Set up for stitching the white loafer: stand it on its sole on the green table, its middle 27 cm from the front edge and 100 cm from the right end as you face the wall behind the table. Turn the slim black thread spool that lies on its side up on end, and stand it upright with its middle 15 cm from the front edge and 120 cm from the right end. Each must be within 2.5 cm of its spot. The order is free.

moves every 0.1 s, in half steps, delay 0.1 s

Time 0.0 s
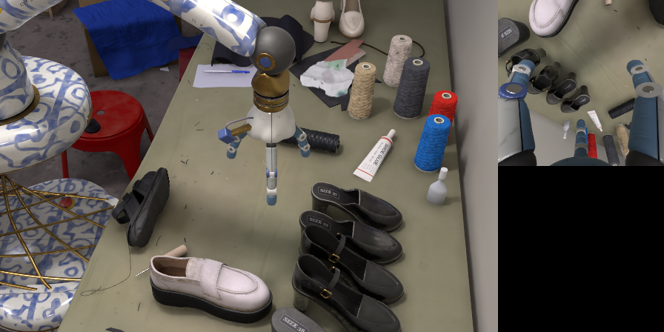C543 R506685446500600500498500600142t500418647i571541647m429541647e434595471

hold
R490502491500502500500
R475506478500504500500
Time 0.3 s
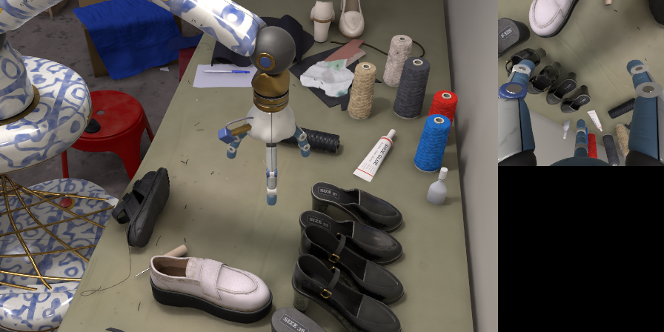C543 R505686444500600500499500600142t500418647i571541647m429541647e434595471

R456510463500508500500
R439516450500510500500
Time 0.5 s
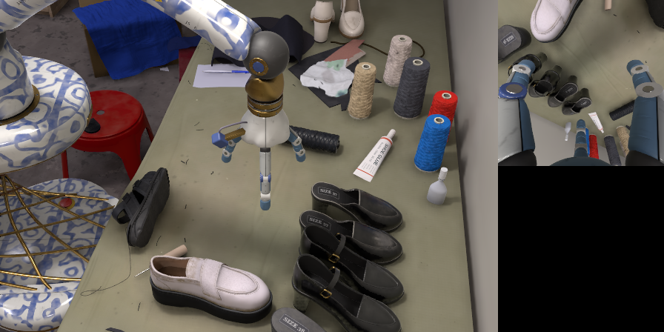C543 R501687441500600500501500600142t500418647i571541647m429541647e432592469

R429528441500512500500
R428536438500514500500
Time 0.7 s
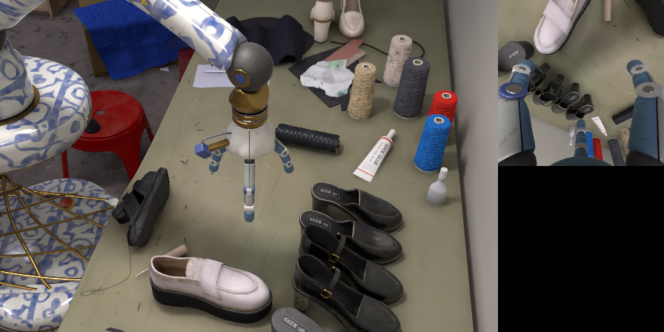C543 R492691433500600500507500600142t500418647i571541647m429541647e428590466

R431546441500514500500
R434556446500514500500
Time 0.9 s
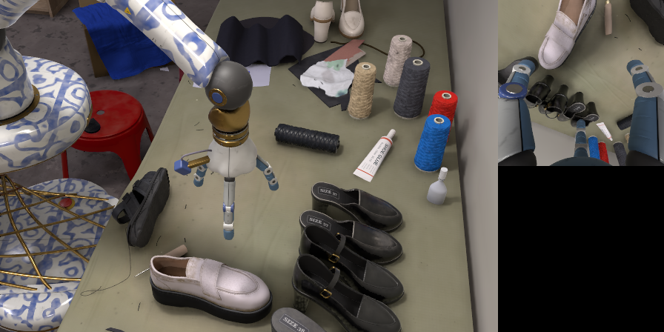C543 R484696427500600500512500599142t500418647i571541647m429541647e426589463

R441562450500514500500
R450564457500512500500
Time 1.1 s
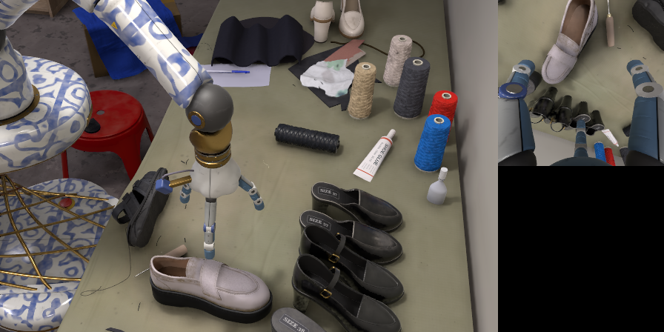C543 R479702423501600500516500599142t500418647i571541647m429541647e425590459

R463554469499510502500
R478538483499506502500
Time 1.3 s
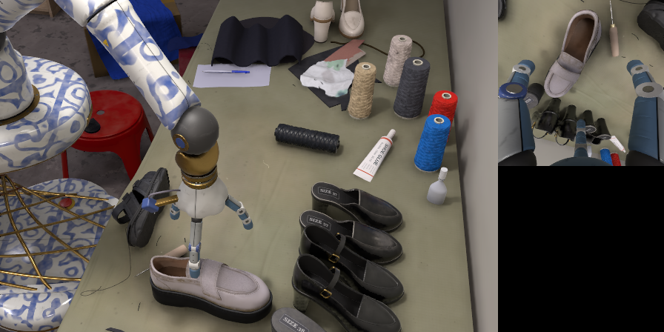C543 R475708420500600500520500598142t500418647i571541647m429541647e425592456

R488520490
R495510496500502500500
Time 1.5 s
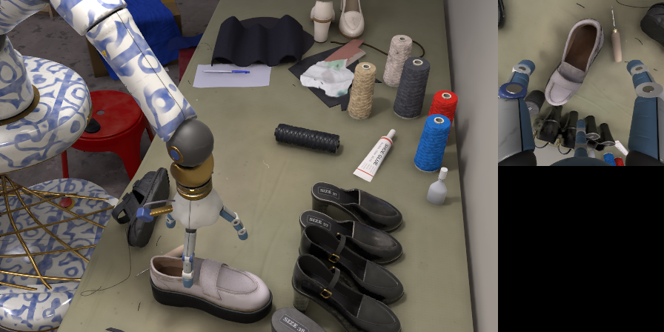C543 R473711418500600500521500598142t500418647i571541647m429541647e425594455

hold
R500500500
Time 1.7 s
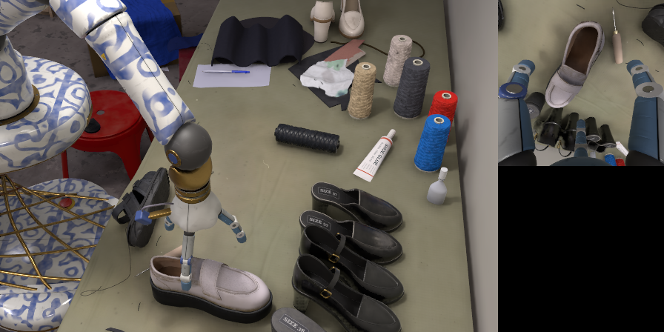C543 R473711418500600500522500598142t500418647i571541647m429541647e425594454

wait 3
R506514500500498500500t500503500i497498500m503498500
R513532497500496500500t500509500i492496500m507496500
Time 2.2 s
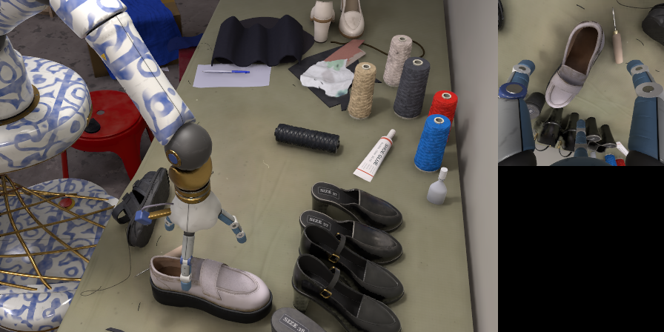C543 R474713418500600500521500598142t500420647i569540647m431540647e426595454

R514546496500494500500t500512500i490494500m510494500
R509554496t500511500i491495500m509495500
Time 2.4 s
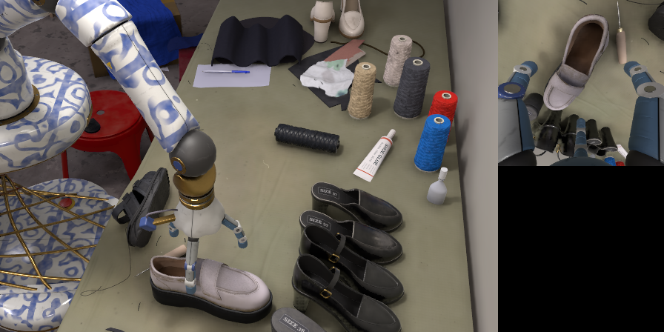C543 R475717418499600500519500598131t500426647i564537647m436537647e428599453

R506558500499498498500t500500501i497498501m503498501
R504556501t500507502i488493502m512493502
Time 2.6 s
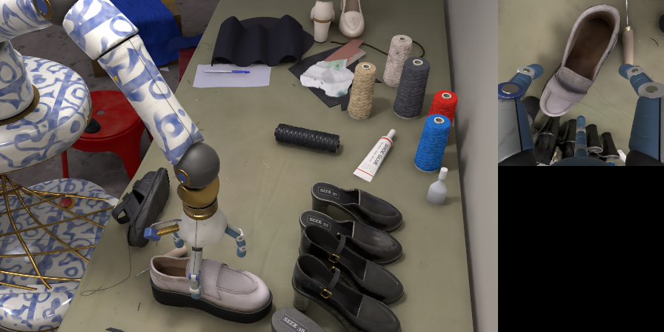C543 R476724418500600500518500598122t500431647i560535647m440535647e430603451

R502542501t500498499i499499499m501499499
R500526500500500500500t500501499
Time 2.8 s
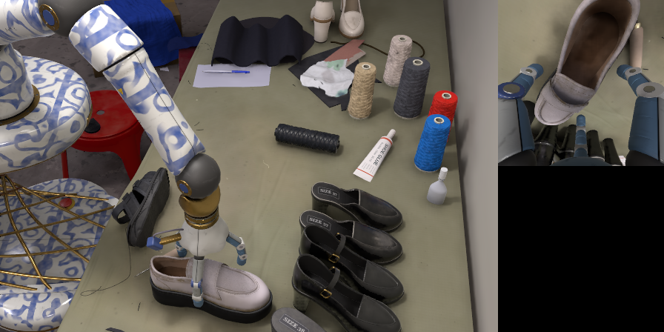C543 R476729418500600500518500598112t500433648i554531648m446531648e431607450

R500512500t500498499i503502499m497502499
R500506500t500509501i490494501m510494501
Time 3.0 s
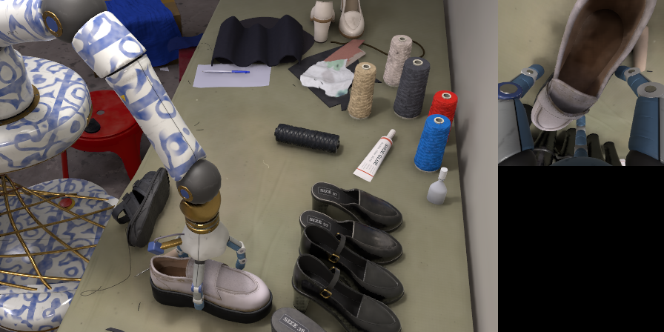C543 R476730418500600500518500598119t500431647i557533647m442533647e431608450

Rt500502500i501501500m499501500
hold
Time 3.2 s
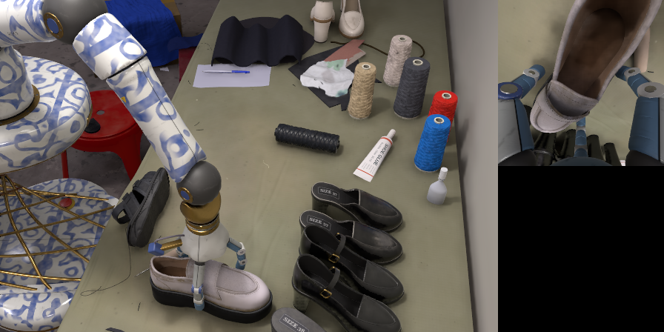C543 R476731418500600500518500598110t500435648i553531648m446531648e432608450

hold
Rt500515501i487492501m513493501
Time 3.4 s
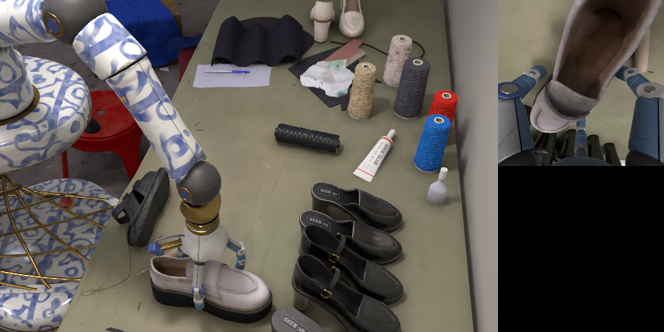C543 R476730418500600500518500598117t500433647i557533647m443533647e432608450

Rt500519502i487492501m513492501
Rt500519501i487492501m513492501
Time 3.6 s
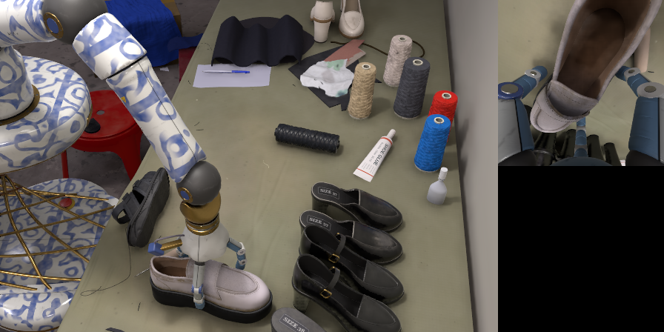C543 R476730418500600500518500598095t500445648i548528648m451528648e432608450

Rt500519499i489494500m511493500
Rt500519499i489494500m511494500
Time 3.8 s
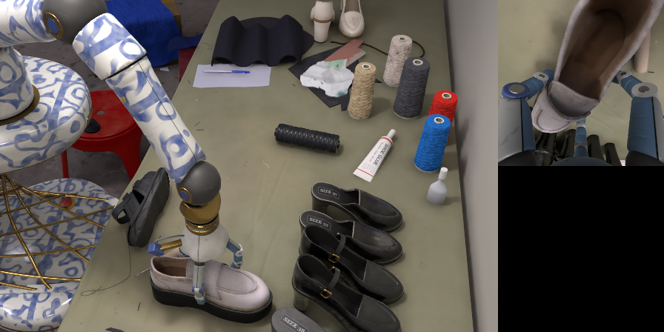C543 R476730417500600500518500598087t500449649i544526648m455527648e431608450

Rt500519499i489493500m511493500
Rt500520498i492492500m507493500
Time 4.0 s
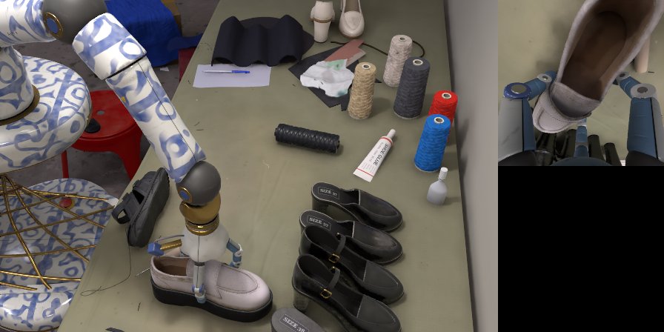C543 R476730417500600500518500598082t500451649i542527648m459527649e431608450

Rt500521497i495492500m503493500
Rt500521497i497492500m501493500
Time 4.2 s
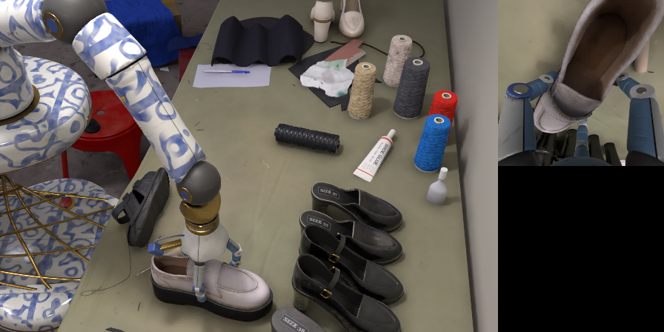C543 R476730417500600500518500598082t500453649i541528649m459528649e431608450

Ri498492500
hold
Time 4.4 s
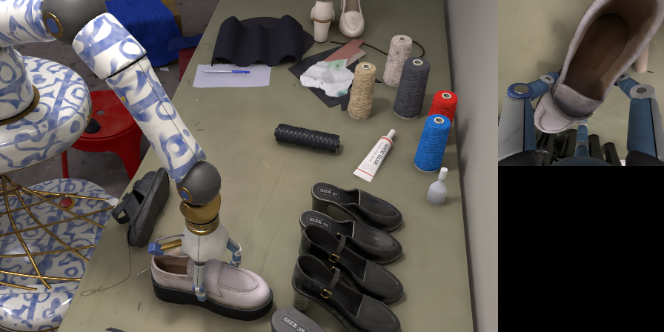C543 R476730418500600500518500598082t500454649i542529649m459528649e431608450

hold
R501486504
R503468511
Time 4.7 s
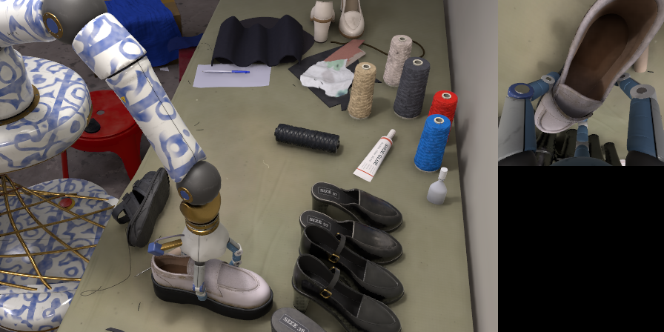C543 R476729418500600500518500598081t500456649i542529649m459529649e431607450

R506450531e497458532
R510442553i499492500
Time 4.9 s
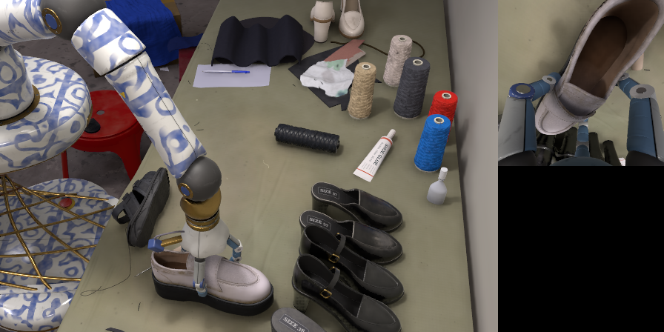C543 R477726420500600500518500598080t500456649i541528649m458530649e431603453

R515446575
R516456585
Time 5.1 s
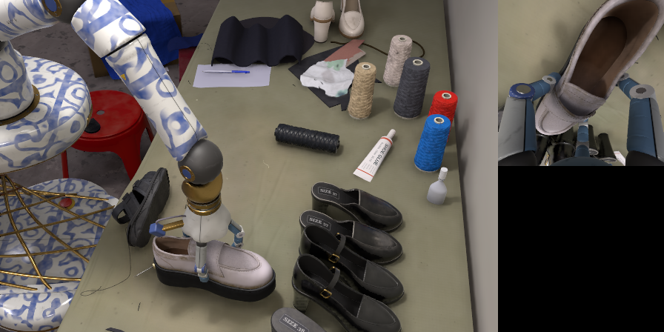C543 R478720426500600500518500598080t500457649i541528649m458530649e431598459

R517470594
R519478597
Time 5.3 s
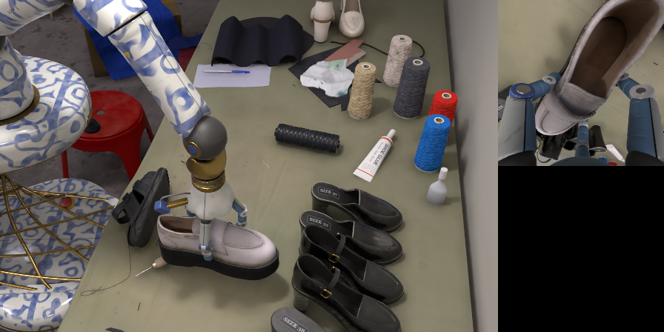C543 R480716436500600500518500598080t500457649i541528649m458530649e431594465

R520486599
R518494600
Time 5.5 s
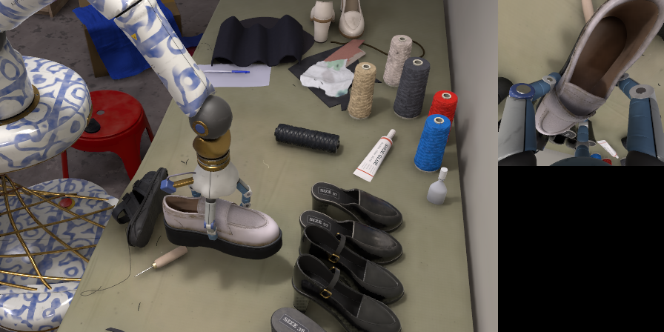C543 R482714447500600500518500598080t500457649i541528649m458530649e432592471

R518500599
R518506599
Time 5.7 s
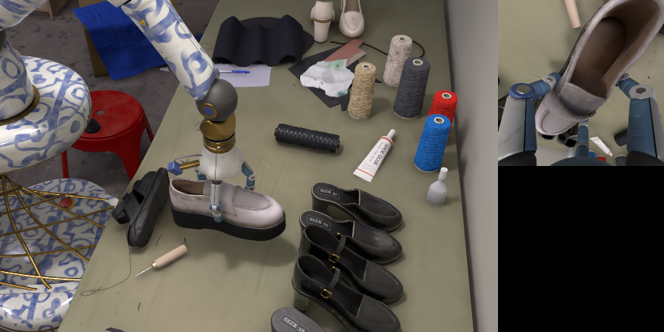C543 R484714458500600500518500598080t500457649i541528649m458530649e433591477

R519516597
R517524594e521518558
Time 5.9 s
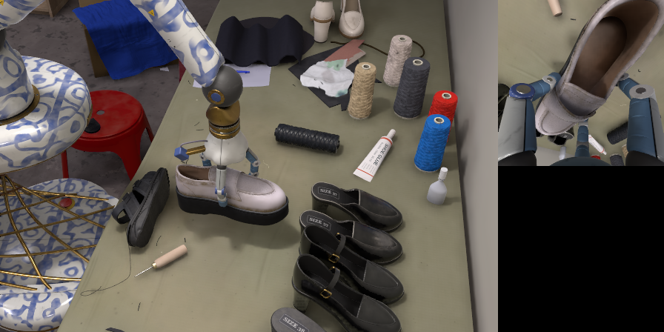C543 R487716471500600500518500598080t500457649i541528649m458530649e435592483

R515534581e523526552
R512544568
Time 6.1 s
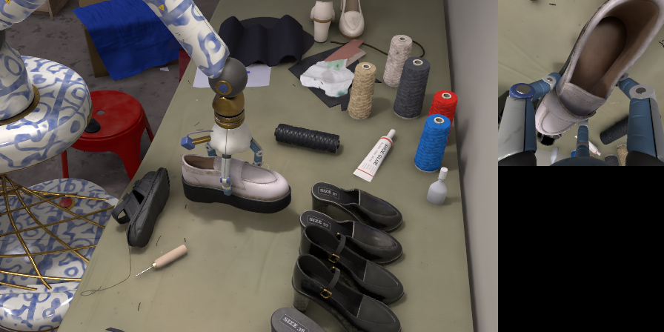C543 R488719479500600500518500598080t500457649i541528649m458530649e438595489

R508542540
R501532517
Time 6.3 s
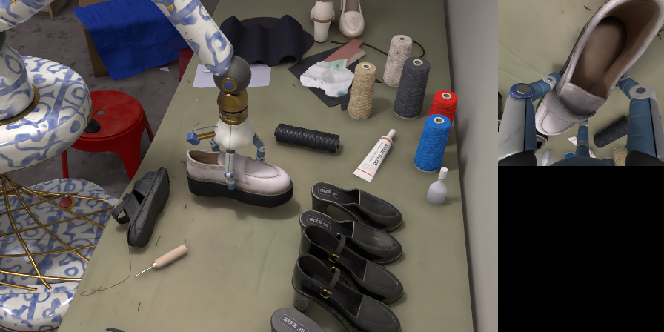C543 R490724485500600500518500598080t500457649i541528649m458530649e440599492

R500514506
R499502502
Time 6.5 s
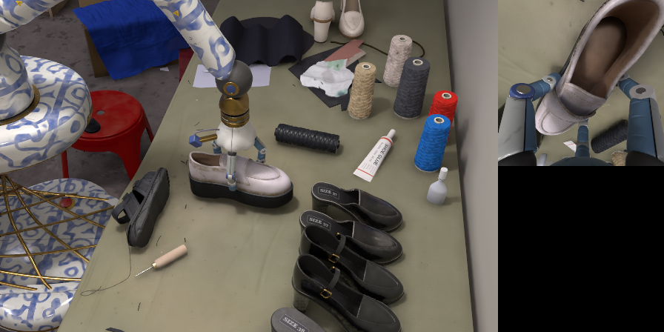C543 R490728486500600500518500598080t500457649i541528649m458530649e441600492

hold
hold
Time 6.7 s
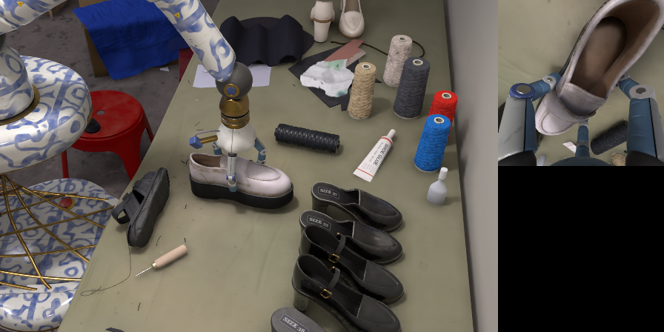C543 R490728486500600500518500598080t500457649i541528649m458530649e441600492

hold
hold
R500500500
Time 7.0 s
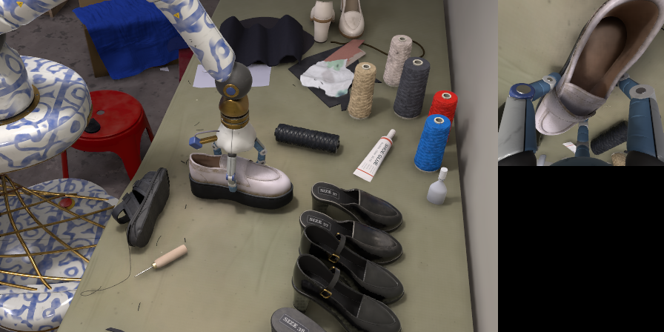C543 R490728486500600500518500598080t500457649i541528649m458530649e441600492

R500504500
R500506500
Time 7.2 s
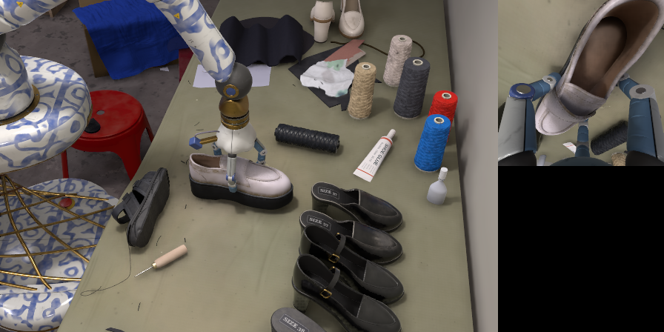C543 R490729486500600500518500598080t500457649i541528649m458530649e441601492

R500508500
R500508500
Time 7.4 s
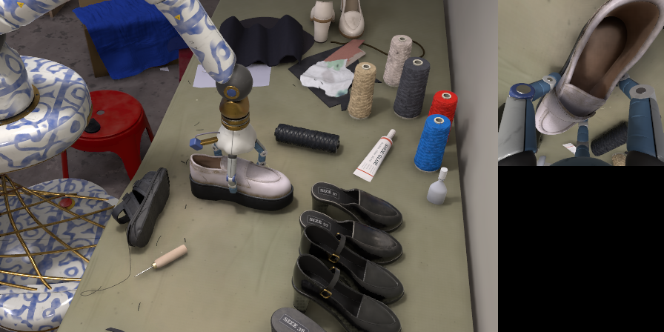C543 R490729486500600500518500598081t500457649i541528649m458530649e442602492

hold
R498504501
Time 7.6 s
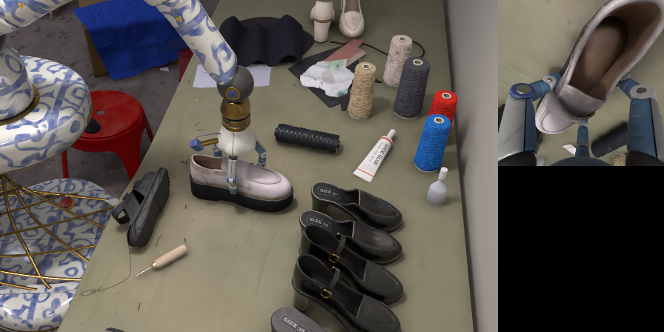C543 R490729486499600500518500598080t500457649i541528648m458530649e442602492

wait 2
Rt500481499i513507499m488507499
Rm487508498
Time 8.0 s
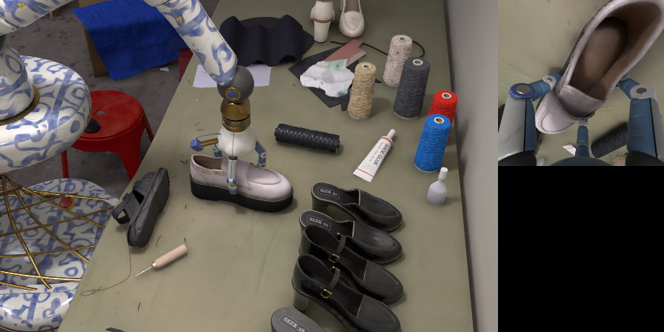C543 R490729486499600501518500598081t500457649i541528648m458530649e442602492

Rt500481499m487508498
R500502500t500483497i512506498m489506498
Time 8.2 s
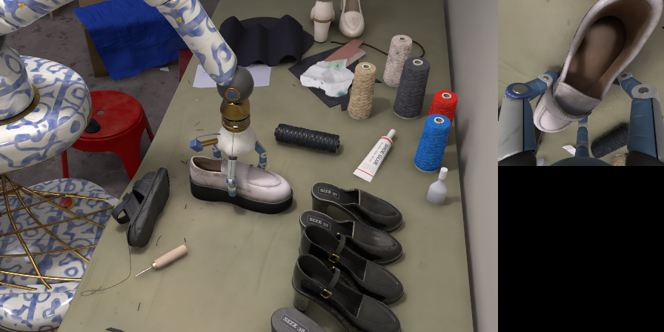C543 R490730486500600500518500598105t500442649i550533648m448535648e442602492

Rt500494498i509503499m493501499
Rt500502498i506500499m496498499
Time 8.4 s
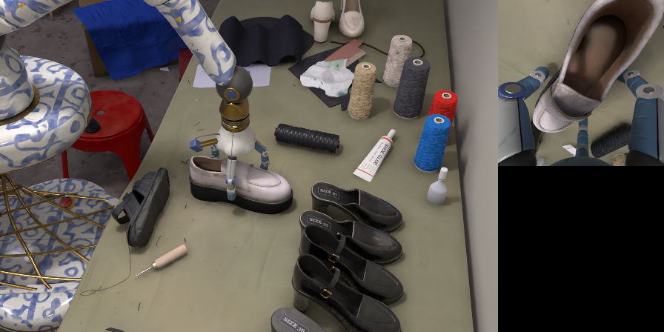C543 R490730486500600500518500598119t500433648i556536647m443538647e442602492

Rt500507500m499497500
Rt500506500
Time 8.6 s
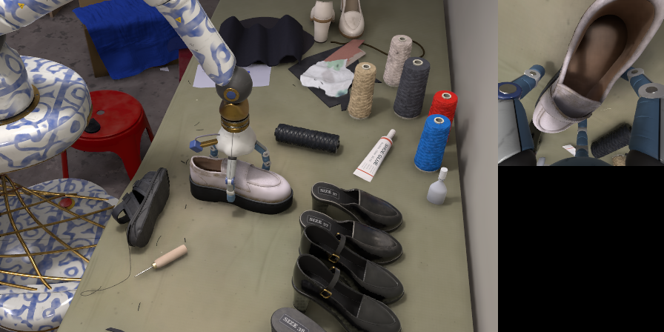C543 R490730486500600500518500598119t500437647i560536647m440536647e442602492

Ri500499500m500499500
Rt500502500m500499500
Rt500502500
hold
R500496500
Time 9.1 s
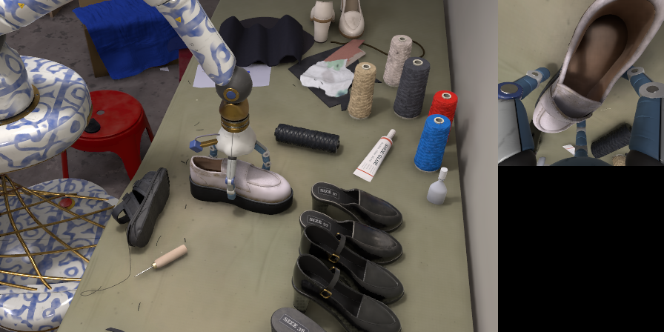C543 R490730486500600500518500598116t500440647i560535647m440535647e442602492

R500478500
R500456500
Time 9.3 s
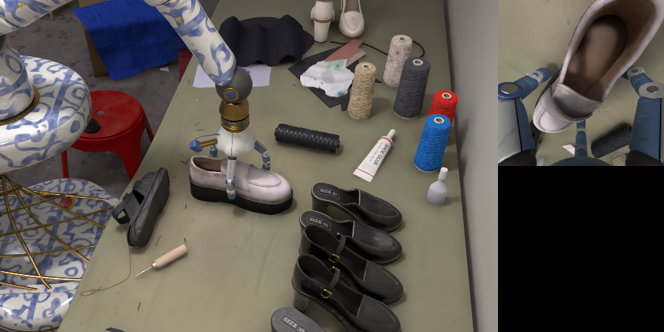C543 R490728486500600500518500598115t500441647i560535647m440535647e441601492

R502430501t500499500
R505414504500498500500
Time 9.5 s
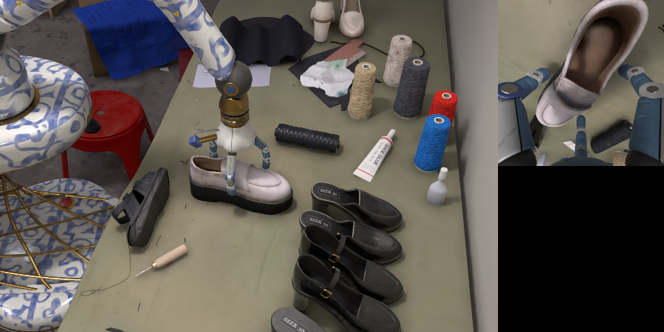C543 R490724486500600500518500598115t500441647i560535647m440535647e438596492

R514416510496490499500
R526430520492482498500
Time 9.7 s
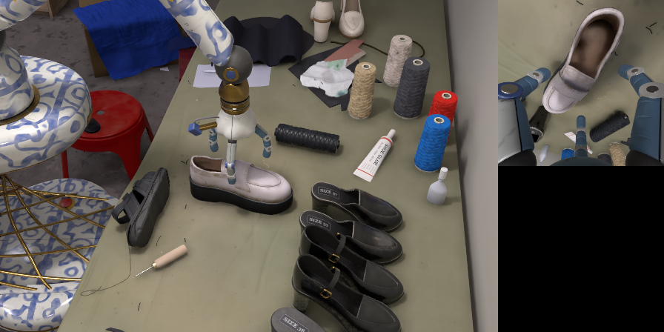C543 R491714487501600500517500599116t500440647i560535647m440535647e435590493

R534450526489474495500
R540466528488470492500
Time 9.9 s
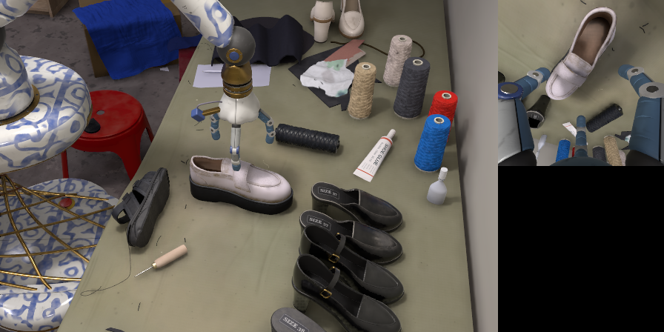C543 R495706490503600495506505600116t500440647i560535647m440535647e433588496

R543476531488468492500
R547484534488466492500
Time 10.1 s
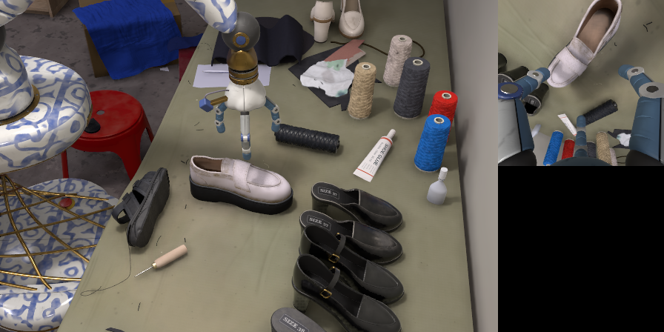C543 R500703493507599491494509599116t500440647i560535647m440535647e433589499

R547490534486466492500
R547496534486466490500
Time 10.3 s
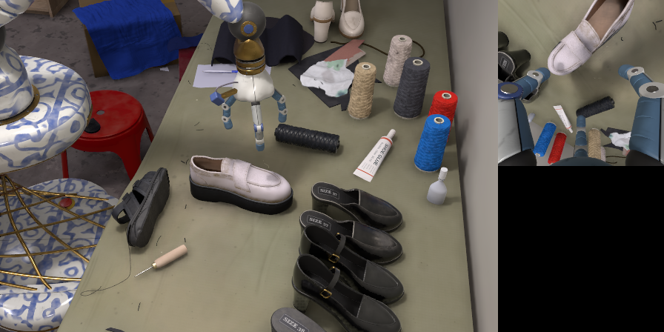C543 R505702497511599487481515597116t500440647i560535647m440535647e434591503

R548500536486466490500
R549504534486468492500e511526536
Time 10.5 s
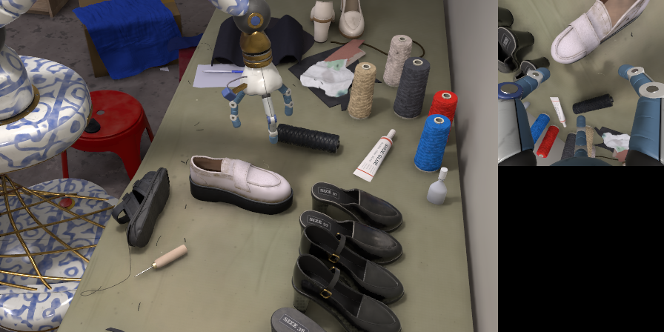C543 R509702499515598485472519594116t500440647i560535647m440535647e435593506

R547506534488468492500e509526534
R547510534488468490500e509526527
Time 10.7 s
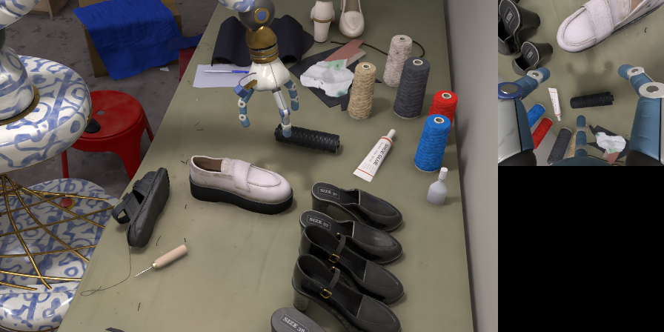C543 R516702504520596481459526588116t500440647i560535647m440535647e436596509

R545514533486466490500
R545516533486466490500
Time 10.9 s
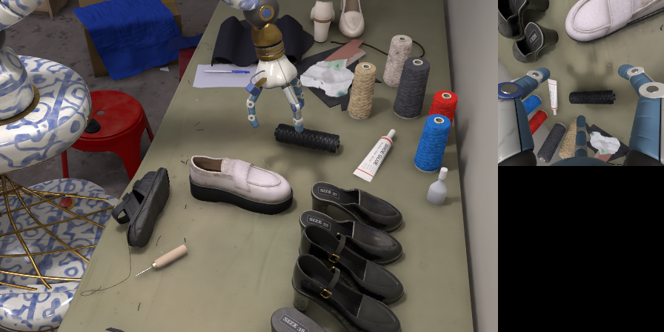C543 R520703507525595480452530582116t500440647i560535647m440535647e438599512

R545518531488466490500
R545522531488468490500
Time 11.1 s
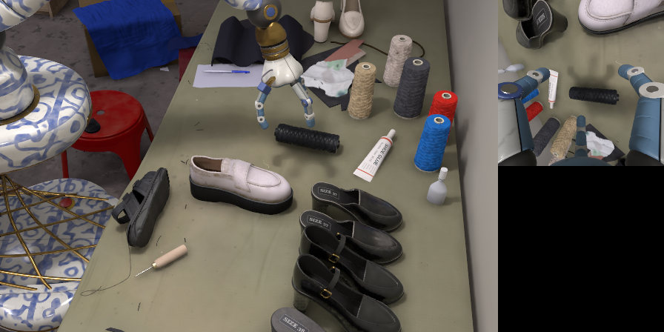C543 R525705510530593478443536574116t500440647i560535647m440535647e439603514

R543524531486468490500
R541526530486466490500
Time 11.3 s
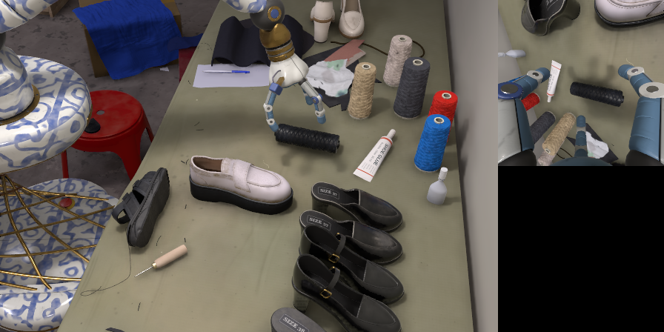C543 R530708513536591478435541564116t500440647i560535647m440535647e441608516

R540530528488466490500
R538532527488468490500
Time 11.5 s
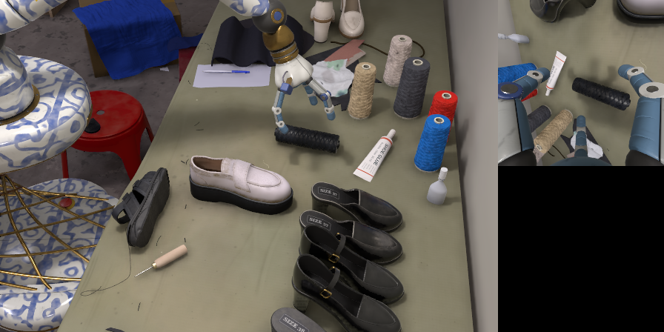C543 R536712517543588479428547550116t500440647i560535647m440535647e442612518

R535534524488468490500
R531534521488470492500
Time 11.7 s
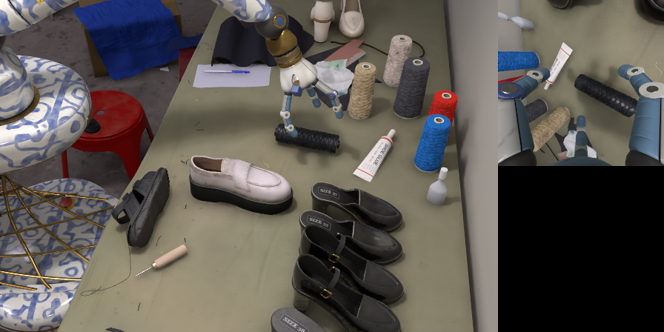C543 R539714520546586479425551542116t500440647i560535647m440535647e443617519

R523526515491478493500
R514516510495486495500
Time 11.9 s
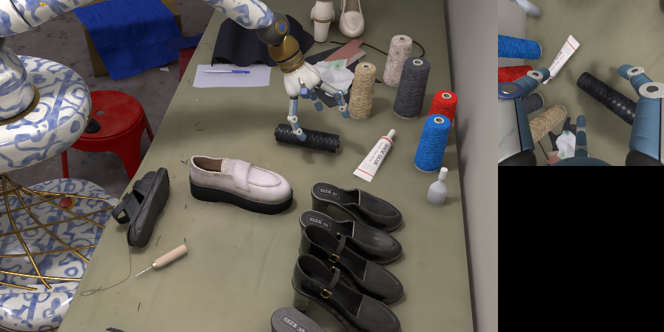C543 R543718522550584481422554531116t500440647i560535647m440535647e444621520

R507508504
R504504501
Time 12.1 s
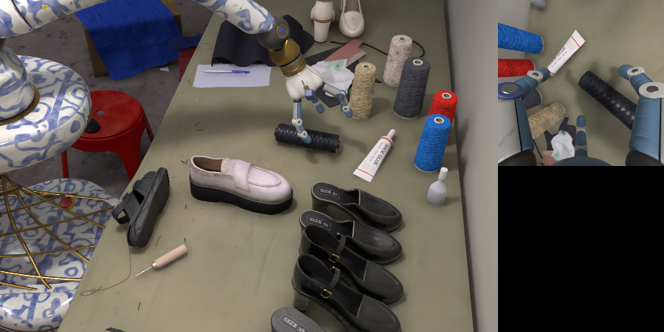C543 R544719523553583482422556527116t500440647i560535647m440535647e445622520

R500502500500498500500
R500500500
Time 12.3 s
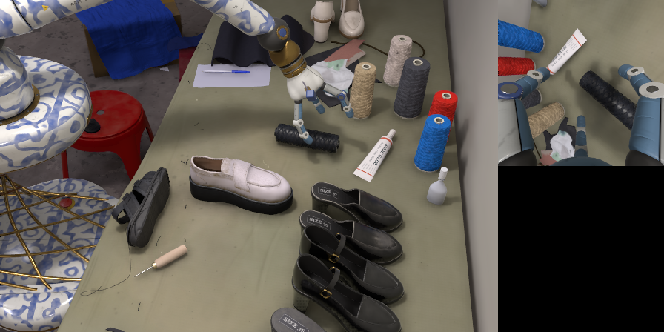C543 R544720523553583482421556527116t500440647i560535647m440535647e445622520

hold
hold
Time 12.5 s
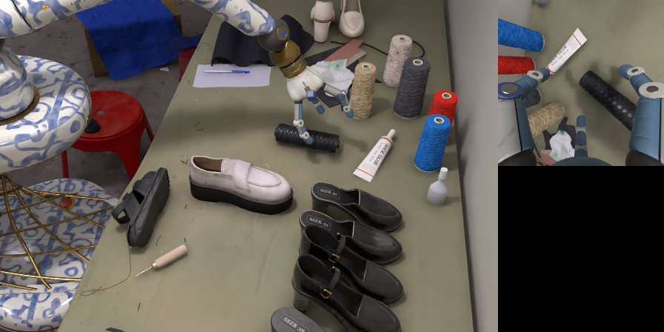C543 R544720523553583482421556527116t500440647i560535647m440535647e445622520

hold
R513518497t500501500i495497500m504497500
R528538497500498500500t500506500i491494500m509495500
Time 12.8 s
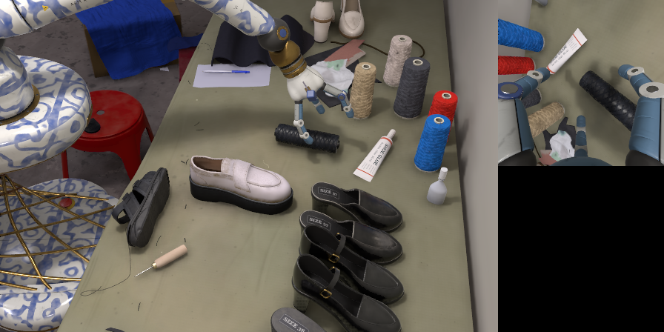C543 R545721523553583482421556527115t500440647i559534647m441534647e445625519

R530554498t500507500i490494500m510494500
R523560498i490494500m510494500
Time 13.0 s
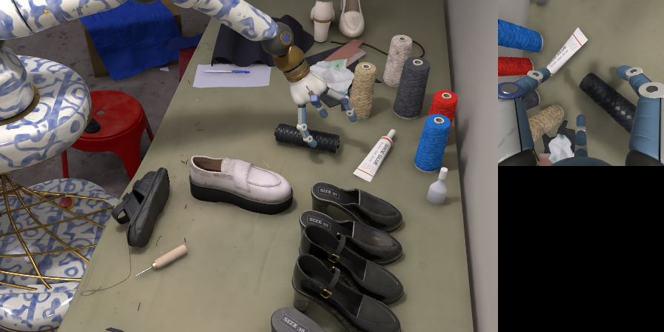C543 R549727522553583482421555526102t500445647i552530647m447530647e447633518

R515554500t500503500i491495500m509495500
R506538500t500502500i496498500m504498500
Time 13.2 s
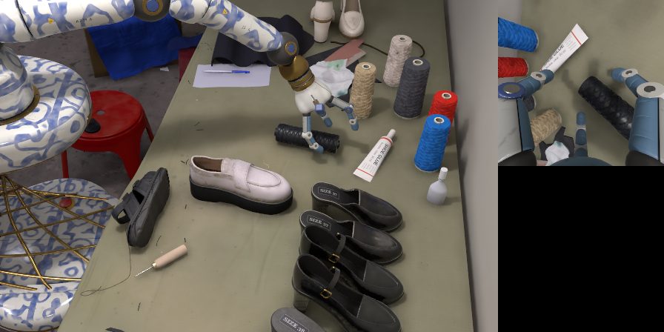C543 R550732522552583482421555526094t500447647i549528647m451528647e448642517

R502520499t500499500i499500500m500500499
R500510500i494496500m506496500
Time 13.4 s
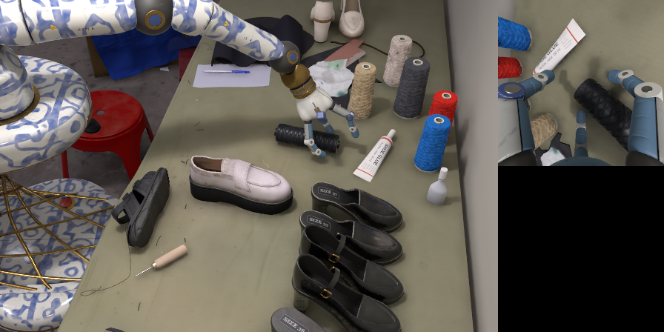C543 R550735522553583483421555526089t500448647i545526647m454527647e448645517

Rt500498500i498499500m502499500
R500500500i499500500m501499500
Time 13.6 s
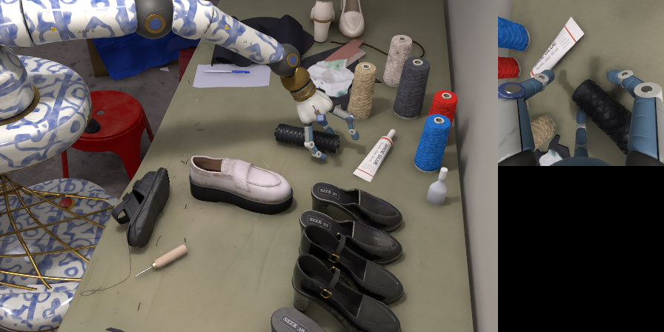C543 R551736522553583483421556526087t500446647i544525647m456525647e448645517

Rt500508499i493496499m508496499
Rt500502500i501500500m499500500
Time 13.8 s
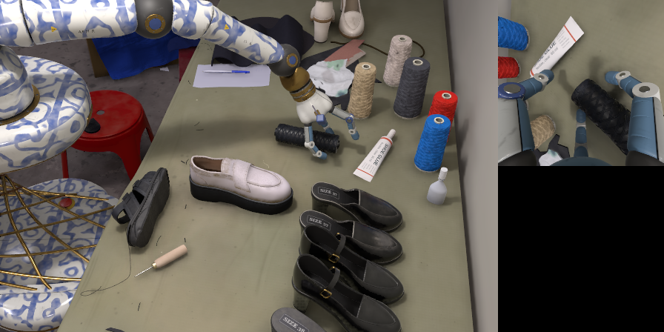C543 R551736522553583483421556526085t500447647i542525647m457525646e448645517

Rt500503500i497498500m503498500
Rt500499500i504502500m496502500
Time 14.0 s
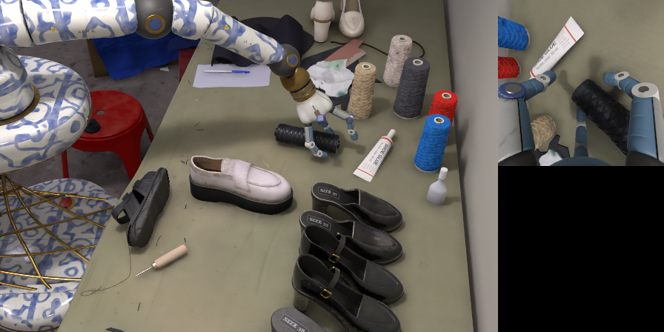C543 R551736522553583483421556526081t500449647i541524647m459524646e448645517

hold
hold
Ri494497501m506497501
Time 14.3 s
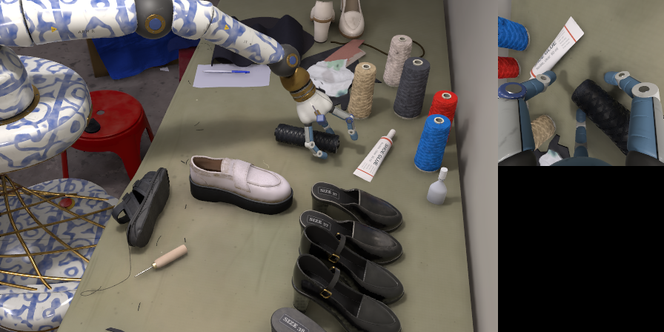C543 R551736522553583483421556526083t500449647i543525646m457525646e448645517

Ri495497501m505497501
Ri495497501m505497501
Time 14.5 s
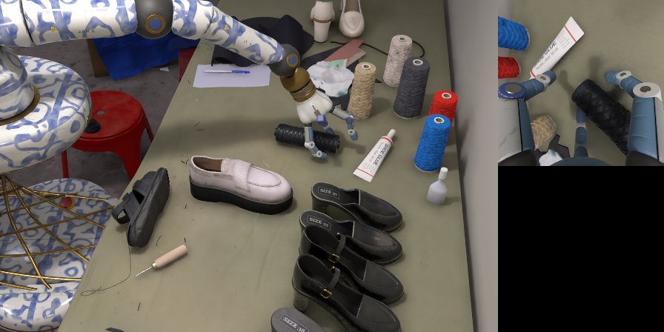C543 R551736522553583483421556526079t500449646i539523647m460523647e448645517

Ri494497501m506497501
Ri494497501m506497501
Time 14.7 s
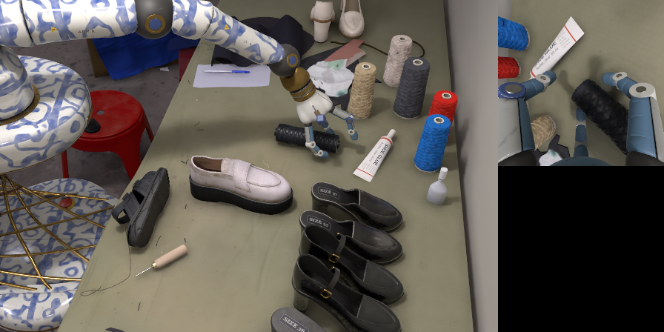C543 R551736522553583483421556526076t500449646i538522647m462522647e448645517

Ri494496500m506496500
Ri493496500m507496500
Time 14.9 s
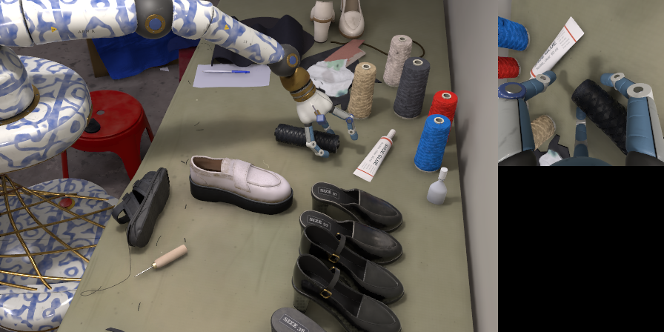C543 R551736522553583483421556526071t500449646i534520648m466520648e448645517

Ri493496500m507496500
Ri493496500m507496500
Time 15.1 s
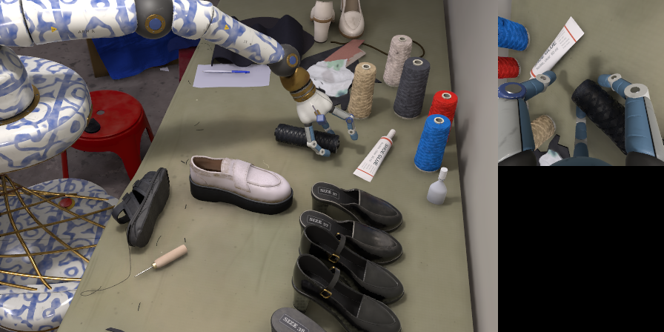C543 R551736522553583483421556526065t500449646i531518648m469518648e448645517

Ri493496499m507496499
Ri493496499m507496499
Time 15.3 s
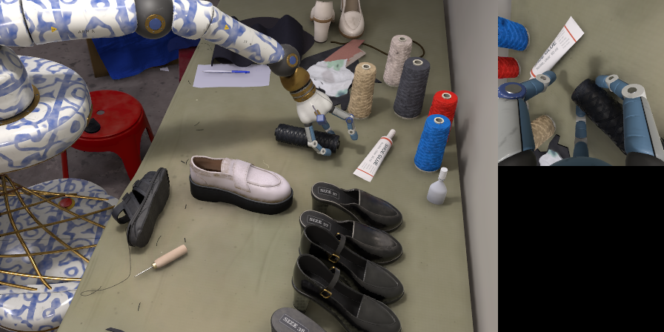C543 R551736522553583483421556526063t500449646i529516648m470516648e448645517

Ri493497499m507498499
R500498500i493498499
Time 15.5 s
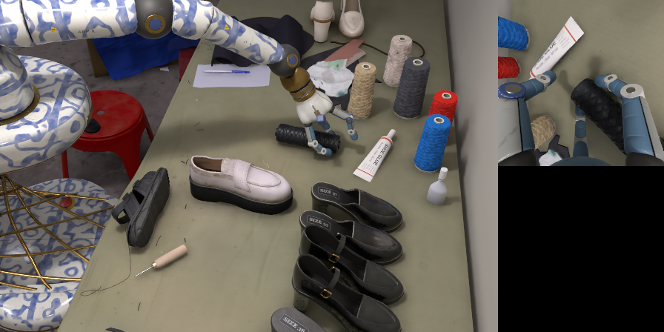C543 R551736522553583483421556526062t500449646i529515648m471515648e448645517

R498492501
R496482501i493499498
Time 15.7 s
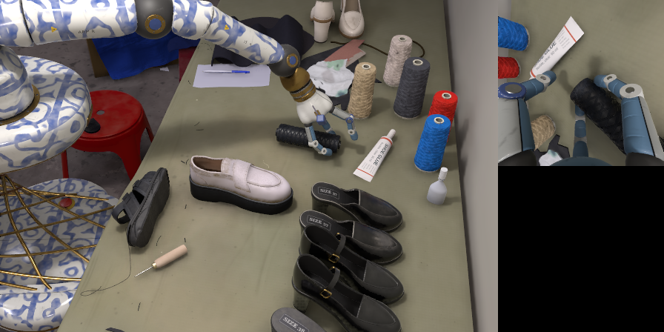C543 R551736522553583483421556526061t500449646i529515649m471515649e448644517

R489466503
R482452505501500502500
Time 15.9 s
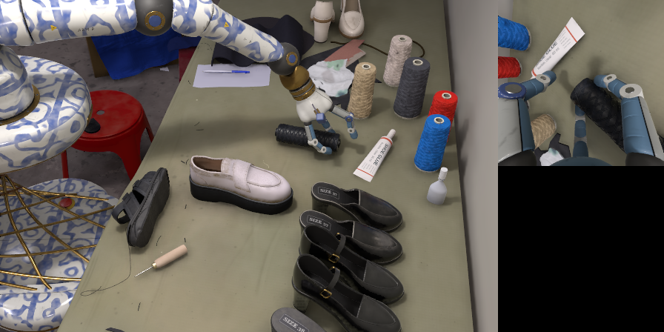C543 R550732523553583483421556526061t500449646i529515648m471515649e448639517

R470438510502500507500
R461430514502500509500
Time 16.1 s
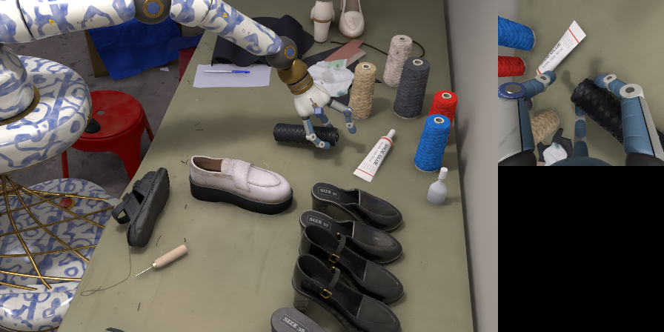C543 R548728523552584483421555526061t500449646i529515648m471515649e447630518

R451426518503500511500
R443428517504500516500
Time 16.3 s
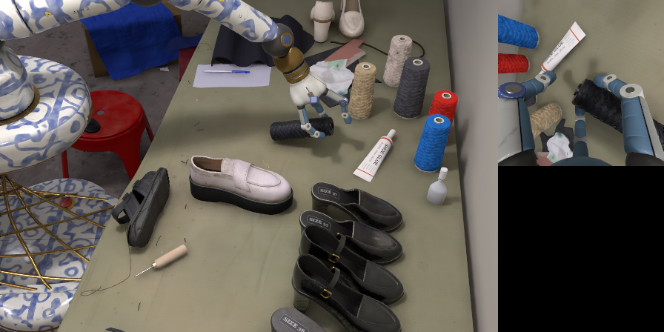C543 R543720525550585484419552527061t500449646i529515648m471515649e445620518

R434436519504500516500
R428444519504500516500
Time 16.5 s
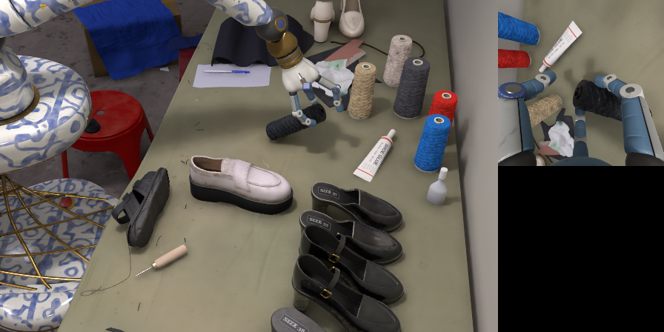C543 R536713527545588486416548527061t500449646i529515648m470515649e442610518

R426450521504500514500
R429458518503500513500e463436504
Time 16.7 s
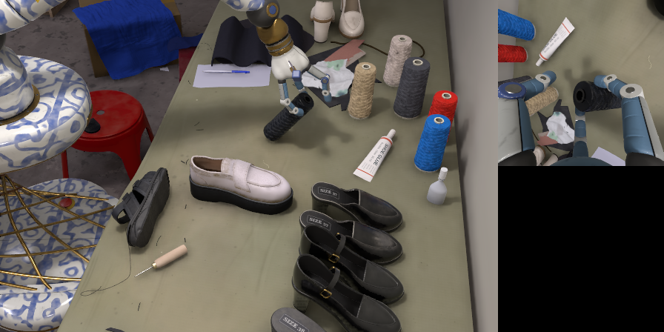C543 R528707529541590487414543528061t500449646i529515648m470515649e438602517

R437468518501500511500e467450507
R449478513
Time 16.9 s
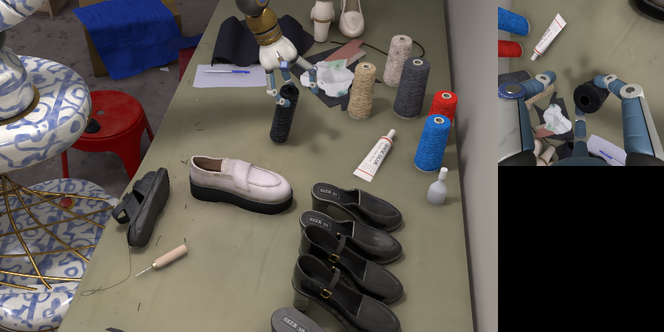C543 R521703531538592488413540528061t500449646i529515648m470515649e434596518

R467486507501502504500
R480492505
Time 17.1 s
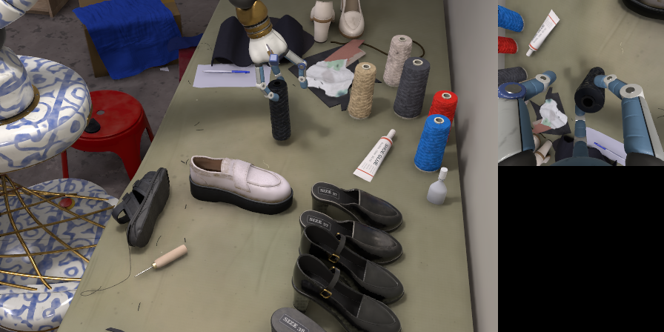C543 R516701532537592488412539529061t500449646i529515648m470515649e432593519

R491496502
hold
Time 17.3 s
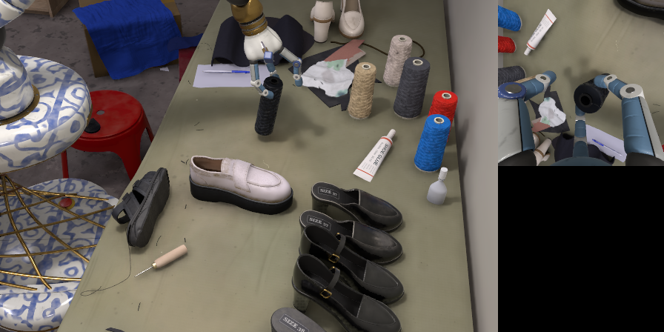C543 R514701533536593488412538529062t500449646i529515648m470515649e431592519

R500498500
hold
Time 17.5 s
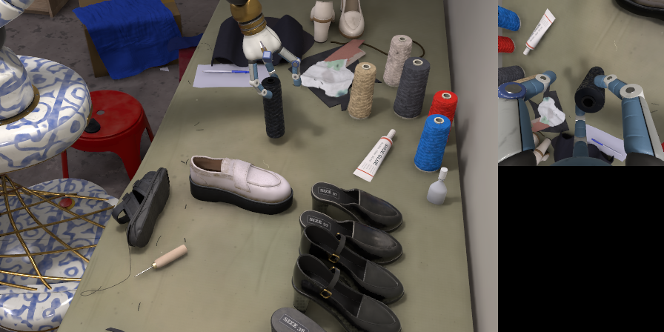C543 R514700533536593488412538529062t500449646i529515648m470515649e431592518

hold
R494498500
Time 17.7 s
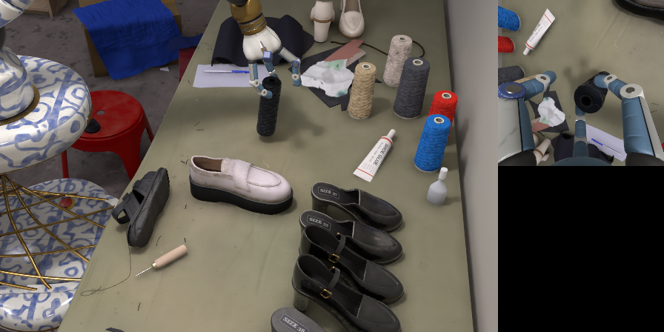C543 R514700533536593488412537529062t500449646i529515648m470515649e431592519

R485498502
R470496504499500502500
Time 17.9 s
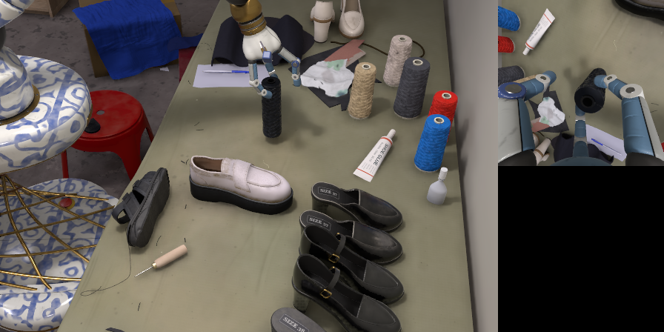C543 R512700533536593488412538529062t500449646i529515648m470515649e430591519

R455498504
R440498508501500502500
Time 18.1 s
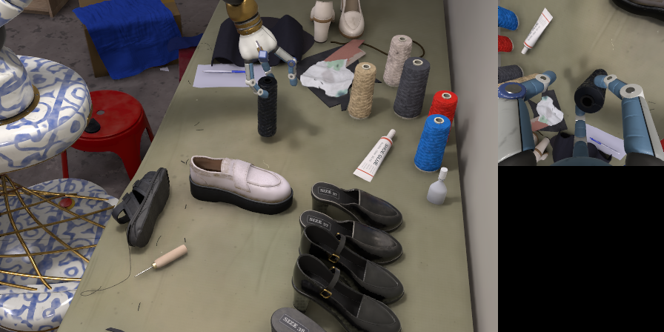C543 R509700534535593488412537529062t500449646i529515648m470515649e428589520

R427498509503500505500
R421500509
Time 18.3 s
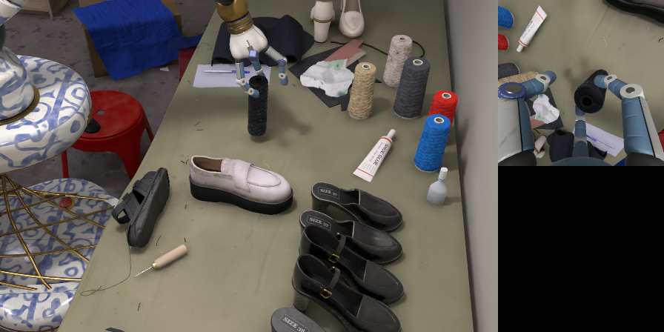C543 R500700535534593489411536529062t500449646i529515648m470515649e424585520

R419502509501500504500
R420504511500500506500
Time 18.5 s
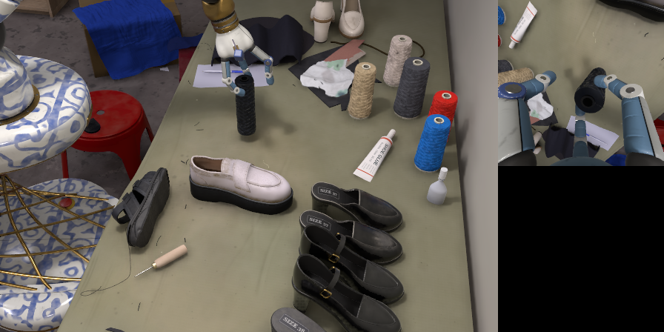C543 R493701536533594489411535529062t500449646i529515648m470515649e420582522

R427504509
R440506508501500504500
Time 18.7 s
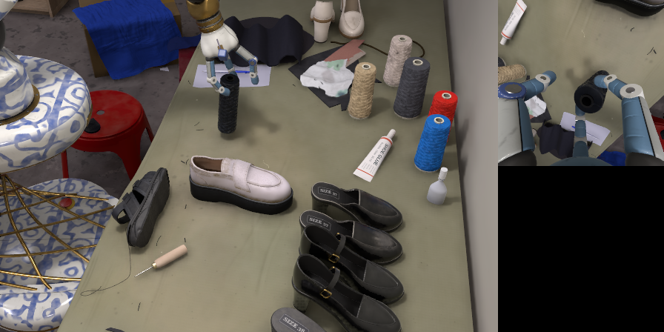C543 R483701537532594490411533530062t500449646i529515648m470515649e416579523

R453504506
R470502504
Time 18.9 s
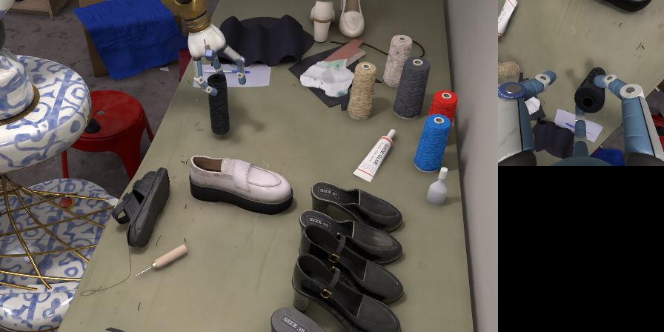C543 R479702538531595490410533530062t500449646i529515648m470515649e413578524

R483500501499500502500
R492500500
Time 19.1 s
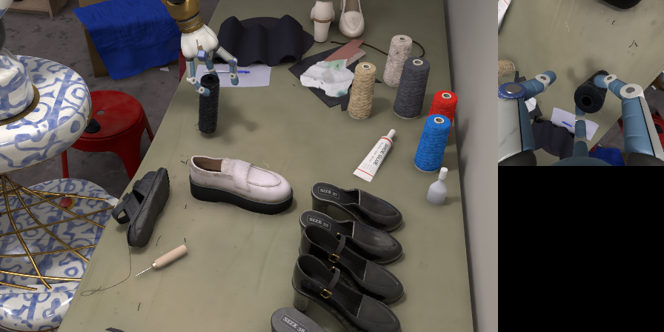C543 R476702538531595490410532530062t500449646i529515648m470515649e413577525

hold
hold
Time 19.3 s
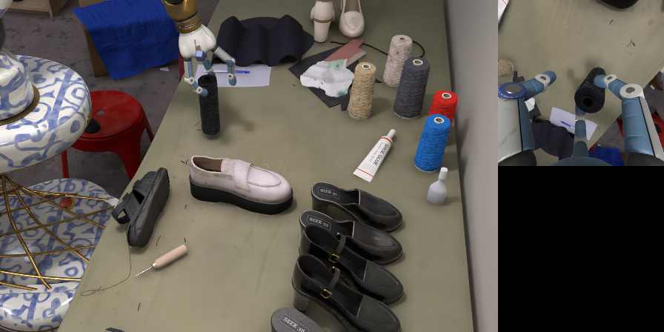C543 R475702538530595490410532530062t500449646i529515648m470515649e412577525

R500500500
hold
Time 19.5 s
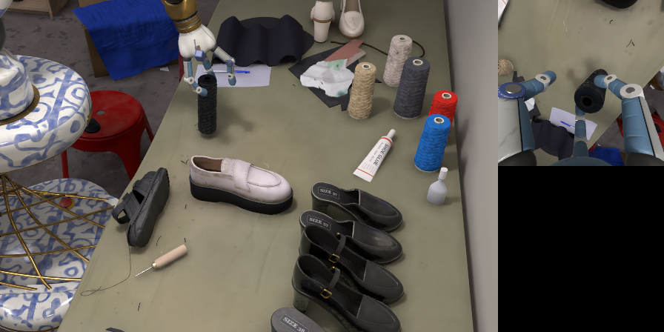C543 R475702538530595490410532530062t500449646i529515648m470515649e413577525

hold
hold
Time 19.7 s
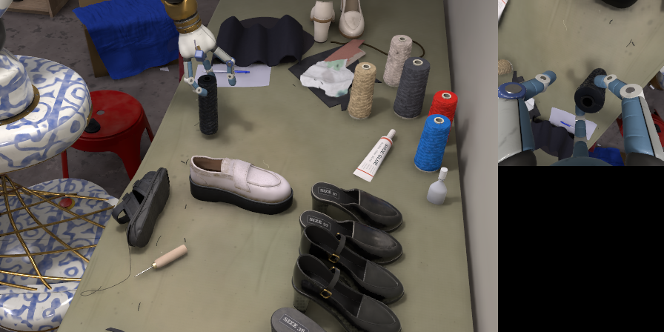C543 R475702538530595490410532530062t500449646i529515648m470515649e413577525

R500500500499500496500
R499500502498500491500
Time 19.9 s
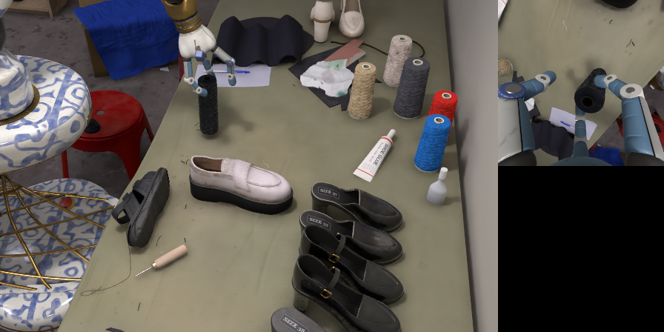C543 R475703538531594490410533530062t500449646i529515648m470515649e412577526

R499500502497500489500
R500500500497500489500
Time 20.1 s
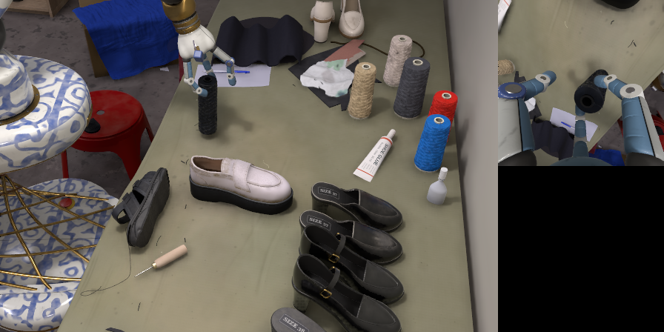C543 R476703538535593489412537529062t500449646i529515648m470515649e410578529

R499502502497500489500
R501500502497500489500
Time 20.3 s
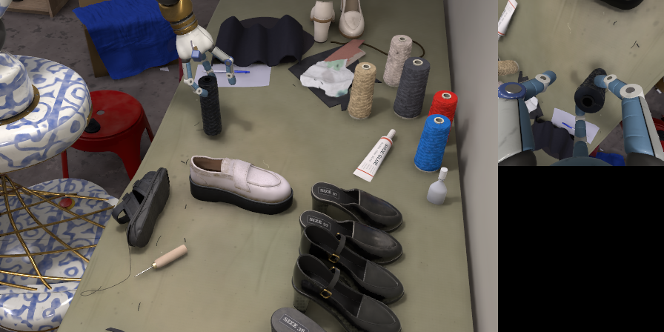C543 R476703538539591488413541529062t500449646i529515648m470515649e407578533

R499502502
R500506500
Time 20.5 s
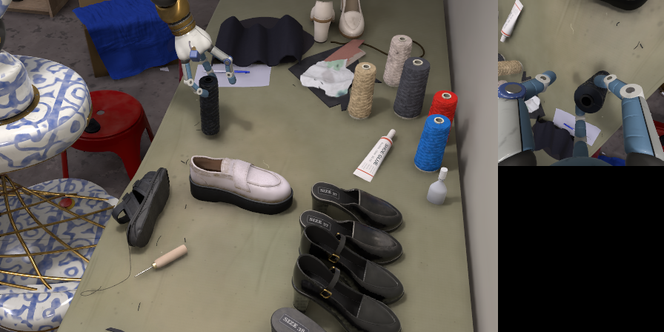C543 R476703539541590487414543528062t500449646i529515648m470515649e405579537

R500506500
R500506500
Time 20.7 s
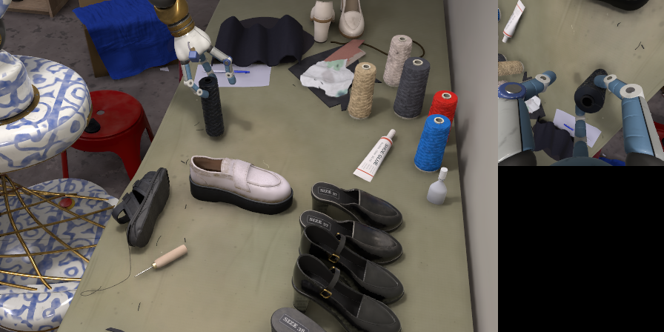C543 R476704539542590487415543528062t500449646i529515648m470515649e405580537

R500506500
R500508500
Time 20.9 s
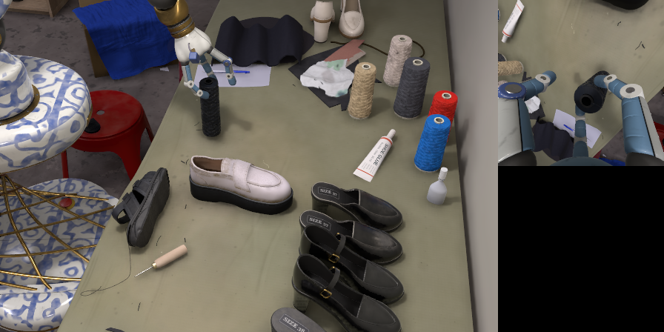C543 R476705539542590487415544528062t500449646i529515648m470515649e406581538

R498508499
R500496500
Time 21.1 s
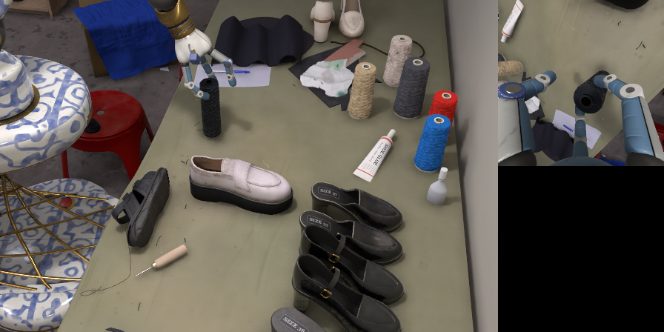C543 R476705539542590487415544528060t500449646i528514648m470514648e406581538

hold
hold
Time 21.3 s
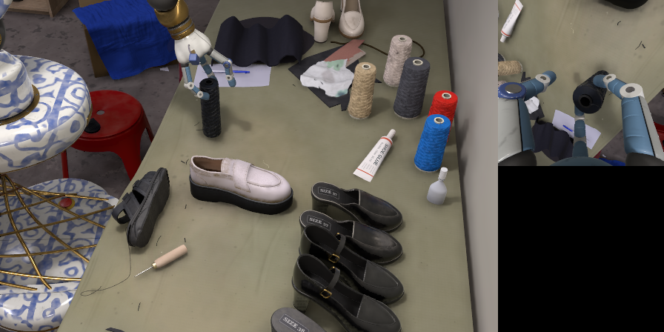C543 R476705539542590487415543528061t500449646i529515648m470515649e406580538

hold
hold
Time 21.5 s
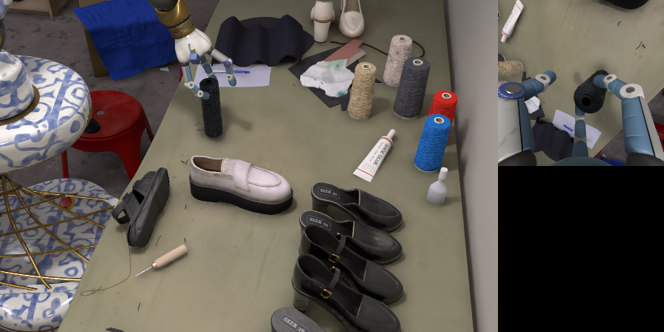C543 R476705539542590487415543528061t500449646i529515648m470515649e406580538

hold
R503500497501500502500
R510500494504500507500
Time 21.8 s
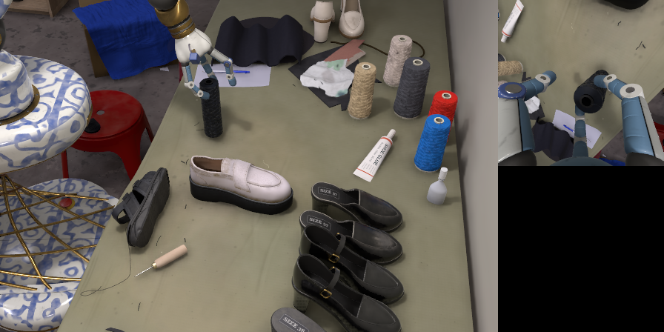C543 R476705539541590487414543528061t500449646i529515648m470515649e407580537

R512500493504500509500
R512498495504500507500
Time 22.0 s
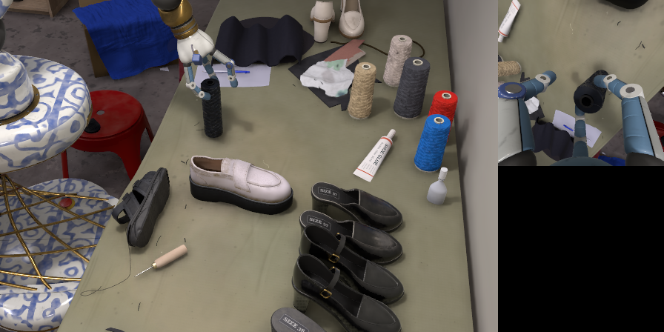C543 R477705538538592489413539529061t500449646i529515648m470515649e410580532

R507498496
R504500499501500502500
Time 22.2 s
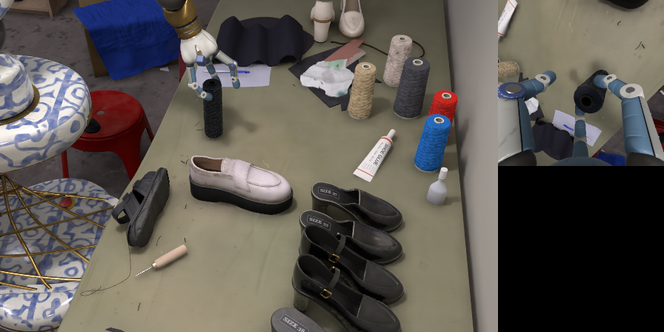C543 R478705537536593490412538530061t500449646i529515648m470515649e412580530

hold
hold
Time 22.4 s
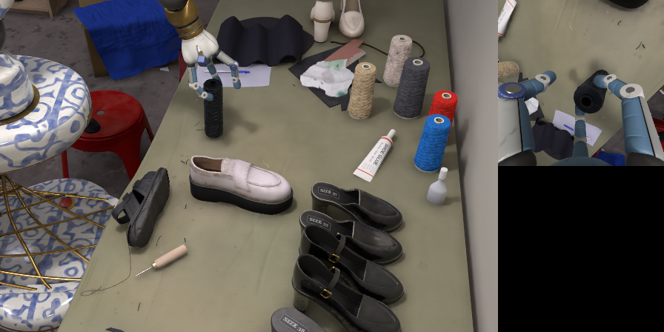C543 R478705537536593490412537530061t500449646i529515648m470515649e413580529

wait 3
Ri508505501m492505501
Ri509505501m491505501
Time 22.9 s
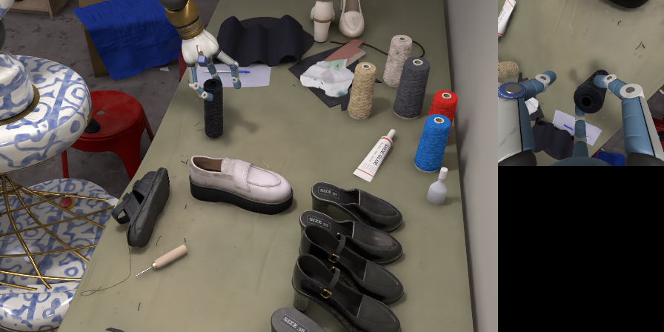C543 R478705537536593490412537530065t500449646i531516648m468517649e413580529

Ri510505501m490506501
Ri507504500m494504500
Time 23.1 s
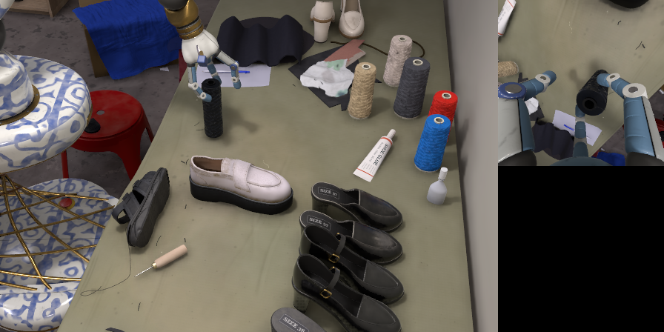C543 R478705537536593490412537530073t500449646i536519649m463519650e413580529

Ri504504498m497503498
Ri503504498m497503498
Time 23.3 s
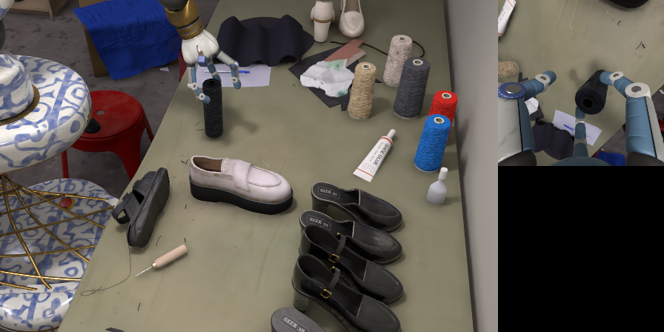C543 R478705537536593490412537530077t500449646i539521649m461521649e413580529

Ri503503498m497503498
Ri503502499m497502498
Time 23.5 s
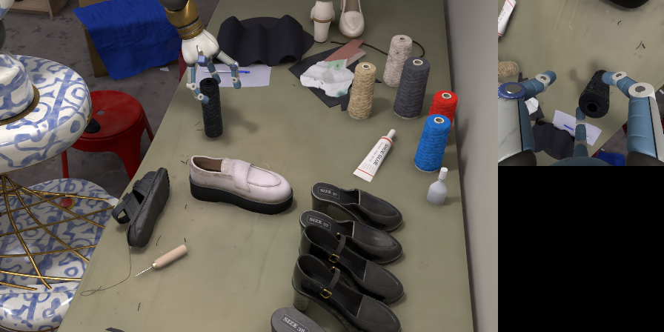C543 R478705537536593490412537530081t500449646i541523647m459523648e413580529

hold
hold
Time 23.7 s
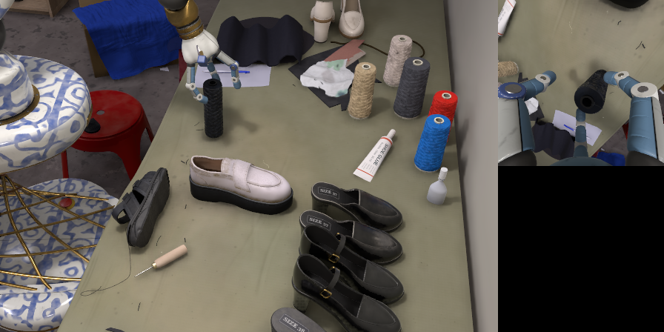C543 R478705537536593490412537530082t500449646i542524647m458524647e413580529

hold
hold
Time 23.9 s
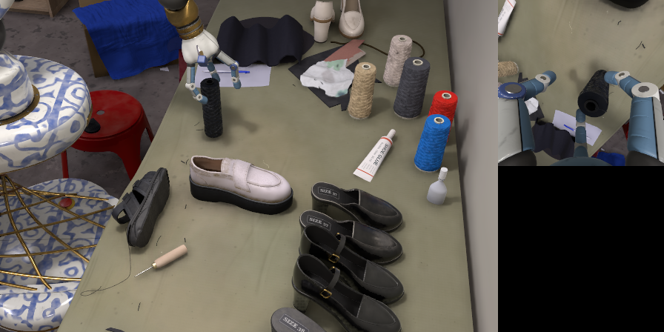C543 R478705537536593490412537530082t500449646i542524647m458524647e413580529

R500480500
R498458499
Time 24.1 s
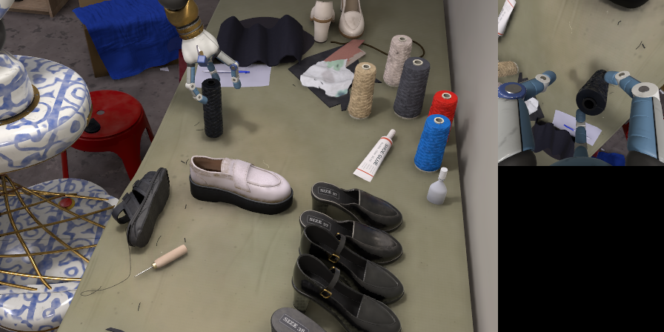C543 R478702538536593490412537530083t500449646i542524647m458524647e412579528

R494436500
R489424503
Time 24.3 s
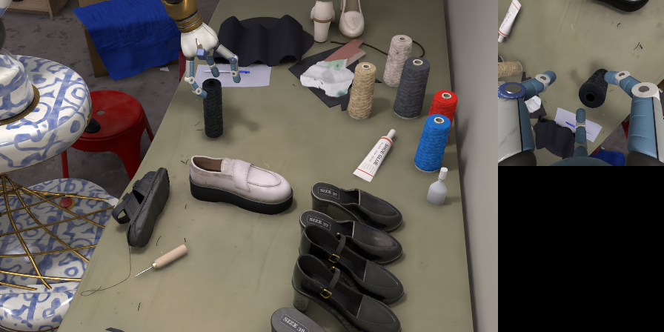C543 R478697538536593490412537530083t500449646i542524647m458524646e409575524

R484422504
R482430505
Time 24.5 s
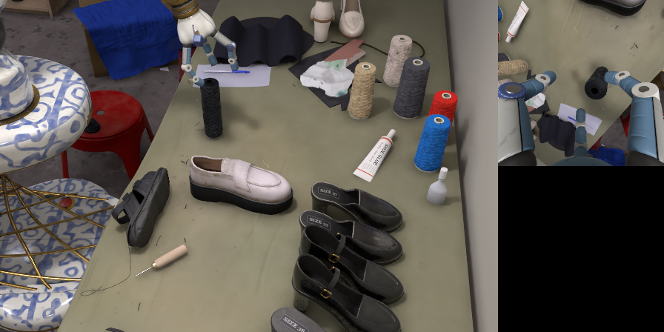C543 R476688538536593490412537530083t500449646i542524647m458524646e405570520

R484448504
R489468503
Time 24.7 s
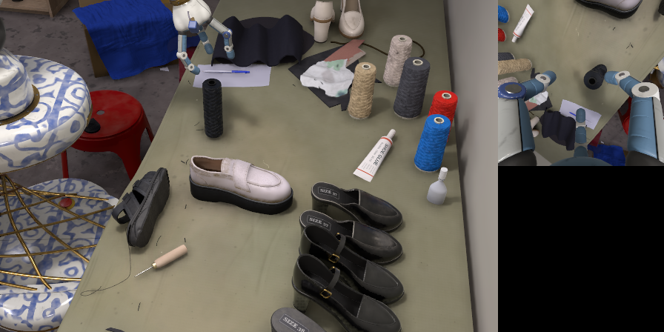C543 R474681539536593490412537530083t500449646i542524647m458524646e401567517

R495484503
hold
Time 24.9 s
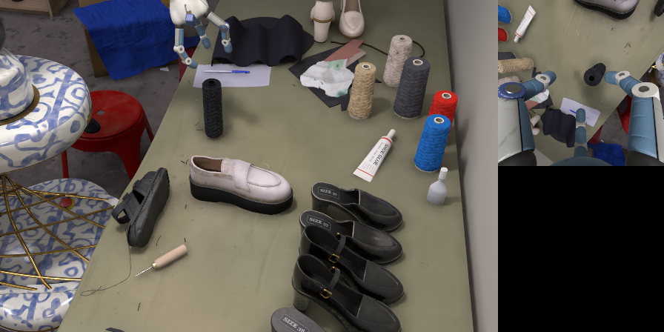C543 R474680539536593490412537530083t500449646i542524647m458524646e400566516

hold
R500500500
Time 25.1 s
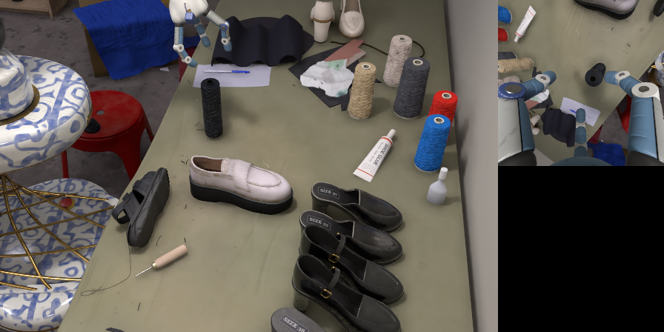C543 R474680539536593490412537530083t500449646i542524647m458524646e400566516

hold
hold
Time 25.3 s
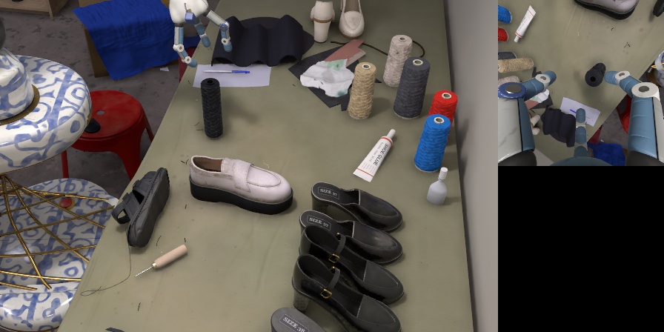C543 R474680539536593490412537530083t500449646i542524647m458524646e400566516

hold
hold
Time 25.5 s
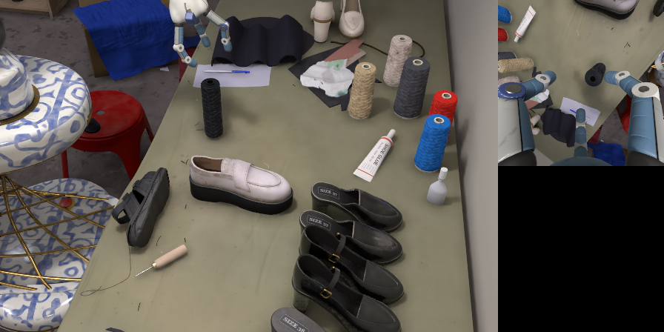C543 R474680539536593490412537530083t500449646i542524647m458524646e400566516

hold
hold
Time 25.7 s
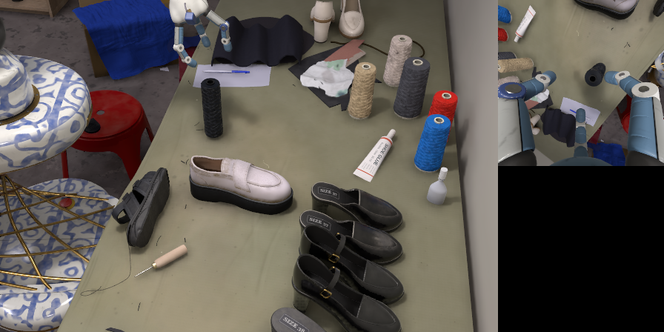C543 R474680539536593490412537530083t500449646i542524647m458524646e400566516

hold
hold
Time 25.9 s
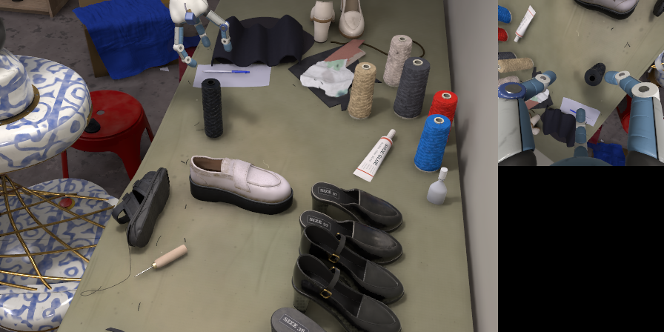C543 R474680539536593490412537530083t500449646i542524647m458524646e400566516

hold
hold
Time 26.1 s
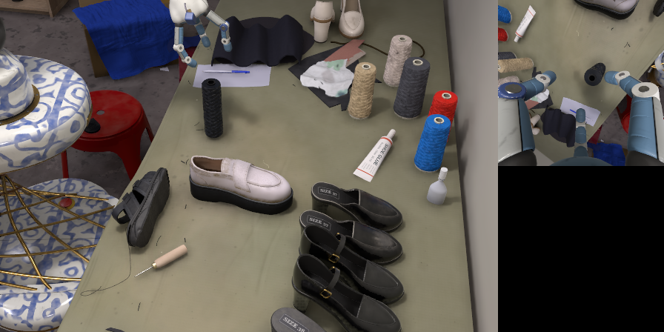C543 R474680539536593490412537530083t500449646i542524647m458524646e400566516

hold
hold
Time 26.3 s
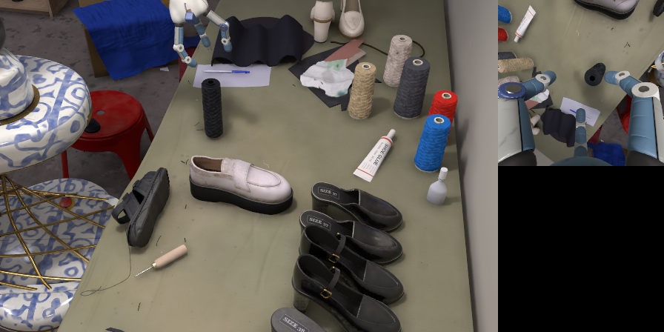C543 R474680539536593490412537530083t500449646i542524647m458524646e400566516

hold
hold
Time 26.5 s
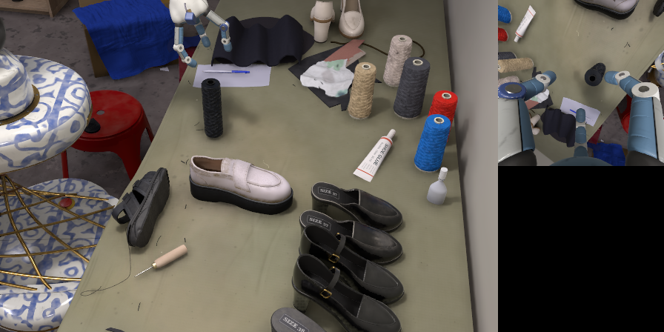C543 R474680539536593490412537530083t500449646i542524647m458524646e400566516

done
